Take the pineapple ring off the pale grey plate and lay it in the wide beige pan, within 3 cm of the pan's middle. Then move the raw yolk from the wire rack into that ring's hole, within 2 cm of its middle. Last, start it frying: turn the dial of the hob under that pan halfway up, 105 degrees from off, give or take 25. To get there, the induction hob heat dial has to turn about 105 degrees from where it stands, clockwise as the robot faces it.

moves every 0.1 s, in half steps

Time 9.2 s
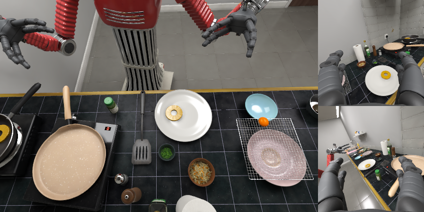C564 R389592354587507450451527417126t518426647i518574647m482574647r482426647e359655424 L548593352444507418420521556126t518574647i518426647m482426647r482574647e566656445

R500498502 L500498502
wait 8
R502498500 L500498500
R508500499502502502500t500504500i500496500m500496500r500504500 L497502496502504498500t500496500i500504500m500504500r500496500
R518506499505504505500t500507500i500493500m500493500r500507500 L494508491503506495500t500493500i500508500m500508500r500492500
R536514496510508510500t500510500i500490500m500490500r500510500 L489516486506512491500t500490500i500510500m500510500r500490500
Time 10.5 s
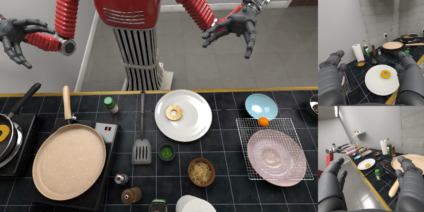C564 R390592354586509449449528419124t518430647i518570647m482570647r482430647e359655425 L547594350442509419422522558124t518570647i518430647m482430647r482570647e567655444

R550522493517512513500t500510500i500490500m500490500r500510500 L484524480510516488500t500489500i500510500m500510500r500490500
R559526491519516517500t500509500i500490500m500490500r500510500 L484528477512518486500t500491500i500510500m500510500r500490500
R563528491519516517500t500507500i500489500m500489500r500511500e511500492 L483530475511520484500t500493500i500511500m500511500r500489500
R565528490519516517500t500505500i500489500m500489500r500511500e516498485 L481530475511520484500t500495500i500511500m500511500r500489500
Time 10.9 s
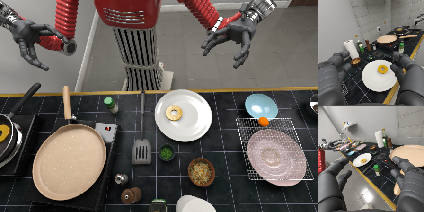C564 R402599352578526443438531428099t518442647i518557647m482557647r482443647e360655424 L544601346433521429433525570100t518558647i518443647m482443647r482557647e573650441

R565528490519516517500t500505500i500489500m500489500r500511500e515494481 L483530475512520486500t500495500i500511500m500511500r500489500
R563528491520516519500t500506500i500489500m500489500r500511500e516488475 L483530475512520486500t500494500i500511498m500511498r500489498
R563528491520516519500t500507500i500489500m500489500r500511500 L481528473511520484500t500493500i500511494m500511494r500489494
R567530490522516518500t500508500i500489500m500489500r500511500 L481530473511520484500t500492499i500511489m500511489r500489489
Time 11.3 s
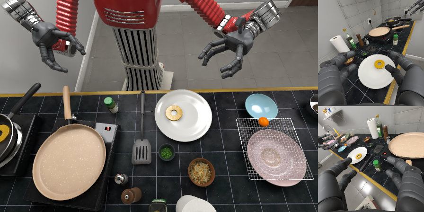C564 R416606349567544440426532441079t518449647i518544647m482544647r482456647e364653419 L539608340427535442447525581078t518551647i518457645m482457645r482543645e579642435

R567530490521516516500t500509500i500489500m500489500r500511500 L481530473511520484500t500491497i500511486m500511486r500489486
R565528490519516517500t500509500i500488500m500488500r500512500e523476461 L481528475512518486500t500491494i500510489m500510489r500490489
R565526490520514519500t500509500i500488500m500488500r500512500e507464458 L481528475512518486500t500491491i500510494m500510494r500490494
R565528488520514519500t500509500i500489500m500489500r500511500e493450452 L481530475511520484500t500491488i500504498m500504498r500496498
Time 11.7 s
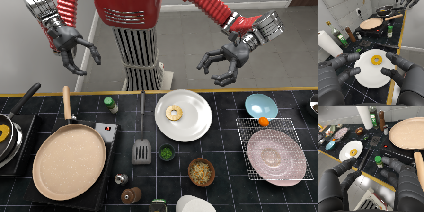C564 R430613347553561441416529455055t518460647i518531647m482531647r482469647e368647410 L535615335424548456462522590053t518539641i518470631m482470631r482530631e584634428

R565530488519516517500t500510500i500494500m500494500r500506500e495444450 L481530473511520484500t500490489i500504499m500504499r500496499
R565532488521516516500t500510500i500496500m500496500r500504500e511446449 L481530473512520486500t500491493i500503500m500503500r500497500
R565530490521516516500t500511500e528446450 L481530475510518486500t500492497
R565528490519516517500t500506498i500491497m500491497r500509497e540448452 L481530475510518486500t500503505i500504499m500504499r500496499
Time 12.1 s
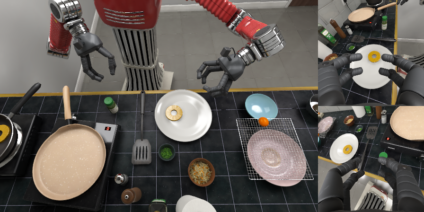C564 R443621344537575446408523470037t518472647i518524647m482524647r482476647e371636400 L531623329424559472478518596038t518528630i518474631m482474631r482526631e586624419

R565530490520514519500t500501500i500499500m500499500r500501500e557458457 L481530475511520484500t500499502i500511496m500511496r500489496
R565530486519514517500t500501500e573468466 L481530475511520484500t500503499i500499500m500499500r500501500
R567530488519516517500t500502501i500504501m500504501r500496501 L481532473511520484500t500498497i500497501m500497501r500503501
R567530490519516517500 L479532473512518486500t500498498
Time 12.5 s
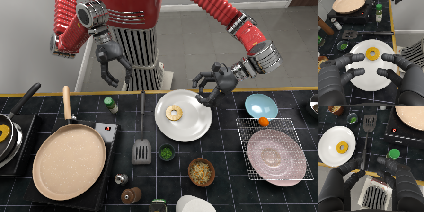C564 R456628342520586454402514484032t518475647i518523647m482523647r482477647e385628392 L527630324429569489495511599036t518529631i518477630m482477630r482523630e582620406

R567532490521514516500t500501500e575460478 L479532473510518486500t500496499
R563532489519514517500e559444475 L479532475509520484500
R557528490517514515500e551438477 L480528477509518484500
R541520493512510510500e538454485 L485520482508514488500
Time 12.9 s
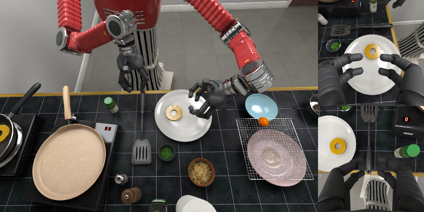C564 R468635340506593465400504495032t518476647i518524647m482524647r482476647e399617387 L523637319435576503508504600035t518526630i518475630m482475630r482525630e572620393

R526510497507506505500e525472493 L492512489505508493500
R510502500502502502500e512488498 L495504497501504496500
Re504498499
R500498502500500500500
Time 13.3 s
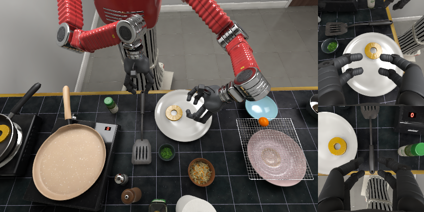C564 R473638339501595469400500499032t518476647i518524647m482524647r482476647e403613386 L522640317439579509514500599035t518525630i518475630m482475630r482525630e569619389

hold
hold
hold
R500496502 L501496504
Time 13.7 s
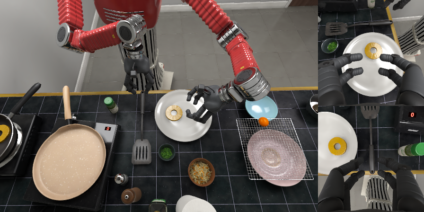C564 R473638339501595469400500499032t518476647i518524647m482524647r482476647e403613386 L522640317439579508514500599035t518525630i518475630m482475630r482525630e569619389

R500494502
hold
L500496502
hold
hold
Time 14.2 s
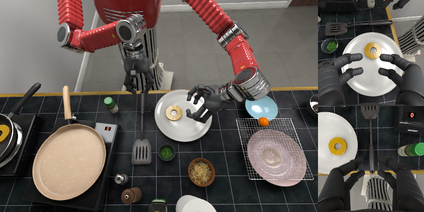C564 R473637339501595469400500499032t518476647i518524647m482524647r482476647e403613386 L522640317439579508514500599035t518525630i518475630m482475630r482525630e570619389

R500508498504500501500t500503499i500497499m500497499r500503499e500494498
R499520492512500500500t500506498i500491498m500491498r500509498e499488496
R498536480522498500500t500502499i500497499m500497499r500503499e503478493
R497546474528498499500t500499501i500501501m500501501r500499501e511470492
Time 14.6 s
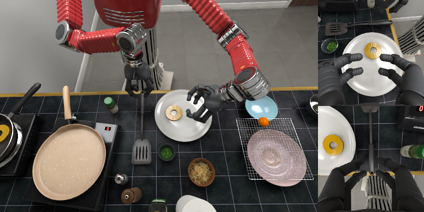C564 R472643336500598480400500498023t518480645i518519645m482519645r482481645e403611385 L522640317439579508514500599035t518525630i518475630m482475630r482525630e570619389

R497552472531500501500e524476498
R497550474528500499500i500503501m500503501r500497501
R499544482520500498500
R498536490510500500500
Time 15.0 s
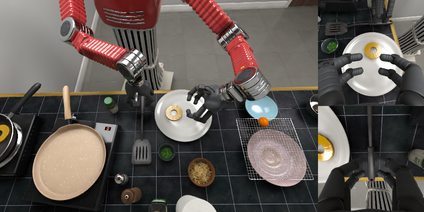C564 R472654332500600499400500498029t518478647i518522647m482522647r482478647e410607386 L522640317439579508514500599035t518525630i518475630m482475630r482525630e570620389

R500532498
R500528500
R500524502
R500518502
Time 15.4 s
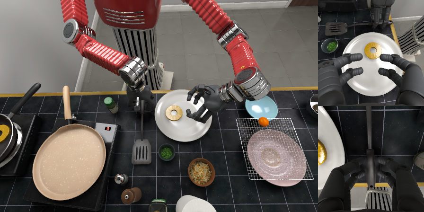C564 R472660332500600499400500498029t518478647i518522647m482522647r482478647e411610387 L522640317439579508514500599035t518525630i518475630m482475630r482525630e570620389

R500508502
hold
hold
R500498502t500504500i500496500m500496500r500504500
Rt500506500i500495500m500495500r500505500
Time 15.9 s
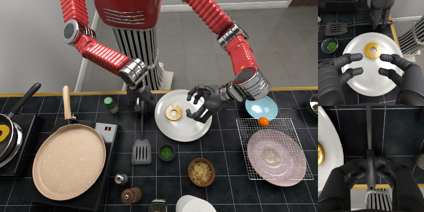C564 R472661332500600499400500498028t518478647i518522647m482522647r482478647e411610387 L522640317439579508514500599035t518525630i518475630m482475630r482525630e570620389

Rt500506500i500495500m500495500r500505500
Rt500506500i500495500m500495500r500505500
Rt500503500i500495500m500499500r500501500
Rt500502499i500498499m500497499r500503499
Rt500510495i500486494m500484494r500515494
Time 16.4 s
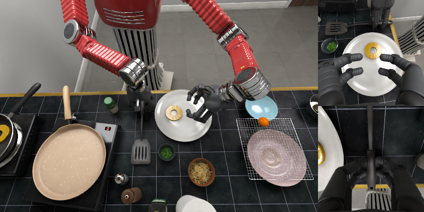C564 R472661332500600499400500498017t518484647i518517647m482519647r482481647e411610387 L522640317439579508514500599035t518525630i518475630m482475630r482525630e570620389

Rt500519491i500474487m500472487r500527487
Rt500524487i500467481m500465481r500534481
Rt500523488i500467482m500466482r500533482
Ri500468483r500533483
Rt500522489
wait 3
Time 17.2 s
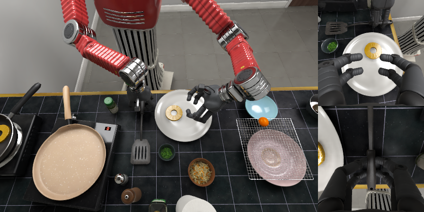C564 R472661332500600499400500498014t518486646i518516646m482517646r482484646e411611387 L522640317439579508514500599035t518525630i518475630m482475630r482525630e570620389

hold
R498484502500498500500 L500498502
R494468503500496500500 L498502502
R491446504502494502500e486470492 L496506503
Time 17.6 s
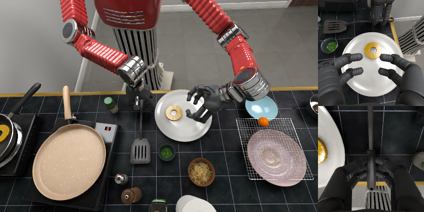C564 R471659332500600499400500497014t518486646i518516646m482517646r482484646e411610386 L522640317439579508514500599035t518525630i518475630m482475630r482525630e570620389

R487432506503490504500e485450484 L494508503
R481432509505480505500e481438483 L494512503500502498500
R474444511509472506500e481440487 L492518503
R470456512512468508500e486446490 L491522504500502498500
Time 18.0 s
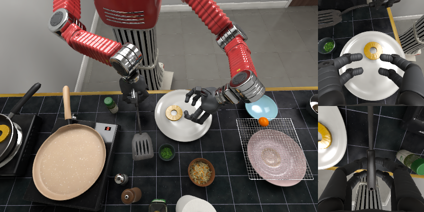C564 R466645334496600504402496480014t518486646i518516646m482517646r482484646e407598383 L520644318440579509515500599035t518525630i518475630m482475630r482525630e569621390

R472468513512468508500e489460494 L491526504
R472472513512468508500e489464496 L491528504500502498500
R472474511512468508500e493462497 L491526504500502498500
R472476511510466508500e493462497 L491522504500502498500
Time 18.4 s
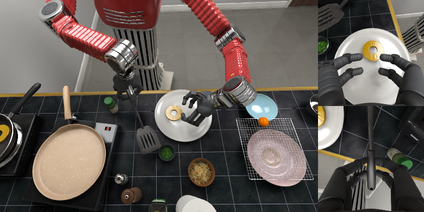C564 R461640336489599510409494460014t518486646i518516646m482517646r482484646e405589382 L518650318441580510516500599035t518525630i518475630m482475630r482525630e568623390

R472476513510466508500e493466497 L492518503
R472476513512468508500e490468502 L494514503
R472474513512468508500e492464501 L496510503
R474474513510468508500e492466501 L496506503498502498500
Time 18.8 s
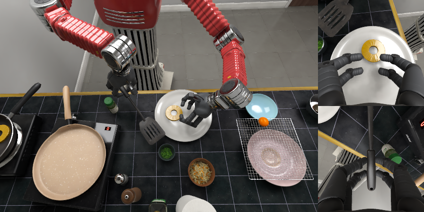C564 R454635338479597514424493436014t518486646i518516646m482517646r482484646e403582382 L517654318442580510517500599035t518525630i518475630m482475630r482525630e568625391

R472476513510466508500e490466502 L496504503
R472476513512466508500e492464503 L498500502500500500500
R472474513512466508500e492464503
R474476513512468508500e493464505
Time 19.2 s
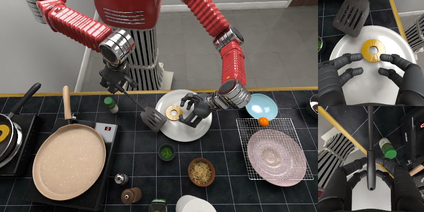C564 R448631341469594515443494418014t518486646i518516646m482517646r482484646e401574383 L517655319442581510517500599035t518525630i518475630m482475630r482525630e567625391

R472476513512468508500e491464506 Le500500500
R472474513510468508500e491464506
R474476513509468506500e491464506
R480480512509474506500e497468507
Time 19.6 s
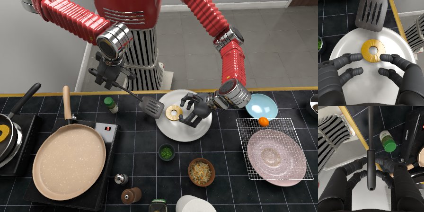C564 R441626343461591514464498407014t518486646i518516646m482517646r482484646e399566384 L517655318442581510517500599035t518525630i518475630m482475630r482525630e568625391

R485484509507482505500e499474506
R493490505
R496494503500498500500
hold
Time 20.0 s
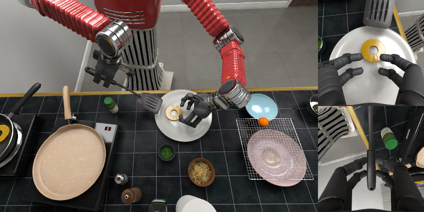C564 R440625344459590513469500405014t518486646i518516646m482517646r482484646e399563385 L517655318442581510517500599035t518525630i518475630m482475630r482525630e567625391

hold
R502496502500500500500
Re497514496
R500498502e493524493
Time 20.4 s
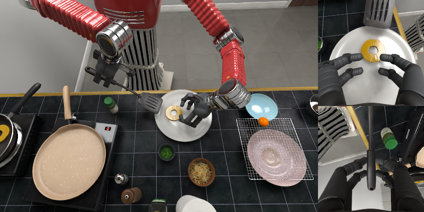C564 R440625344458590513469500405014t518486646i518516646m482517646r482484646e399564384 L517655318442581510517500599035t518525630i518475630m482475630r482525630e567625391

Re491526494
R504500501500500502500 L498502502
R516506497501500506500 L495506507
R528512495501498508500 L492514512
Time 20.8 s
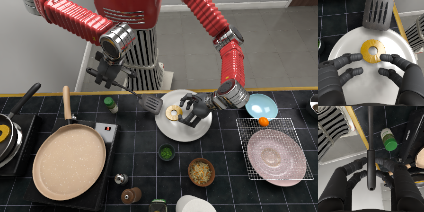C564 R441626343457589514469500405014t518486646i518516646m482517646r482484646e400568384 L516656319442581510517500599035t518525630i518475630m482475630r482525630e568626391

R535518494504498511500 L490520512
R533518492 L490520510
R529516493 L493518507
R515514495497500496500 L496510503
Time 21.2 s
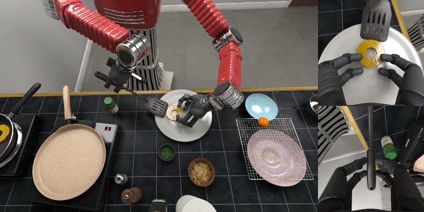C564 R448630342452586515470500405014t518486646i518516646m482517646r482484646e413573385 L514660321442581510517500599035t518525630i518475630m482475630r482525630e568628393

R504520499496500491500
R498522502496500487500e466498492
R498522502496500487500
R502520502496500489500
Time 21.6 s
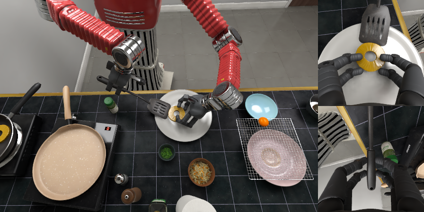C564 R448635341459590513470500405014t518486646i518516646m482517646r482484646e408573384 L514661321442581510517500599035t518525630i518475630m482475630r482525630e568628393

R508518501496500491500
R514516498496500491500
R520514496499500492500
R520514496499500492500 L500498502
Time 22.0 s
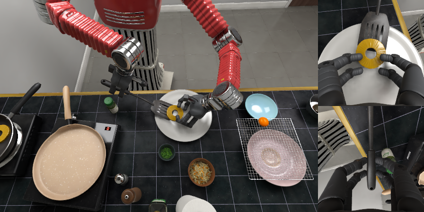C564 R451640340466594511470500405014t518486646i518516646m482517646r482484646e406575383 L514661321442581510517500599035t518525630i518475630m482474630r482525630e568628393

R522514496497500492500
R523514494497500492500
R525516493496500491500 Lm500501500
R525516493496500491500
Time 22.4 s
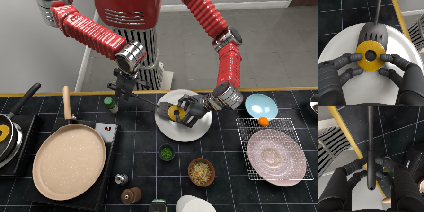C564 R457644339473596508470500405014t518486646i518516646m482517646r482484646e407578383 L514661321442581510517500599035t518525630i518475630m482475630r482525630e568628393

R521514494499500492500
R515510495499500492500 L504492501r500499500
R504506501497500492500 L512482498
R494504503496500491500 L519466494
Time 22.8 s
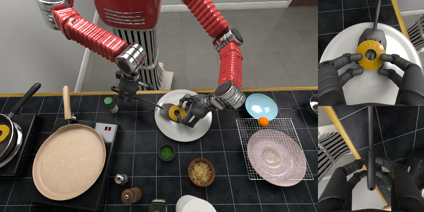C564 R459646338477597507469500405014t518486646i518516646m482517646r482484646e407580383 L515660320442581510517500599035t518525630i518475630m482475630r482525630e568628393

R493502505496498489500 L527454493
R492502503496500487500 L535446490500498498500
R492500503496500487500 L541438489499496496500r500501500
R491486506495500485500 L542432486499494496500
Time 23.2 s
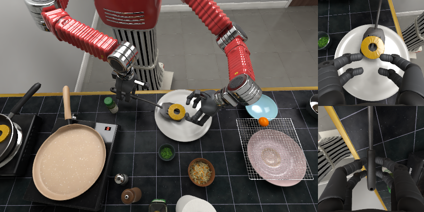C564 R458647338487599504470500405014t518486646i518516646m482517646r482484646e399580382 L523647317443582509515500599035t518525630i518475630m482475630r482525630e570622391

R493462505495500483500t500521490i500468482m500466481r500532484 L542430486499492496500e515454491
R494450503495500483500 L537440489500492498500e515454495
R496458503496500487500 L527456493500494498500
R499472504496500491500 L516476497
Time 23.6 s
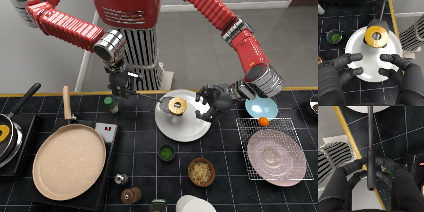C564 R457639339497600500470500405014t518486646i518516646m482517646r482483646e389577382 L530637315444583506510500599035t518525630i518475630m482475630r482525630e572614389

hold
hold
R500496502 L500496502
hold
R498492500 L504496501500498500500t500496500i500503500m500503500r500497500
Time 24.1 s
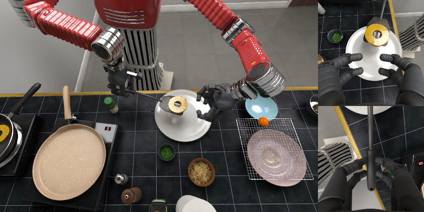C564 R457638339499600500470500405014t518486646i518516646m482517646r482483646e388576382 L531636315444583506510500599035t518525630i518475630m482475630r482525630e572613389

R496484501500502498500 L513494504500494498500t500495500i500505500m500505500r500495500
R490470502500504498500 L525490506500486498500
R483454505500506500500 L538488507500478498500t500497500i500505500m500505500r500495500
R476438504500508500500 L546486510502472498500i500505500m500505500r500495500
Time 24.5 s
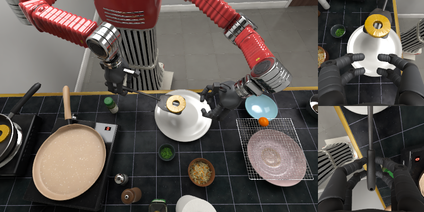C564 R455633339499600500467500405014t518486646i518516646m482517646r482483646e386574382 L536635315445583501501500600025t518520630i518479630m482480630r482521630e576612392

R472426503500508500500 L550486509502472498500t500498500i500505500m500505500r500495500
R459424497500514498500 L550484509502470498500t500497500i500505500m500505500r500495500
R441430490500524498500 L552484509502470498500t500497500i500505500m500505500r500495500
R430448486500530500500 L548484510502472498500t500496500i500505500m500505500r500495500
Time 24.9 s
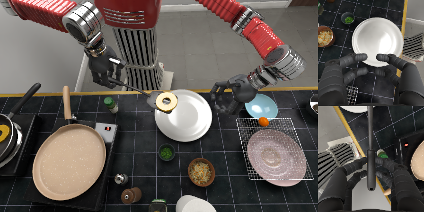C564 R446619338499600500457500410014t518485646i518516646m482517646r482483646e380567384 L546632317447584490479498598016t518517630i518485630m482486630r482515630e583609400

R421464478500534500500 L550486509502470498500t500496500i500505500m500505500r500495500
R418484476500536500500e450494513 L550486509502472498500t500496500i500504500r500496500
R415496479500538500500e446496516 L550486509502472498500t500496500
R412508483500536500500e444500516 L550486507502470498500t500496500
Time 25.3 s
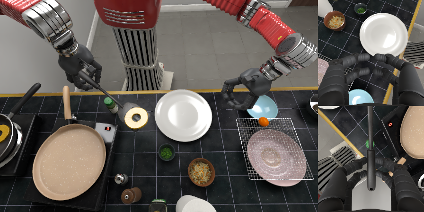C564 R429615333499600501435500424014t518486646i518516646m482517646r482483646e369565387 L557630318452586481459498591007t518513631i518490630m482490630r482510630e588604408

R406518488500536500500 L550486509502470498500t500499499i500502499m500502499r500498499
R403528491500536502500 L550484509501472496500t500497498i500507497m500506497r500493497
R402536495502536502500 L548488510501472496500t500501500i500501500m500500501r500500501
R401538493502536502500 L552490507502470498500t500498499i500502499m500502499r500498499
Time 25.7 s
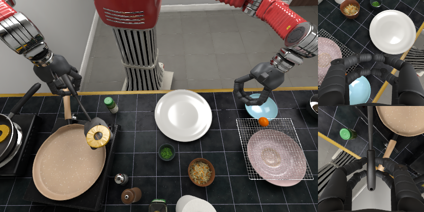C564 R408621330498600503417500444014t518486646i518516646m482517646r482483646e356568391 L568628319459587472440498580000t518510629i518494629m482493629r482507629e593597415

R408536496502532502500 L550492507502470498500t500499501i500496501m500498501r500502501
R424528493507528505500 L550492509502470498500t500499501i500497501
R445514488516520509500 L550492509502472498500m500498501r500502501
R472498483524512512500 L550494507502472498500
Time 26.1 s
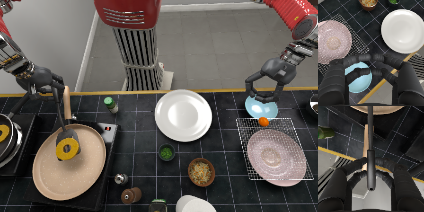C564 R391627329496599511407500462014t518486646i518516646m482517646r482483646e351572392 L579627320468588465424498565002t518509630i518491630m482491630r482509630e596587422

R494486481531506513500 L550500507502472498500
R505480485528500511500 L548504508501472496500
R507476493522498508500 L550508507501470496500
R504474501518500507500e568488484 L550514509502470498500
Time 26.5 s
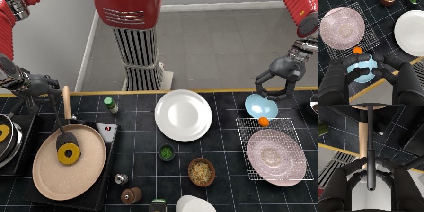C564 R390625326490595529407501464014t518486646i518516646m482517646r482483646e370573385 L589628321476589461413499550003t518509631i518491630m482491630r482509631e597575427

R499470504514500508500e559482487 L548516510502472498500
R497470509509500506500e538480497 L542514507502476498500e499488508
R495476517507500503500e507478503 L529510505502484498500e500492500
R490482524507500503500e483478507 L515502503500490498500
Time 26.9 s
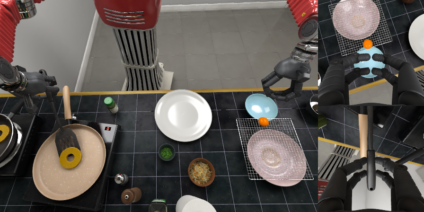C564 R390619328485591539406500465014t518485646i518515646m482517646r482483646e378569384 L599632322486590458405500531003t518509631i518491630m482491630r482509631e597572428

R489484530e468478512 L505498503
R490488534498500500500e443470520 L500498502500500500500
R485488539491500496500e419458533
R480484546482500493500e405444548
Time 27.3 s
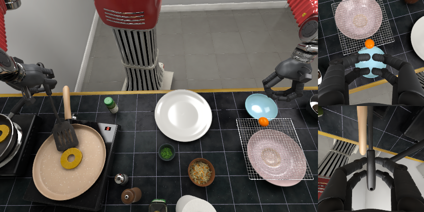C564 R387617334485591538407500464014t519486646i518515646m482517646r482483646e366561389 L600631322487590458404500530003t518509631i518491630m482491630r482509631e597571429

R480494557478500492500
R483490552476500490500
R489492539482500491500
R492494526489500494500 L500498502
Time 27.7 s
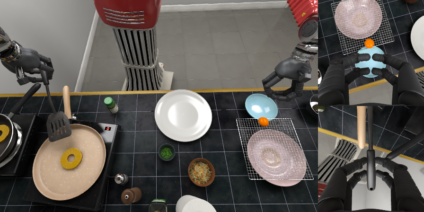C564 R384616344491597524407500464014t519486646i518515646m482517646r482483646e347555400 L600632323487590458405500530003t518509631i518491630m482491630r482509631e597571428

R498496513
hold
hold
hold
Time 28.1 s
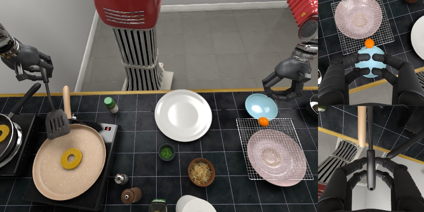C564 R383616345492597522407500464014t519486646i518515646m482517646r482483646e345554402 L600632323487590458405500530003t518509631i518491630m482491630r482509631e597571429

R512500500500502500500 L500498498
R528502497498504500500 L499500492
R556506494496506499500 L495504485502500500500
R577510490494508499500e539496479 L494504479502498500500
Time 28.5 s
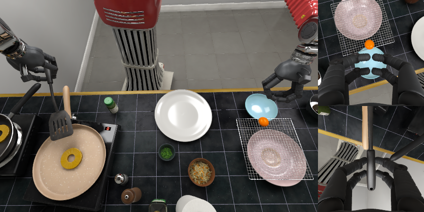C564 R389617344493597521406500467014t519486646i518515646m482517646r482483646e348555400 L599632321487590459405500530003t518509631i518491630m482491630r482509631e597575427

R589514488492510499500e546496475 L495506470502498500500
R591514488489512498500e548500473 L496508466502498500500e487632452
R597516487489512498500e554504472 L495514460502494500500e471624438
R597516487491512497500e560504473 L487510452502496498500e461584430
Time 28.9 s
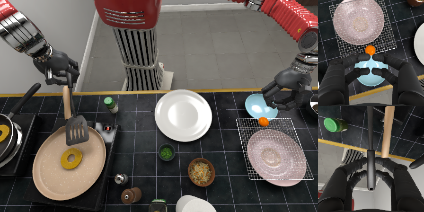C564 R409621341495599515403499475014t519486646i518515646m482517646r482483646e359555394 L598635314488591460404499528003t518509631i518491630m482491631r482509631e594598417

R603514485491512497500 L485514448504496497500
R605516485489514498500 L486514446504496497500
R607516487489514498500 L486516446504496497500
R609516486489512498500e578508482 L486518446504496499500
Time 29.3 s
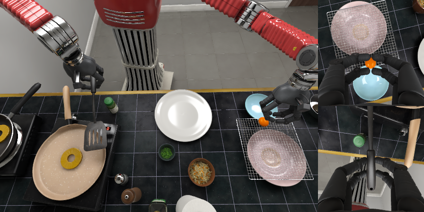C564 R432625338497599510401499484014t519485646i518515646m482517646r482483646e374557388 L595639302490592462403500525003t518509631i518491630m482491631r482509631e585606401

R605516485489512498500e582510483 L490522455504498499500
R603518485489512498500e581514487 L492526465502498498500
R599526488489512498500e583520489 L494526477502498498500
R596536489489510498500e582528491 L496526489
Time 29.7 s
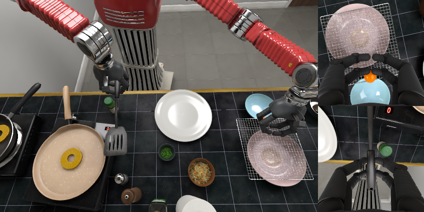C564 R451629335499600504400499492014t519486646i518515646m482517646r482483646e393560385 L593644294491593464403500524003t518509631i518491630m482491631r482509631e577607392

R577548490493508497500e568534494 L499520496
R564562493495506497500 L500512498
R548572493496504499500 L500504500500500500500
R534580496
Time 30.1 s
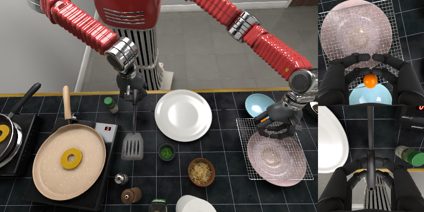C564 R468643332500600500400500498014t519486646i518515646m482517646r482483646e406569384 L593648293491593465403500524003t518509631i518491630m482491631r482509631e576609391

R524576498
R516566499
R510550500
R504534501
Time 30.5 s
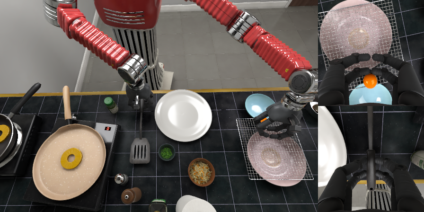C564 R472658332500600500400500498014t519485646i518515646m482517646r482483646e411579384 L593648293491593465403500524003t518509631i518491630m482491631r482509631e576609391

R500518502
hold
hold
Ri500470484m500468484r500531484
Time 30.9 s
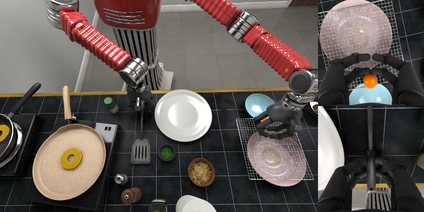C564 R472661332500600499400500498014t519485646i518515646m482517646r482483646e411581384 L593648293491593465403500524003t518509631i518491630m482491631r482509631e576609391

Rt500510496i500484494m500484494r500516494 L500504502
Rt500499500i500499500m500499500r500501500 L499510504
Ri500501500m500501500r500499500 L499514508
L502514510
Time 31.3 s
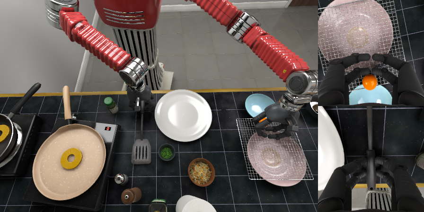C564 R472661332500600499400500498018t518483647i518517646m482519647r482481647e411581384 L593651294491593465403500524003t518509631i518491630m482491631r482509631e577610392

R500488502t500500499i500500499m500500499r500500499 L504508511
R500476502t500499500i500501500m500500499r500499500e500480502 L504502513
R499458504498500500500t500496500i500504500m500503500r500496500 L505498515
R499444508494500501500t500496500i500504500m500504500r500496500 L503496518
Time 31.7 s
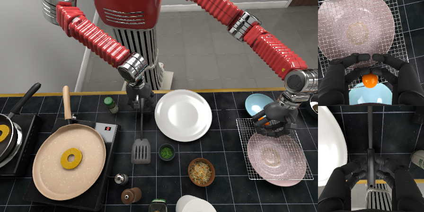C564 R472655332500600498400500498023t518481646i518520646m482520646r482479646e411577384 L594652296491593465403500523003t518509631i518491630m482491631r482509631e579611395

R497426515486500501500i500502500m500503500r500497500 L503496518
R494416523477500498500t500498500i500501500m500501500r500499500 L503496516
R492418526473500499500i500501500e458410516 L503496516
R496430523478500500500e471426519 L502496514
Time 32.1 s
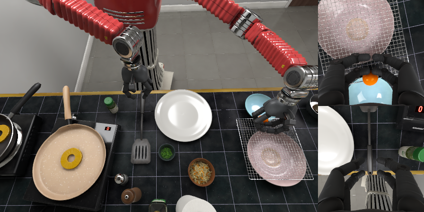C564 R471639336500598482400500498027t518478646i518522646m482522646r482477646e403561386 L594652299491593465403500524003t518509631i518491630m482491631r482509631e581611398

R499448516484500501500t500499500e485446517
R498468511490500500500
R497484505 L500498502
hold
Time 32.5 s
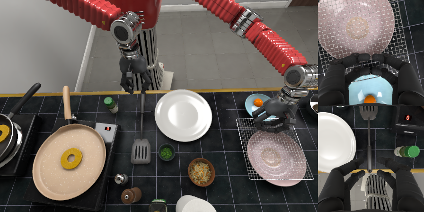C564 R470633337501597476400500498028t518478646i518522646m482522646r482477646e400553388 L594652300491593465403500524003t518509631i518491630m482491631r482509631e582611399

hold
hold
R500498502
hold
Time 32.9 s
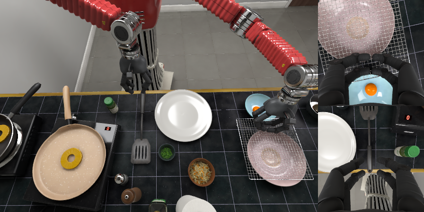C564 R470633337501597476400500498028t518478646i518522646m482522646r482477646e400553388 L594652300491593465403500524003t518509631i518491630m482491631r482509631e582611399

hold
hold
hold
hold
L500490502
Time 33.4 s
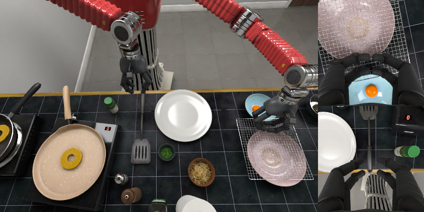C564 R471633337501597476400500498028t518478646i518522646m482522646r482477646e400553388 L595652300491593465403500524003t518509631i518491630m482491631r482509631e582611399

L500480502
L499464506
L500452512500496502500
L502448522501492506500
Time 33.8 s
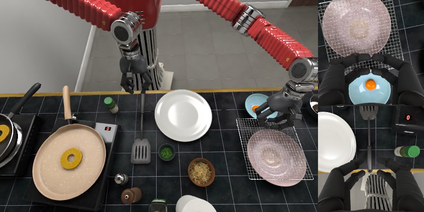C564 R470633337501597476400500498028t518478646i518522646m482522646r482477646e400553388 L594645301491593465402499522003t518509631i518491630m482491631r482509631e583608400

L501452530502492510500
L501464528501492508500
L501476518501494506500
hold
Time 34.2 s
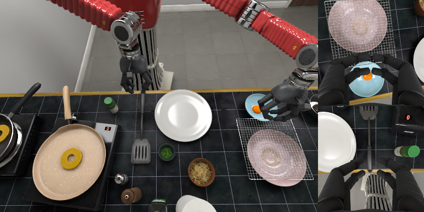C564 R470633337501597476400500498028t518478646i518522646m482522646r482477646e400553388 L594638306488593465402493517003t518509631i518491630m482491631r482509631e586605404

L501496504
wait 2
Li500500501
Lt500507507i500493507m500492507r500507507
Lt500524516i500473517m500473517r500527517
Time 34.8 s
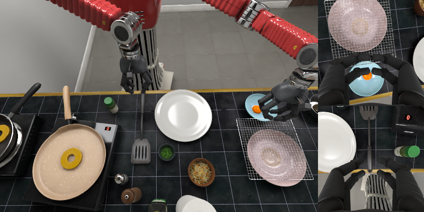C564 R471633337501597476400500498028t518478646i518522646m482522646r482477646e400553388 L595638306488593465402493517005t518511632i518490632m482490632r482510632e586605404

Lt500550517i500456517m500455517r500545517
Lt500553510i500448510m500448510r500552510
Lt500540500
Lt500520497i500475497m500476497r500525497
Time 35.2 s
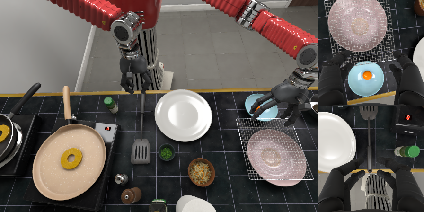C564 R470633337501597476400500498028t518478646i518522646m482522646r482477646e400553388 L595638306488593465402493517113t518566649i518438649m482437649r482563649e586605404

hold
Lm500494498r500506498
Lt500501499
hold
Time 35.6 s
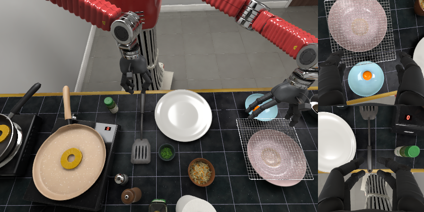C564 R470633337501597476400500498028t518478646i518522646m482522646r482477646e400553388 L595638306488593465402493517126t518574647i518427647m482427647r482574647e586605404

Re486528488
Re476556478
Re475568476 Lt500500501
R500498500e480566481
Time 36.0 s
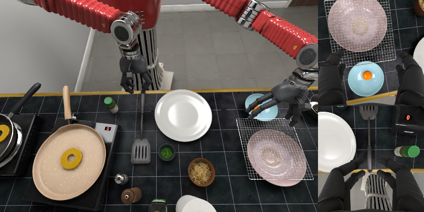C564 R470633337501597476400500498028t518478646i518522646m482522646r482477646e396562385 L594638306488593466402493517126t518574646i518426647m482426646r482574646e586605404

Re485570482
Re490570488
Re494576489 Le497504496
Re503574491
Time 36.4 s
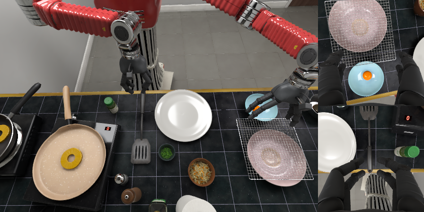C564 R470633337501597476400500498028t518478646i518522646m482522646r482477646e394577382 L595638306488593465402493517126t518574647i518426647m482426646r482574646e586605404

Re507574495
R502494502e510568500
Re515572503
Re519570507
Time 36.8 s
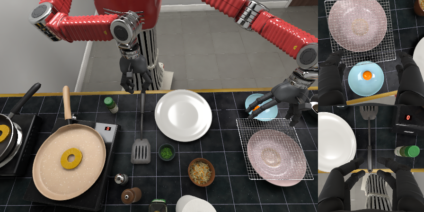C564 R470633337501597476400500498028t518478646i518522646m482522646r482477646e396593382 L595638306488593465402493517126t518574647i518426647m482426646r482574646e586606404

Re524566510
Re529564513
R500498502e531562515
R498498502498500498500t500502500i500498500m500498500r500502500e523552514 L500496502t500497500i500503500m500503500r500497500
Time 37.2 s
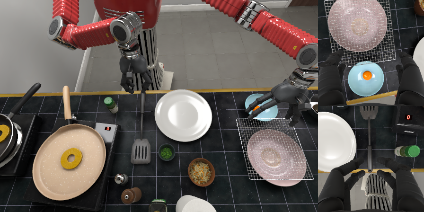C564 R470633337501597476400500498028t518478646i518522646m482522646r482477646e402606384 L595638306488593466402493517126t518574647i518426647m482426646r482574646e586606404

R490498502493502495500t500504500i500496500m500496500r500504500e493532507 L503494504500498502500t500493500i500506500m500507500r500493500
R481496506488504492500t500504500r500504500e464520502 L503492508501496504500t500491500i500509500m500510500r500491500
R467496510483506485500t500503499i500495499m500495499r500506499e440530505 L506490513501492508500t500490500i500510500m500510500r500490500
R461496511478506482500t500500501i500500501m500501500r500500501 L511490516502490510500t500491500i500511500m500510500r500490500
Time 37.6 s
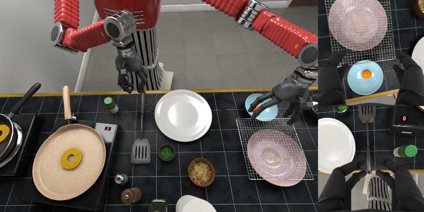C564 R467633338506595469400507500021t518481646i518518646m482518646r482481646e396613385 L595638307486593466401490514113t518565647i518436647m482436647r482564647e587605405

R457496512478508480500t500501500i500498500m500499500r500502500 L514488520502486512500t500493500i500511500m500511500r500489500
R458496514478508478500t500507498i500490497m500490497r500510497 L512488522502486514500t500495500i500511500m500511500r500489500
R460498513478506478500t500501500i500499500m500499501r500501500e439556531 L512486522501486514500t500495499i500511500m500512500r500489500
R457498512478506480500i500502501m500501501 L512486522501486514500t500494499i500511500m500511500r500488500
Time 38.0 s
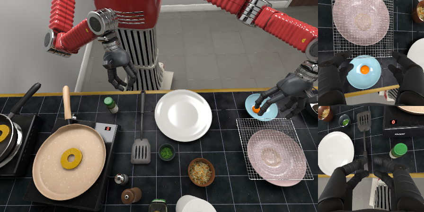C564 R459633339517587454402521503012t518485645i518513645m482514645r482486645e381624390 L597636311481592465402482505094t518557647i518447647m482447647r482553647e589604408

R457498512478508480500 L512486522502486514500t500493500i500511500m500512500r500488500
R459496511476508480500r500497501 L514488522502486514500t500492500i500511500m500512500r500488500
R457498512476508480500e454560551 L514488522502486514500t500491500i500512500m500512500r500489500
R459498511476508482500r500499500e468570561 L512490522502486514500t500491500i500512500m500512500r500488500
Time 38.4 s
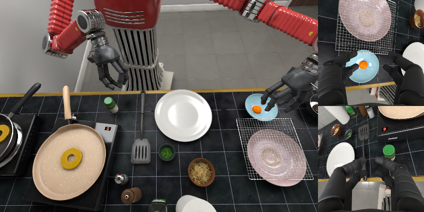C564 R449632341528573437408538503019t518483647i518517647m482517646r482483647e369635400 L600633316475590464405470493069t518547647i518462647m482463647r482538647e591602412

R459500511476510482500e478572567 L512492522502486514500t500491500i500512500m500512500r500488500
R459498511476512482500e484568570 L514494522502486514500t500491500i500512500m500512500r500488500
R459500511477516486500e493566572 L514496522502486514500t500490500i500512500m500511500r500488500
R461502511476518488500e501562573 L512498520501486514500t500489500i500506500m500505500r500494500
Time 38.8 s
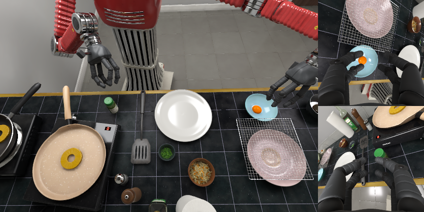C564 R440632343530557424414550504019t518483647i518518647m482517646r482482647e365650414 L603633320469588463410461483044t518535647i518476647m482476647r482524647e593600417

R463502511476520490500e511560573 L512502522501486514500t500489500i500505500m500504500r500495500
R465502510479522494500e525556569 L512504522502486514500t500489500
R471504509482526499500e537548560 L514506520502486512500t500498499i500504499m500504499r500496499
R475506509482528503500e549544556 L514508520502486514500t500492497i500514495m500513495r500487495
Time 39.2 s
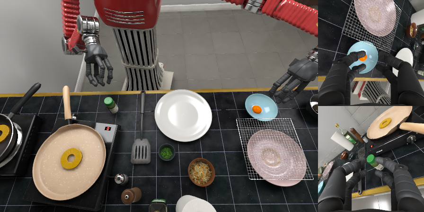C564 R432633345519543412417555509019t518483647i518518647m482517646r482482647e370662429 L605634324465585460416453473027t518523647i518480647m482480647r482519647e595601422

R483504507485528507500e557536547 L512510522502486514500t500498500i500501500m500501500r500500499
R487506506489530508500e566530539 L512510522502486514500t500497501r500503501
R489506504494532509500e573524534 L512514522502486514500t500502501i500495502m500496502r500505502
R492506503494530513500e574520529 L514516522502486514500t500499501i500496501m500496501r500503502
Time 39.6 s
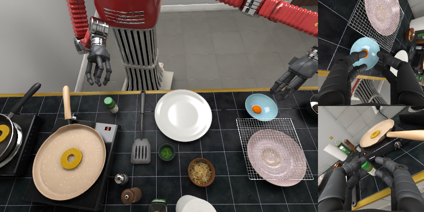C564 R429634345498536407418552522019t518483647i518518647m482517646r482482647e383668438 L608636329461581458425445464022t518521647i518483646m482483646r482518646e595606425

R494506503497530515500e578514527 L512518522502486514500t500498500i500498500m500498500
R496506503499530514500e571508520 L512520522502486514500r500501500
R498506502499530514500 L512518520502486514500
R498506502497530515500 L512518520502486514500
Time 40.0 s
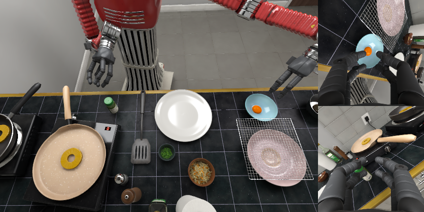C564 R427636346474533409419544539019t518483647i518518647m482517646r482482647e397670441 L611641333457578454435438455022t518519647i518481647m482481646r482519647e594612428

R496506503497530515500e526494487 L512518520502486512500
R496506503498528513500e511490472 L512518522502488512500
R496506503498528513500e506486464 L512516520502488512500
R496506501498526513500 L509514517502490510500
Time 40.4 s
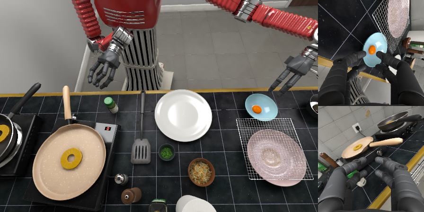C564 R425638347452527417425537555019t518483647i518518647m482517646r482482647e401668437 L613645337455574451446433449022t518519647i518481647m482481646r482519646e593617431

R498502500500520510500e508490478 L506508511501494508500
R500500502499514506500 L503504508501496504500
R498498500e498494488
hold
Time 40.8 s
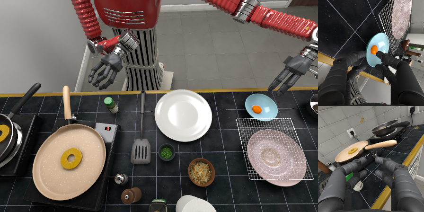C564 R425638347442524422429534562019t518483647i518518647m482517646r482482647e402666433 L614646339454573450450432447022t518519647i518481647m482481646r482519646e592619432

hold
hold
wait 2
R500500500
hold
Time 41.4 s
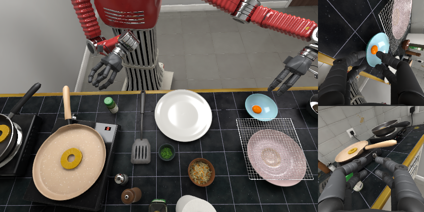C564 R425638347442524422429534562019t518483647i518518647m482517646r482482647e402666433 L614646339454573450450432447022t518519647i518481647m482481646r482519646e592619432

hold
hold
L497506496i500501500m500501500r500499500
L493516493
L490526490
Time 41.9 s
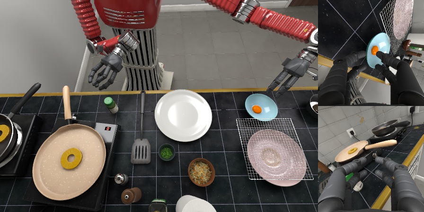C564 R425639347442524422429534562019t518483647i518518647m482517646r482482647e402666433 L613649338454573450450432447022t518519647i518481647m482481646r482518646e592619432

L488534488
L488532488
L490528490t500498500i500501500m500501500r500499500
L491522494t500495500i500505500m500504500r500496500
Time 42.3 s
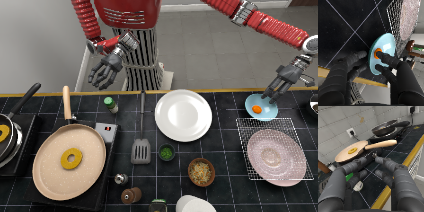C564 R425639347442524422429534562019t518483647i518518647m482517646r482482647e402666433 L611656335454573450450432446020t518518647i518482646m482482646r482518646e591622431

L493516495
L495508497t500495500i500505500m500504500r500496500
Lt500495500i500505500m500504500r500496500
Lt500495500i500505500m500504500r500496500
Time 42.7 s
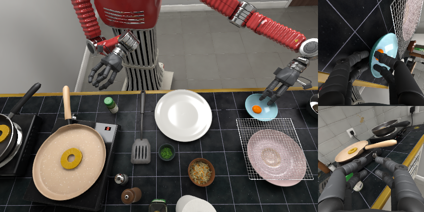C564 R425639347442524422429534562019t518483647i518518647m482517646r482482647e402666433 L610658334454573450450432447008t518512647i518488647m482487646r482513646e590623430

Lt500495500i500505500m500504500r500496500
Lt500495500i500505500m500504500r500496500
Lt500495500i500505500m500504500r500496500
Lt500501500i500500499m500505500r500496500
Lt500501499i500500499m500505500r500495500
L500498502t500493497i500509496m500507497r500493497
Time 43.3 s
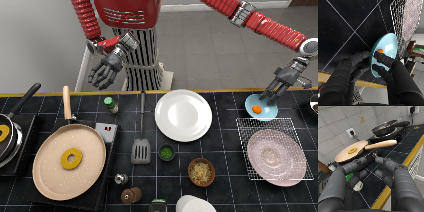C564 R425639347442524422429534562019t518483647i518518647m482517646r482482647e402666433 L610658334454573450450432447003t518509647i518491647m482492647r482509647e590623431

L501498508t500483492i500522490m500518490r500481490
L501498516t500476487i500532481m500529481r500470480
L502494522500500502500t500476486i500534479m500531480r500469479
L502488524498500502500i500533479r500470480
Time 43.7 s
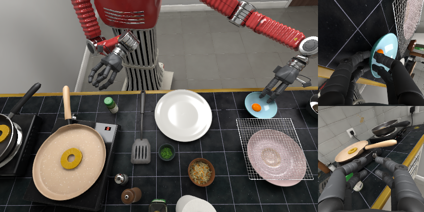C564 R425639347442524422429534562019t518483647i518518647m482517646r482482647e402666433 L610658337454573450450432446000t518507646i518493646m482493646r482507646e590624433

L504474520495500505500m500530481r500470481
L504460513491500508500
L506452511492500510500
L506452511492500510500
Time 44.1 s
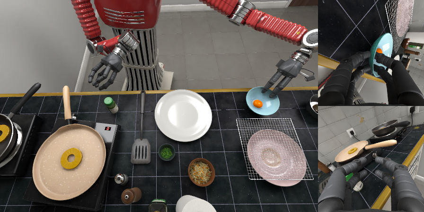C564 R425639346442524422429534562019t518483647i518518647m482517646r482482647e402666433 L611651340450569447454427450000t518507646i518494646m482494645r482507646e590624435

L506462509493500507500
L503472506493500505500
hold
hold
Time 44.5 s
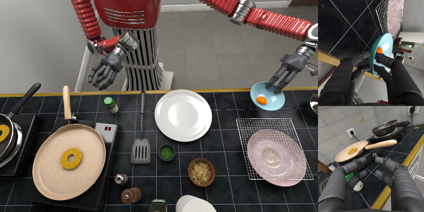C564 R425639346442524422429534562019t518483647i518518647m482517646r482482647e402666433 L612645341448564444456424453000t518507646i518494646m482494645r482507646e591624436

L500496502
hold
L498494500
L492492499e497508494
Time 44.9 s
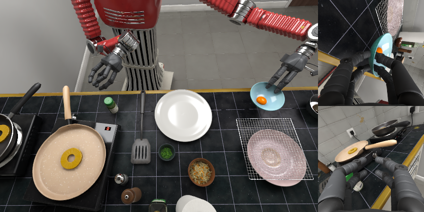C564 R425639347442524422429534562019t518483647i518518647m482517646r482482647e402666433 L612645341448564444456424453000t518507646i518494646m482494645r482507646e591624436

L483488495498502500500
L470480489498504500500
L454470484498506502500
L433460480498506502500
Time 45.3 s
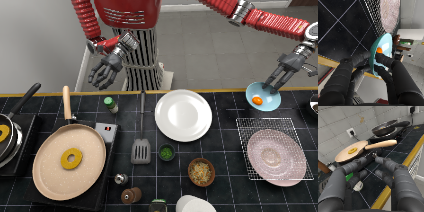C564 R425639347442524422429534562019t518483647i518518647m482517646r482482647e402666433 L604641338446564445455423454000t518507646i518494646m482494645r482507646e590625435

L418452474498508500500
L409454470498510500500
L403458467498510502500m500529482r500469479
L396464464498510502500
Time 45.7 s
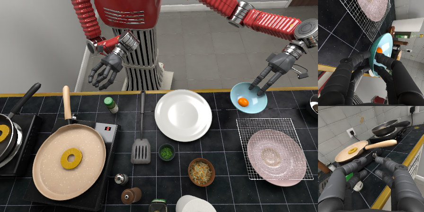C564 R425639346442524422429534562019t518483647i518518647m482517646r482482647e402666433 L583633331443564449452423458000t518507646i518494646m482494645r482507646e590625433

L394472464498510502500
L396480466496510503500
L394484464496512503500
L396486464498510502500e493494463
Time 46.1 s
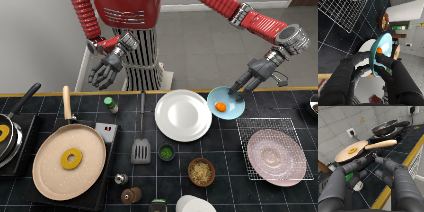C564 R425639347442524422429534562019t518483647i518518647m482517646r482482647e402666433 L561629323438563453449423462000t518507646i518494646m482494645r482507646e589623428

L396488464498510502500e490494457
L394488464496510501500e488494453
L392488463496510501500e482496444
L394488462496510503500
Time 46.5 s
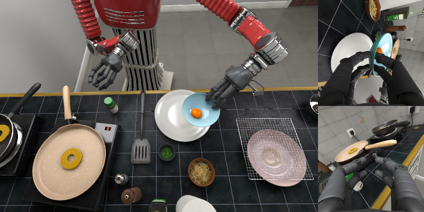C564 R425639347442524422429534562019t518483647i518518647m482517646r482482647e402666433 L538628316435563458446422467000t518507646i518494646m482494645r482507646e587621417

L396488462496510503500
L393488460498510502500
L391488461498510502500
L391488461496510503500
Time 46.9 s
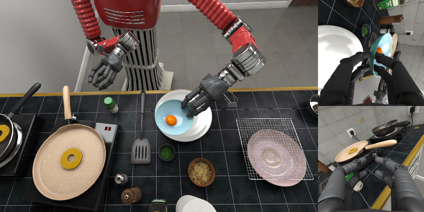C564 R425639346442524422429534562019t518483647i518518647m482517646r482482647e402666433 L515626307431562462445422472000t518507646i518494646m482494645r482507646e578623402

L396488462496510501500
L395488460496510499500e426514428
L393490456494510499500
L394492454491510496500
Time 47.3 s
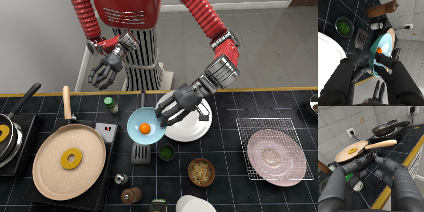C564 R425639346442524422429534562019t518483647i518518647m482517646r482482647e402666433 L495625299430562466442422477000t518507646i518494646m482494645r482507646e563626387

L397492449487510494500i499532479r499469479
L403494446484508491500t501476487i499532479m499528483r499469479
L404498442482506489500
L408498439479506485500
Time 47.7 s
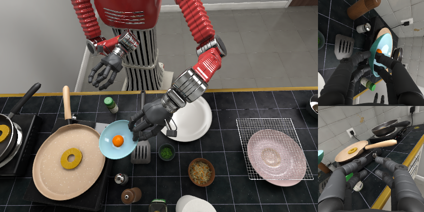C564 R425639346442524422429534562019t518483647i518518647m482517646r482482647e402666433 L473625287432564464435425489000t518507647i518494646m482494645r482507646e547623374

L409500435477506484500
L413502432474506482500
L416504430472506481500
L420504431470504479500
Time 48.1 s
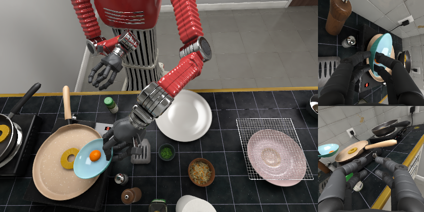C564 R425639346442524422429534562019t518483647i518518647m482517646r482482647e402666433 L452626270440566455424435507000t518507647i518494646m482494645r482507646e528616365

L423504435470504481500
L435502445477504484500
L452500458481502487500
L468500471486500492500
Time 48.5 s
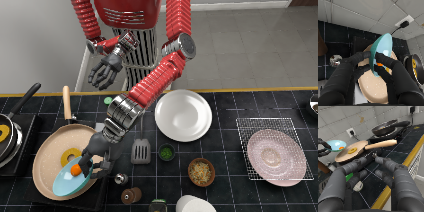C564 R425639346442524422429534562019t518483647i518518647m482517646r482482647e402666433 L439628259446565447417447519000t518507647i518494646m482494645r482507646e511608361

L483500483491500496500
L495498493
hold
hold
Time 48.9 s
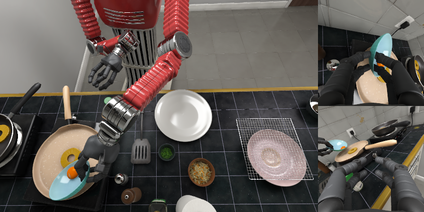C564 R425639346442524422429534562019t518483647i518518647m482517646r482482647e402666433 L438628257447565446417449520000t518507647i518494646m482494645r482507646e507606361

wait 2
L500494502
hold
L497496505496500499500
L492498512491500496500
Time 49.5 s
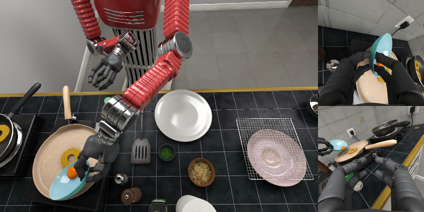C564 R425639346442524422429534562019t518483647i518518647m482517646r482482647e402666433 L438628258448565444416450521000t518507647i518494646m482494645r482507646e507606361

L489502518486500490500
L488502523484498489500
L484502523484498489500t501476486i499532480m499528484r499469479e510530508
L484502523484500489500
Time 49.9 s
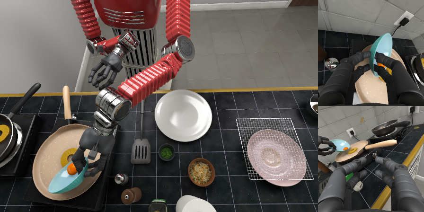C564 R425639346442524422429534562019t518483647i518518647m482517646r482482647e402666433 L435629261453563438412459524000t518507647i518494646m482494645r482507646e510612362

L487502521484500491500
L491498518484500491500
L492494514486500492500
L494490509489500494500
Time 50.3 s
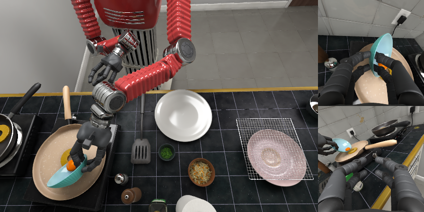C564 R425639346442524422429534562019t518483647i518518647m482517646r482482647e402666433 L433630264458559431410468528000t518507647i518494646m482494645r482507646e512615363

L496492509491500496500
L497492509493500495500
L497492509491500496500i499532480m499527484r499469479
L497490507491500494500
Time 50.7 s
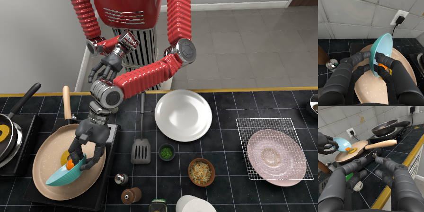C564 R425639346442524422429534562019t518483647i518518647m482517646r482482647e402666433 L432629266460556427408474530000t518507647i518494646m482493645r482507646e513616364

L497492509491500494500
L496488509491500496500
L496490509491500496500
L497490507491500496500
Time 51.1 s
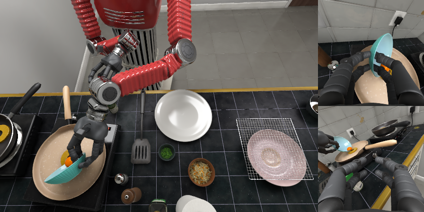C564 R425639346442524422429534562019t518483647i518518647m482517646r482482647e402666433 L431628267463553424407481531000t518507647i518494646m482493645r482507646e513617364

L497492507491500494500
L497490507489500494500
L495490507489500494500
L497490509489500494500
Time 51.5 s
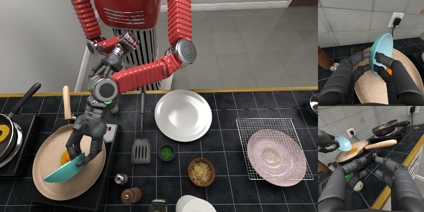C564 R425639346442524422429534562019t518483647i518518647m482517646r482482647e402666433 L431627267465550421406487533000t518507647i518494646m482493645r482507646e513617364

L497490509488500492500
L497488507486500492500
L497488507486500492500
L497490507488500492500
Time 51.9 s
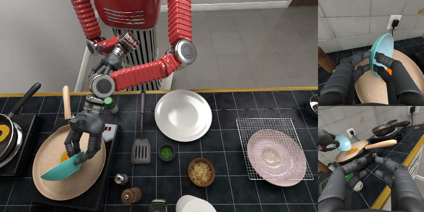C564 R425639346442524422429534562019t518483647i518518647m482517646r482482647e402666433 L430625268469544416406497533000t518507647i518494646m482493645r482507646e513618364

L499492504491500496500
hold
hold
Lt501475485i499532479m499527484r499469479
hold
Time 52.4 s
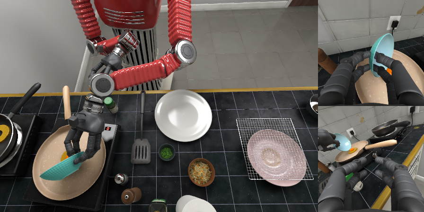C564 R425639346442524422429534562019t518483647i518518647m482517646r482482647e402666433 L430625269469542415406499533000t518507647i518494646m482493645r482507646e514618364

L506488497505500503500
L510478490510500508500i499532479m499527484r499469479
L520464484517500513500i499532479m499527484r499469479
L529456483524500518500i499532479m499527484r499469479
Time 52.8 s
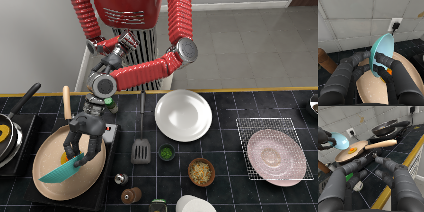C564 R425639346442524422429534562019t518483647i518518647m482517646r482482647e402666433 L433621266466548419406490533000t518507647i518494646m482493645r482507646e514615363

L544458496528498521500i499532479m499527484r499469479
L560470520529498523500i499532479m499527484r499469479
L572484540529496523500i499532479m499527485r499469479
L578490551529496523500
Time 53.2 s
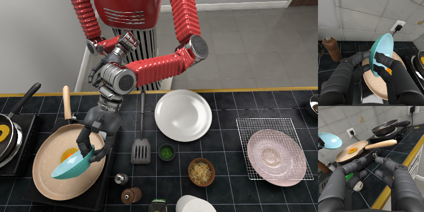C564 R425639346442524422429534562019t518483647i518518647m482517646r482482647e402666433 L445616271459558430409468526000t518507647i518494646m482493646r482507646e523613363

L579492555528496521500
L581492554529496523500
L585494556529494523500
L590496557529494523500
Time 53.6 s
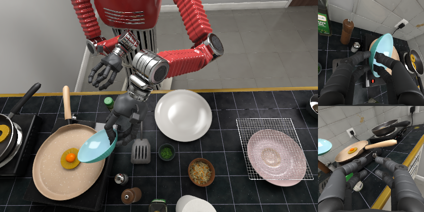C564 R425639346442524422429534562019t518483647i518518647m482517646r482482647e402666433 L463616283451564441415449514000t518507647i518494646m482493646r482507646e539616368

L594498558528494521500
L596500558526494520500
L598502558522492518500
L601504555519490517500
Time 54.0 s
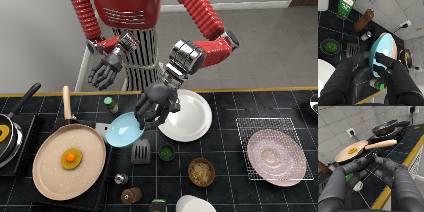C564 R425639346442524422429534562019t518483647i518518647m482517646r482482647e402666433 L483616295445566449423436500000t518507647i518494646m482493646r482507646e557618378

L601506553517490515500
L603508551515490514500
L604510548512490510500
L606512546510490508500
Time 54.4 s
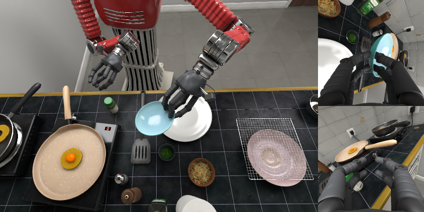C564 R425639346442524422429534562019t518483647i518518647m482517646r482482647e402666433 L502618304443566451429431489000t518507647i518494646m482493646r482507646e575617394

L602512545507490507500e570480585
L604514544507488507500
L588510537505490505500e559452579
L566506529505492503500e546446563
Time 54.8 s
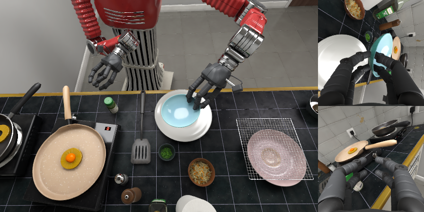C564 R425639347442524422429533562019t518483647i518518647m482517646r482482647e402666433 L524622313444566450434428479000t518507647i518494646m482493646r482507646e589610412

L551504523505494503500i499532479m499527485r499469479
L549504522503496504500e524466544
L553504523503496504500e511506537
L557504524503494504500e500544535
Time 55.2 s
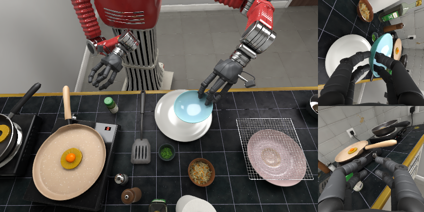C564 R425639346442524422429534562019t518483647i518518647m482517646r482482647e402666433 L535623318444566450436427475000t518507647i518494646m482493646r482507646e594604421

L562506525503492504500i499532479m499527485r499469480e494560534
L570508530505492505500i499532479m499527485r499469480
L586510537507490505500i499533479m499527485r499469479
L599514541507488505500i499533479m499527485r499469479
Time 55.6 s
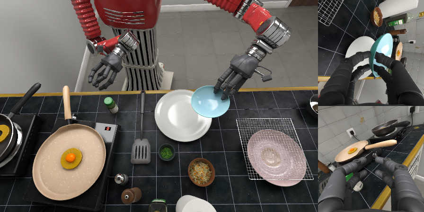C564 R425639346442524422429534562019t518483647i518518647m482517646r482482647e402666433 L552626325446566448441426468000t518507647i518494646m482493646r482507646e593616429

L603514542505488505500i499532479m499527485r499469479e494538546
L603514542505488507500i499532479m499527485r499469479e495526541
L605514544507488507500i499533479m499526485r499469479e494524536
L605514544507488507500i499533479m499526485r499469479
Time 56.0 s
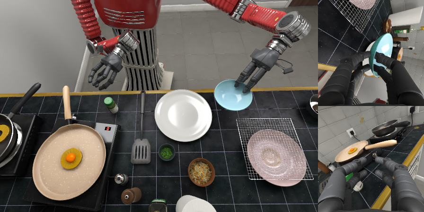C564 R425639347442524422429534562019t518483647i518518647m482517646r482482647e402666433 L574629334447566447447425460000t518507647i518494646m482493646r482507646e592623438

L603516542507488505500i499533479m499526485r499469479
L599520539507490505500i499533479m499526485r499469479
L593528532505490505500i499533479m499526485r499469479
L585542521505492505500i499533479m499526485r499469479
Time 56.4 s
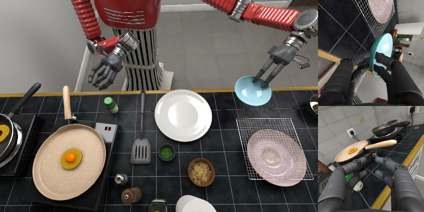C564 R425639347442524422429534562019t518483647i518518647m482517646r482482647e402666433 L594635341449566445454425453000t518507647i518494646m482493646r482507646e591625442

L570554508
L558560496502498500500
L549562489500498500500
L540562487
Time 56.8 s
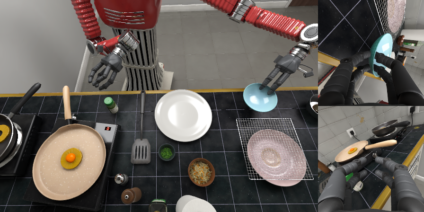C564 R425639347442524422429534562019t518483647i518518647m482517646r482482647e402666433 L606648340449566446455425451000t518507647i518494646m482493646r482507646e591624440

L530554488
L521544492
L509528496
L502518500
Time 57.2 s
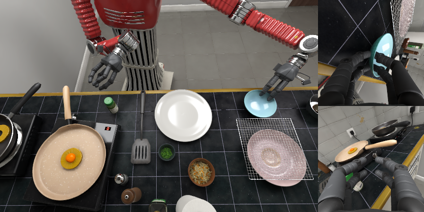C564 R425639346442524422429534562019t518483647i518518647m482517646r482482647e402666433 L610657339449566445455425451000t518507647i518494646m482493646r482507646e591624436

hold
hold
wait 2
Rt500505501i500499501m500499502r500501502
Rt500522500i500497505m500503506r500503505
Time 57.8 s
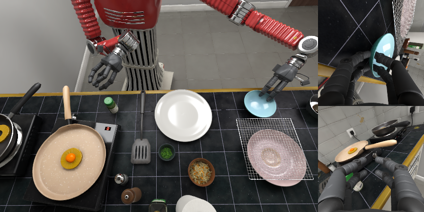C564 R425639347442524422429534562018t518483647i518518647m482518647r482482647e402666433 L610658339449566445455425452000t518507647i518494646m482493646r482507646e590625436

Rt500542494i500493507m500497508r500506508
Rt500551483i500492507m500491506r500508506
Rt500537485m500490503
Rt500525486m500493501r500506501 L500498500
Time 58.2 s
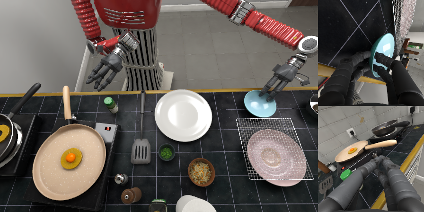C564 R425639347442524422429534562000t519520645i518529657m482514655r482487655e402666433 L610658339449566445455425452000t518507647i518494646m482493646r482507646e590625436

Rt500517488i500491500m500495500r500504500
Rt498509493i500484498m500496498r500505498
Rt492501496i500475488m500493489r500506488 Li499533478m499526485r499469479
Rt488488501i500474470m500493470r500503470 Li499533479m499526486r499469480
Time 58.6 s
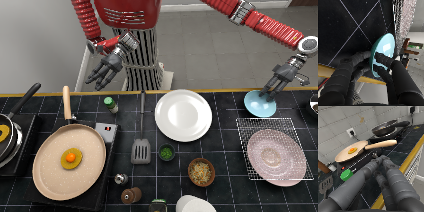C564 R425639347442524422429534562000t517520645i518528657m482507653r482494653e402666433 L610658338449566445455425452000t518507647i518494646m482493646r482507646e590625436

Rt485481500i500484458m500503457r500497458 Li499533479m499526486r499469480
Rt489482501i500489461m500505463r500496465 Li499533478m499526485r499469479
Rt495489500r500495478
Rt497494500i500503490m500503494r500498495
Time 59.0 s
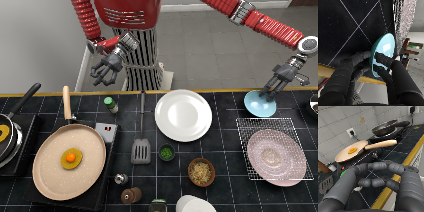C564 R425639347442524422429534562000t502501645i518511615m482509611r482491612e402666433 L610658338449566445455425452000t518507647i518494646m482493646r482507646e590625436

Rt498498500i500501495m500502497r500498497 Li499533478m499526485r499469479
Rt499500500i500500496r500499498 Lt501478488i499529483m499523488r499473484
R493500497t500500501 Lt500491496i500513494m500510496r500488494
R487502494t500500501e502504512 Lt500501500i500501500m500500501r500500501
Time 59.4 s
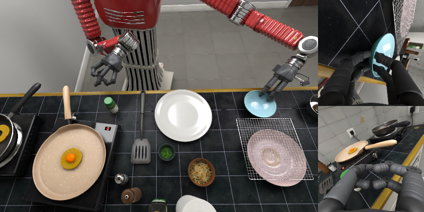C564 R425639346442524422429534562000t500499645i518512610m482511608r482489609e401667433 L610658338449566445455425452000t518507647i518494646m482493646r482507646e590625436

R476506488t500500501e504508522 Li500499500m500499500r500501500
R467512484t500502500i500499499e493508519
R460514479t500501500e487508517 Lt500500499i500500499m500500499r500500499
R459516475e493508519 Lt500502499i500499499m500498499r500501499
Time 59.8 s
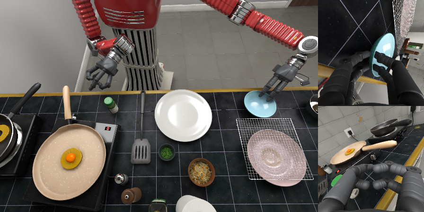C564 R418641343442524422430534562000t500500646i518511608m482511608r482489608e400668437 L610658338449566445455425452002t518509647i518491647m482491647r482509647e590624436

R461516473e492506514 L503490504t500506499i500495499m500494499r500506499
R464516472 L505480507t500510500i500490500m500489500r500510500
R470516471 L510466512i500490500
R474514468 L513454516t500501500i500497501m500498501r500502501
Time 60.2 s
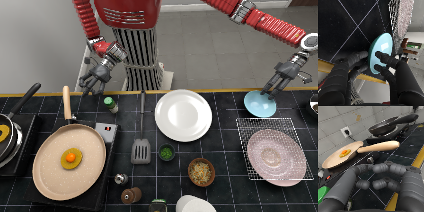C564 R410645336442524422429534562000t500500646i518511608m482511608r482489608e398669438 L611654340449566445455425452019t518518647i518484646m482482646r482517646e591623436

R480512467 L508440521t500501500i500498501m500499501r500502501
R482512467 L500428522t500504500i500496500m500497500r500504500
R486512466 L486420523t500509500i500492500m500492500r500509500
R486512466e515498495 L473414521t500511500i500489500m500489500r500511500
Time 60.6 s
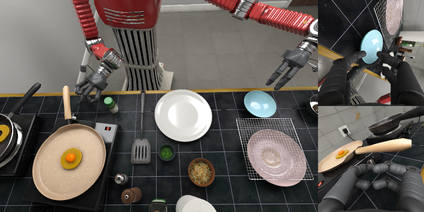C564 R406649329442524422430534563000t500500646i518511608m482511608r482489608e396668435 L611640344449566445455425452027t518522647i518479646m482479647r482521647e593620440

R489510474e518498501 L469416520t500511500i500488500m500488500r500512500
R493506483 L471424519t500511500i500488500m500488500r500512500
R496502491 L480446514t500511500i500488500m500488500r500512500
L487464508t500509500i500490500m500490500r500510500
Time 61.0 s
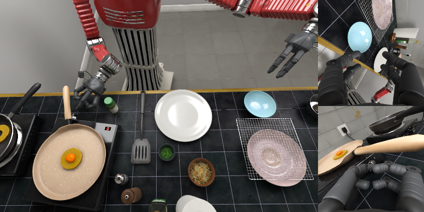C564 R405651324442524422430534563000t500500646i518511608m482511608r482489608e399667435 L606626348449566445455425451051t518534647i518467647m482467647r482533647e593619442

R500498500 L493482505
L498492502500500500500
hold
hold
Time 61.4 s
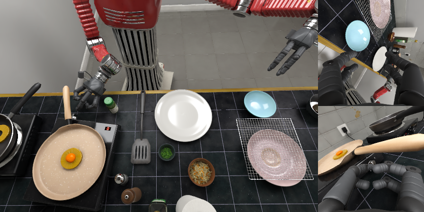C564 R405651324442524422429534562000t500500646i518511608m482511608r482489608e398667435 L605623348449566445455425451066t518541647i518459647m482459647r482541647e594618442

hold
hold
R502498489
R502500479
R494500479
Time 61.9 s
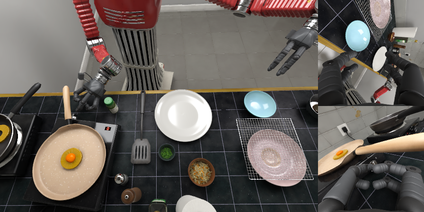C564 R405651322442524422429534562000t500500646i518511608m482511608r482489608e399666433 L605623348449566445455425451066t518541647i518459647m482459647r482541647e594618442

R487500484
R482500493 L498498502
R486498501
R486498502
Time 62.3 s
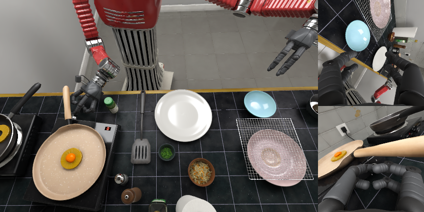C564 R402651320443524422429534562000t500499647i518511608m482511608r482489608e398666432 L604623348449566445455425451066t518541647i518459647m482459647r482541647e594618442

R484498503
R482500501
R482502501t501502500e501504508
Rt501504499
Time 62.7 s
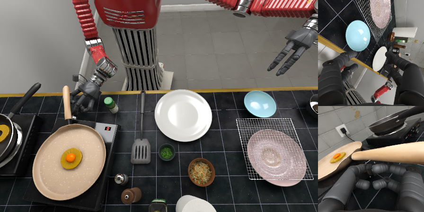C564 R399651320443524422429534562000t500497648i518511608m482511608r482489608e397667433 L605623348449566445455425451066t518541647i518459647m482459647r482541647e594618442

Rt500505499
Rt499505498
Rt499505498
R498502502t499505497
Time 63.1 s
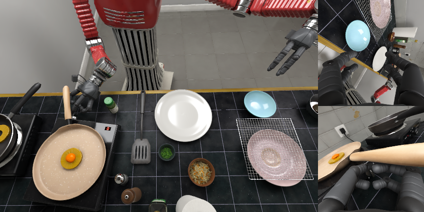C564 R399651320442524422429534562000t501501647i518511608m482511608r482489608e397667433 L604623348449566445455425451066t518541647i518459647m482459647r482541647e594618442

R496502503t499503498
R494502503
R493504505
R495506505t499500500
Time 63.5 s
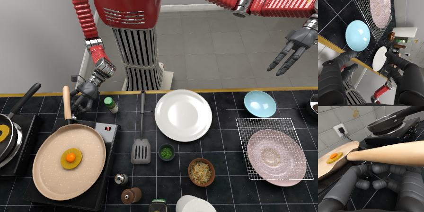C564 R398652321442524422429534562000t500503645i518511608m482511608r482489608e397667434 L604623348449566445455425451066t518541647i518459647m482459647r482541647e594618442

R495504505t500498501
R497506505t500497501
R497506505
R497506505e510504510
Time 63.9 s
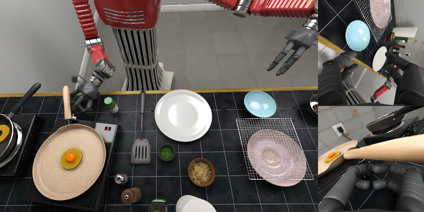C564 R397654321442524422429534562000t500500647i518511608m482511608r482489608e396668436 L604623348449566445455425451066t518541647i518459647m482459647r482541647e594618442

R498502502e514504510
hold
hold
hold
R505492507
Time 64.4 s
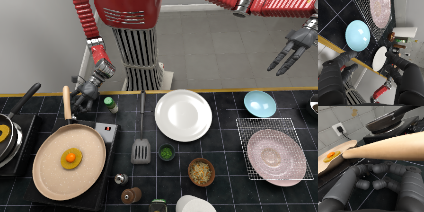C564 R397654322442524422429534562000t500500647i518511608m482511608r482489608e398668437 L604623348449566445455425451066t518541647i518459647m482459647r482541647e594619442

R512486512
R524486508
R531490501
R531492492e507492481
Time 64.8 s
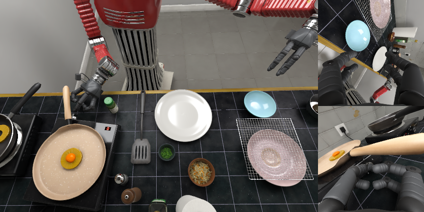C564 R402652323442524422429534562000t500500647i518511608m482511608r482489608e401668437 L604623348449566445455425451066t518541647i518459647m482459647r482541647e594619442

R526496487e500490476
R511498484
R498502486
R490500492
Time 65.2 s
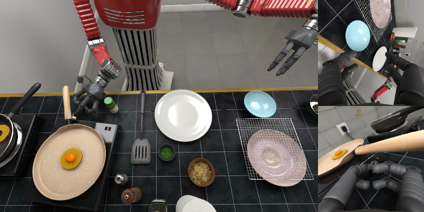C564 R404652320442524422430534563000t500500647i518511608m482511608r482489608e401666433 L605623348449566445455425451066t518541647i518459647m482459647r482541647e594619442

R487498498
R486496502
R489498504
R488498502
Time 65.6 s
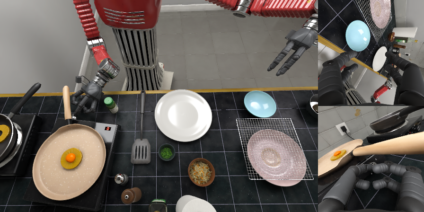C564 R402652320443524422429534562000t500498647i518511608m482511608r482489608e399667433 L605623348449566445455425451066t518541647i518459647m482459647r482541647e594619442

hold
Rt501503499
Rt501504499
hold
R488496500t501505499
R486496501
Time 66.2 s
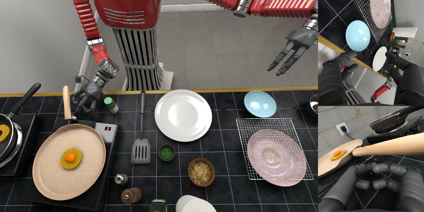C564 R402652320443524422429534562000t499498647i518511608m482511608r482489608e399667433 L605623348449566445455425451066t518541647i518459647m482459647r482541647e594619442

R484496501t502506499
R486498502
Rt501504499
hold
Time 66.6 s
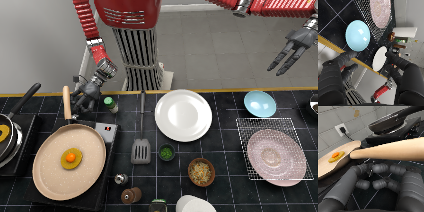C564 R400652320443524422429534562000t501501647i518511608m482511608r482489608e398667434 L604623348449566445455425451066t518541647i518459647m482459647r482541647e594619442

hold
Rt500502498
hold
R496498501
R492498501t499502499
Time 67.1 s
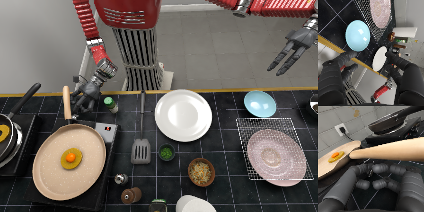C564 R400652320442524422429534562000t501501647i518511608m482511608r482489608e398667434 L604623348449566445455425451066t518541647i518459647m482459647r482541647e594619442

R490498502t499502499
R488502502
R490506502t500501499
R492510503
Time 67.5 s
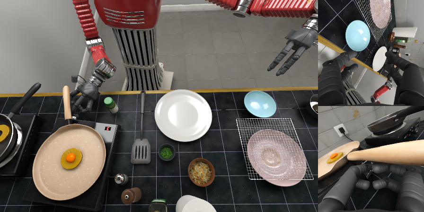C564 R398652320443524422429534562000t500500647i518511608m482511608r482489608e397667434 L605623348449566445455425451066t518541647i518459647m482459647r482541647e594619442

R492512503e506504511
hold
R496510501t499504498
Rt499504498
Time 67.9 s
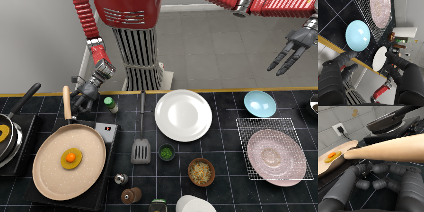C564 R397654321442524422429534562000t501500647i518511608m482511608r482489608e398668436 L604623348449566445455425451066t518541647i518459647m482459647r482541647e594619442

hold
R500498502t499502499
Rt499502499
hold
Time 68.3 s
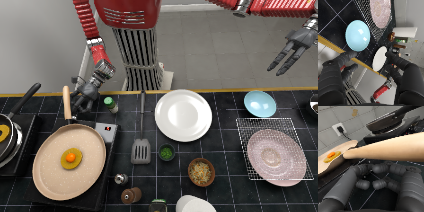C564 R397654321442524422429534562000t501501646i518511608m482511608r482489608e398668436 L604623348449566445455425451066t518541647i518459647m482459647r482541647e594619442

R503494506t499502499 Lt500504500i500496500m500496500r500504500
R504488513t499501499 Lt500507500i500492500m500493500r500507500
R513480526t499500500 Lt500510500i500490500m500490500r500510500
R525476538 Lt500511500i500488500m500489500r500512500
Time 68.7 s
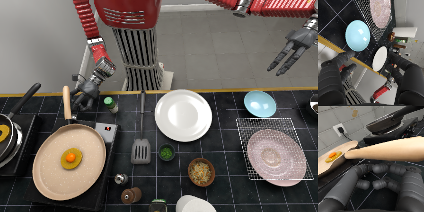C564 R398652323443524422429534562000t500502646i518511608m482511608r482489608e398669438 L604623348449566445455425451079t518547647i518453647m482453647r482547647e594619442

R537474546t501498501e509506515 Lt500511500i500488500m500488500r500512500
R539474550e506504513 Lt500509500m500491500r500509500
R542474551e502504510
R542472551e503502506
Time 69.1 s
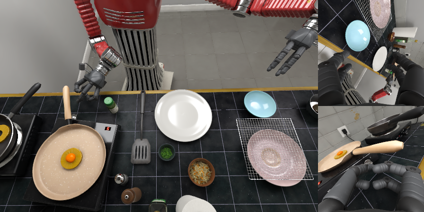C564 R405648332443524422429534562000t500501646i518511608m482511608r482489608e400670441 L604623348449566445455425451100t518558647i518442647m482442647r482558647e594619442

R546468553e504500501
R546466555e501496494
R546466555e502496489
R546466553e500494480
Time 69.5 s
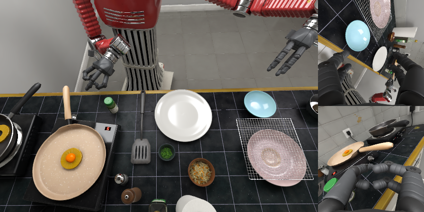C564 R416641345443524422429534562000t501500646i518511608m482511608r482489608e400669440 L604623348449566445455425451102t518560647i518441647m482441647r482559647e594619442

R538472544e502492479
R525480528e506494489
R513488516
hold
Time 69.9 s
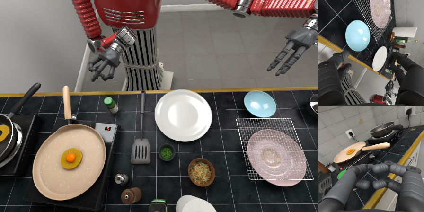C564 R422637352443524422429534562000t501500646i518511608m482511608r482489608e401668438 L604623348449566445455425451102t518560647i518441647m482441647r482559647e594619442

hold
R500498500
hold
Rt500499501i500500501m500500501r500500501
Rt503487505i500504513m500504513r500496513
Rt506465508i500523533m500522533r500478533
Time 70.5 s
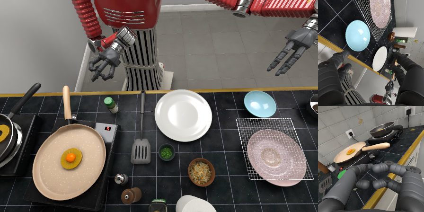C564 R422637352442524422429534562000t501499647i518511609m482511609r482489609e401668438 L604623348449566445455425451102t518560647i518441647m482441647r482559647e594619442

Rt513444504i500549537m500548537r500452537
Rt512445497i500558524m500557524r500443524
Rt511460493m500543508
Rt506478493r500478499
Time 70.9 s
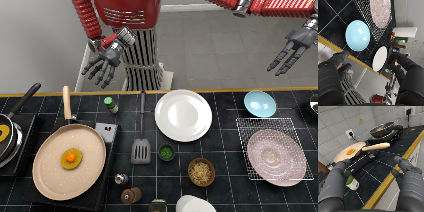C564 R422637352442524422429534562115t515436650i518568648m482567648r482433648e401668438 L604623348449566445455425451102t518560647i518441647m482441647r482559647e594619442

Rt504490496m500507499
hold
Rt501498499i500501500
hold
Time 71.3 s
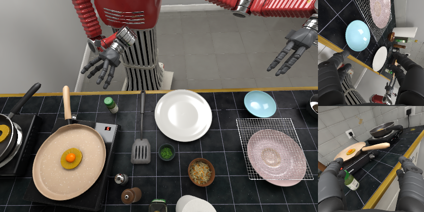C564 R422637352442524422429534562126t518426646i518574647m482574647r482426647e401668438 L604623348449566445455425451102t518560647i518441647m482441647r482559647e594619442

hold
hold
Rt500501501
hold
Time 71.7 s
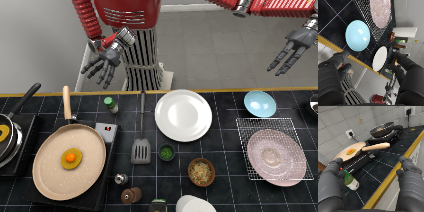C564 R422637352442524422429534562126t518425646i518574647m482574647r482426647e401668438 L604623348449566445455425451102t518560647i518441647m482441647r482559647e594619442

hold
hold
hold
hold
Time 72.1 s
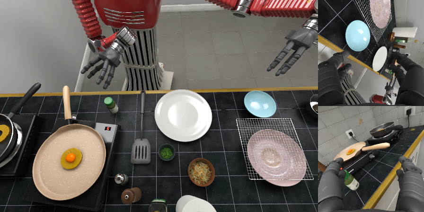C564 R422637352442524422429534562126t518426647i518574647m482574647r482426647e401668438 L604623348449566445455425451102t518560647i518441647m482441647r482559647e594619442

done
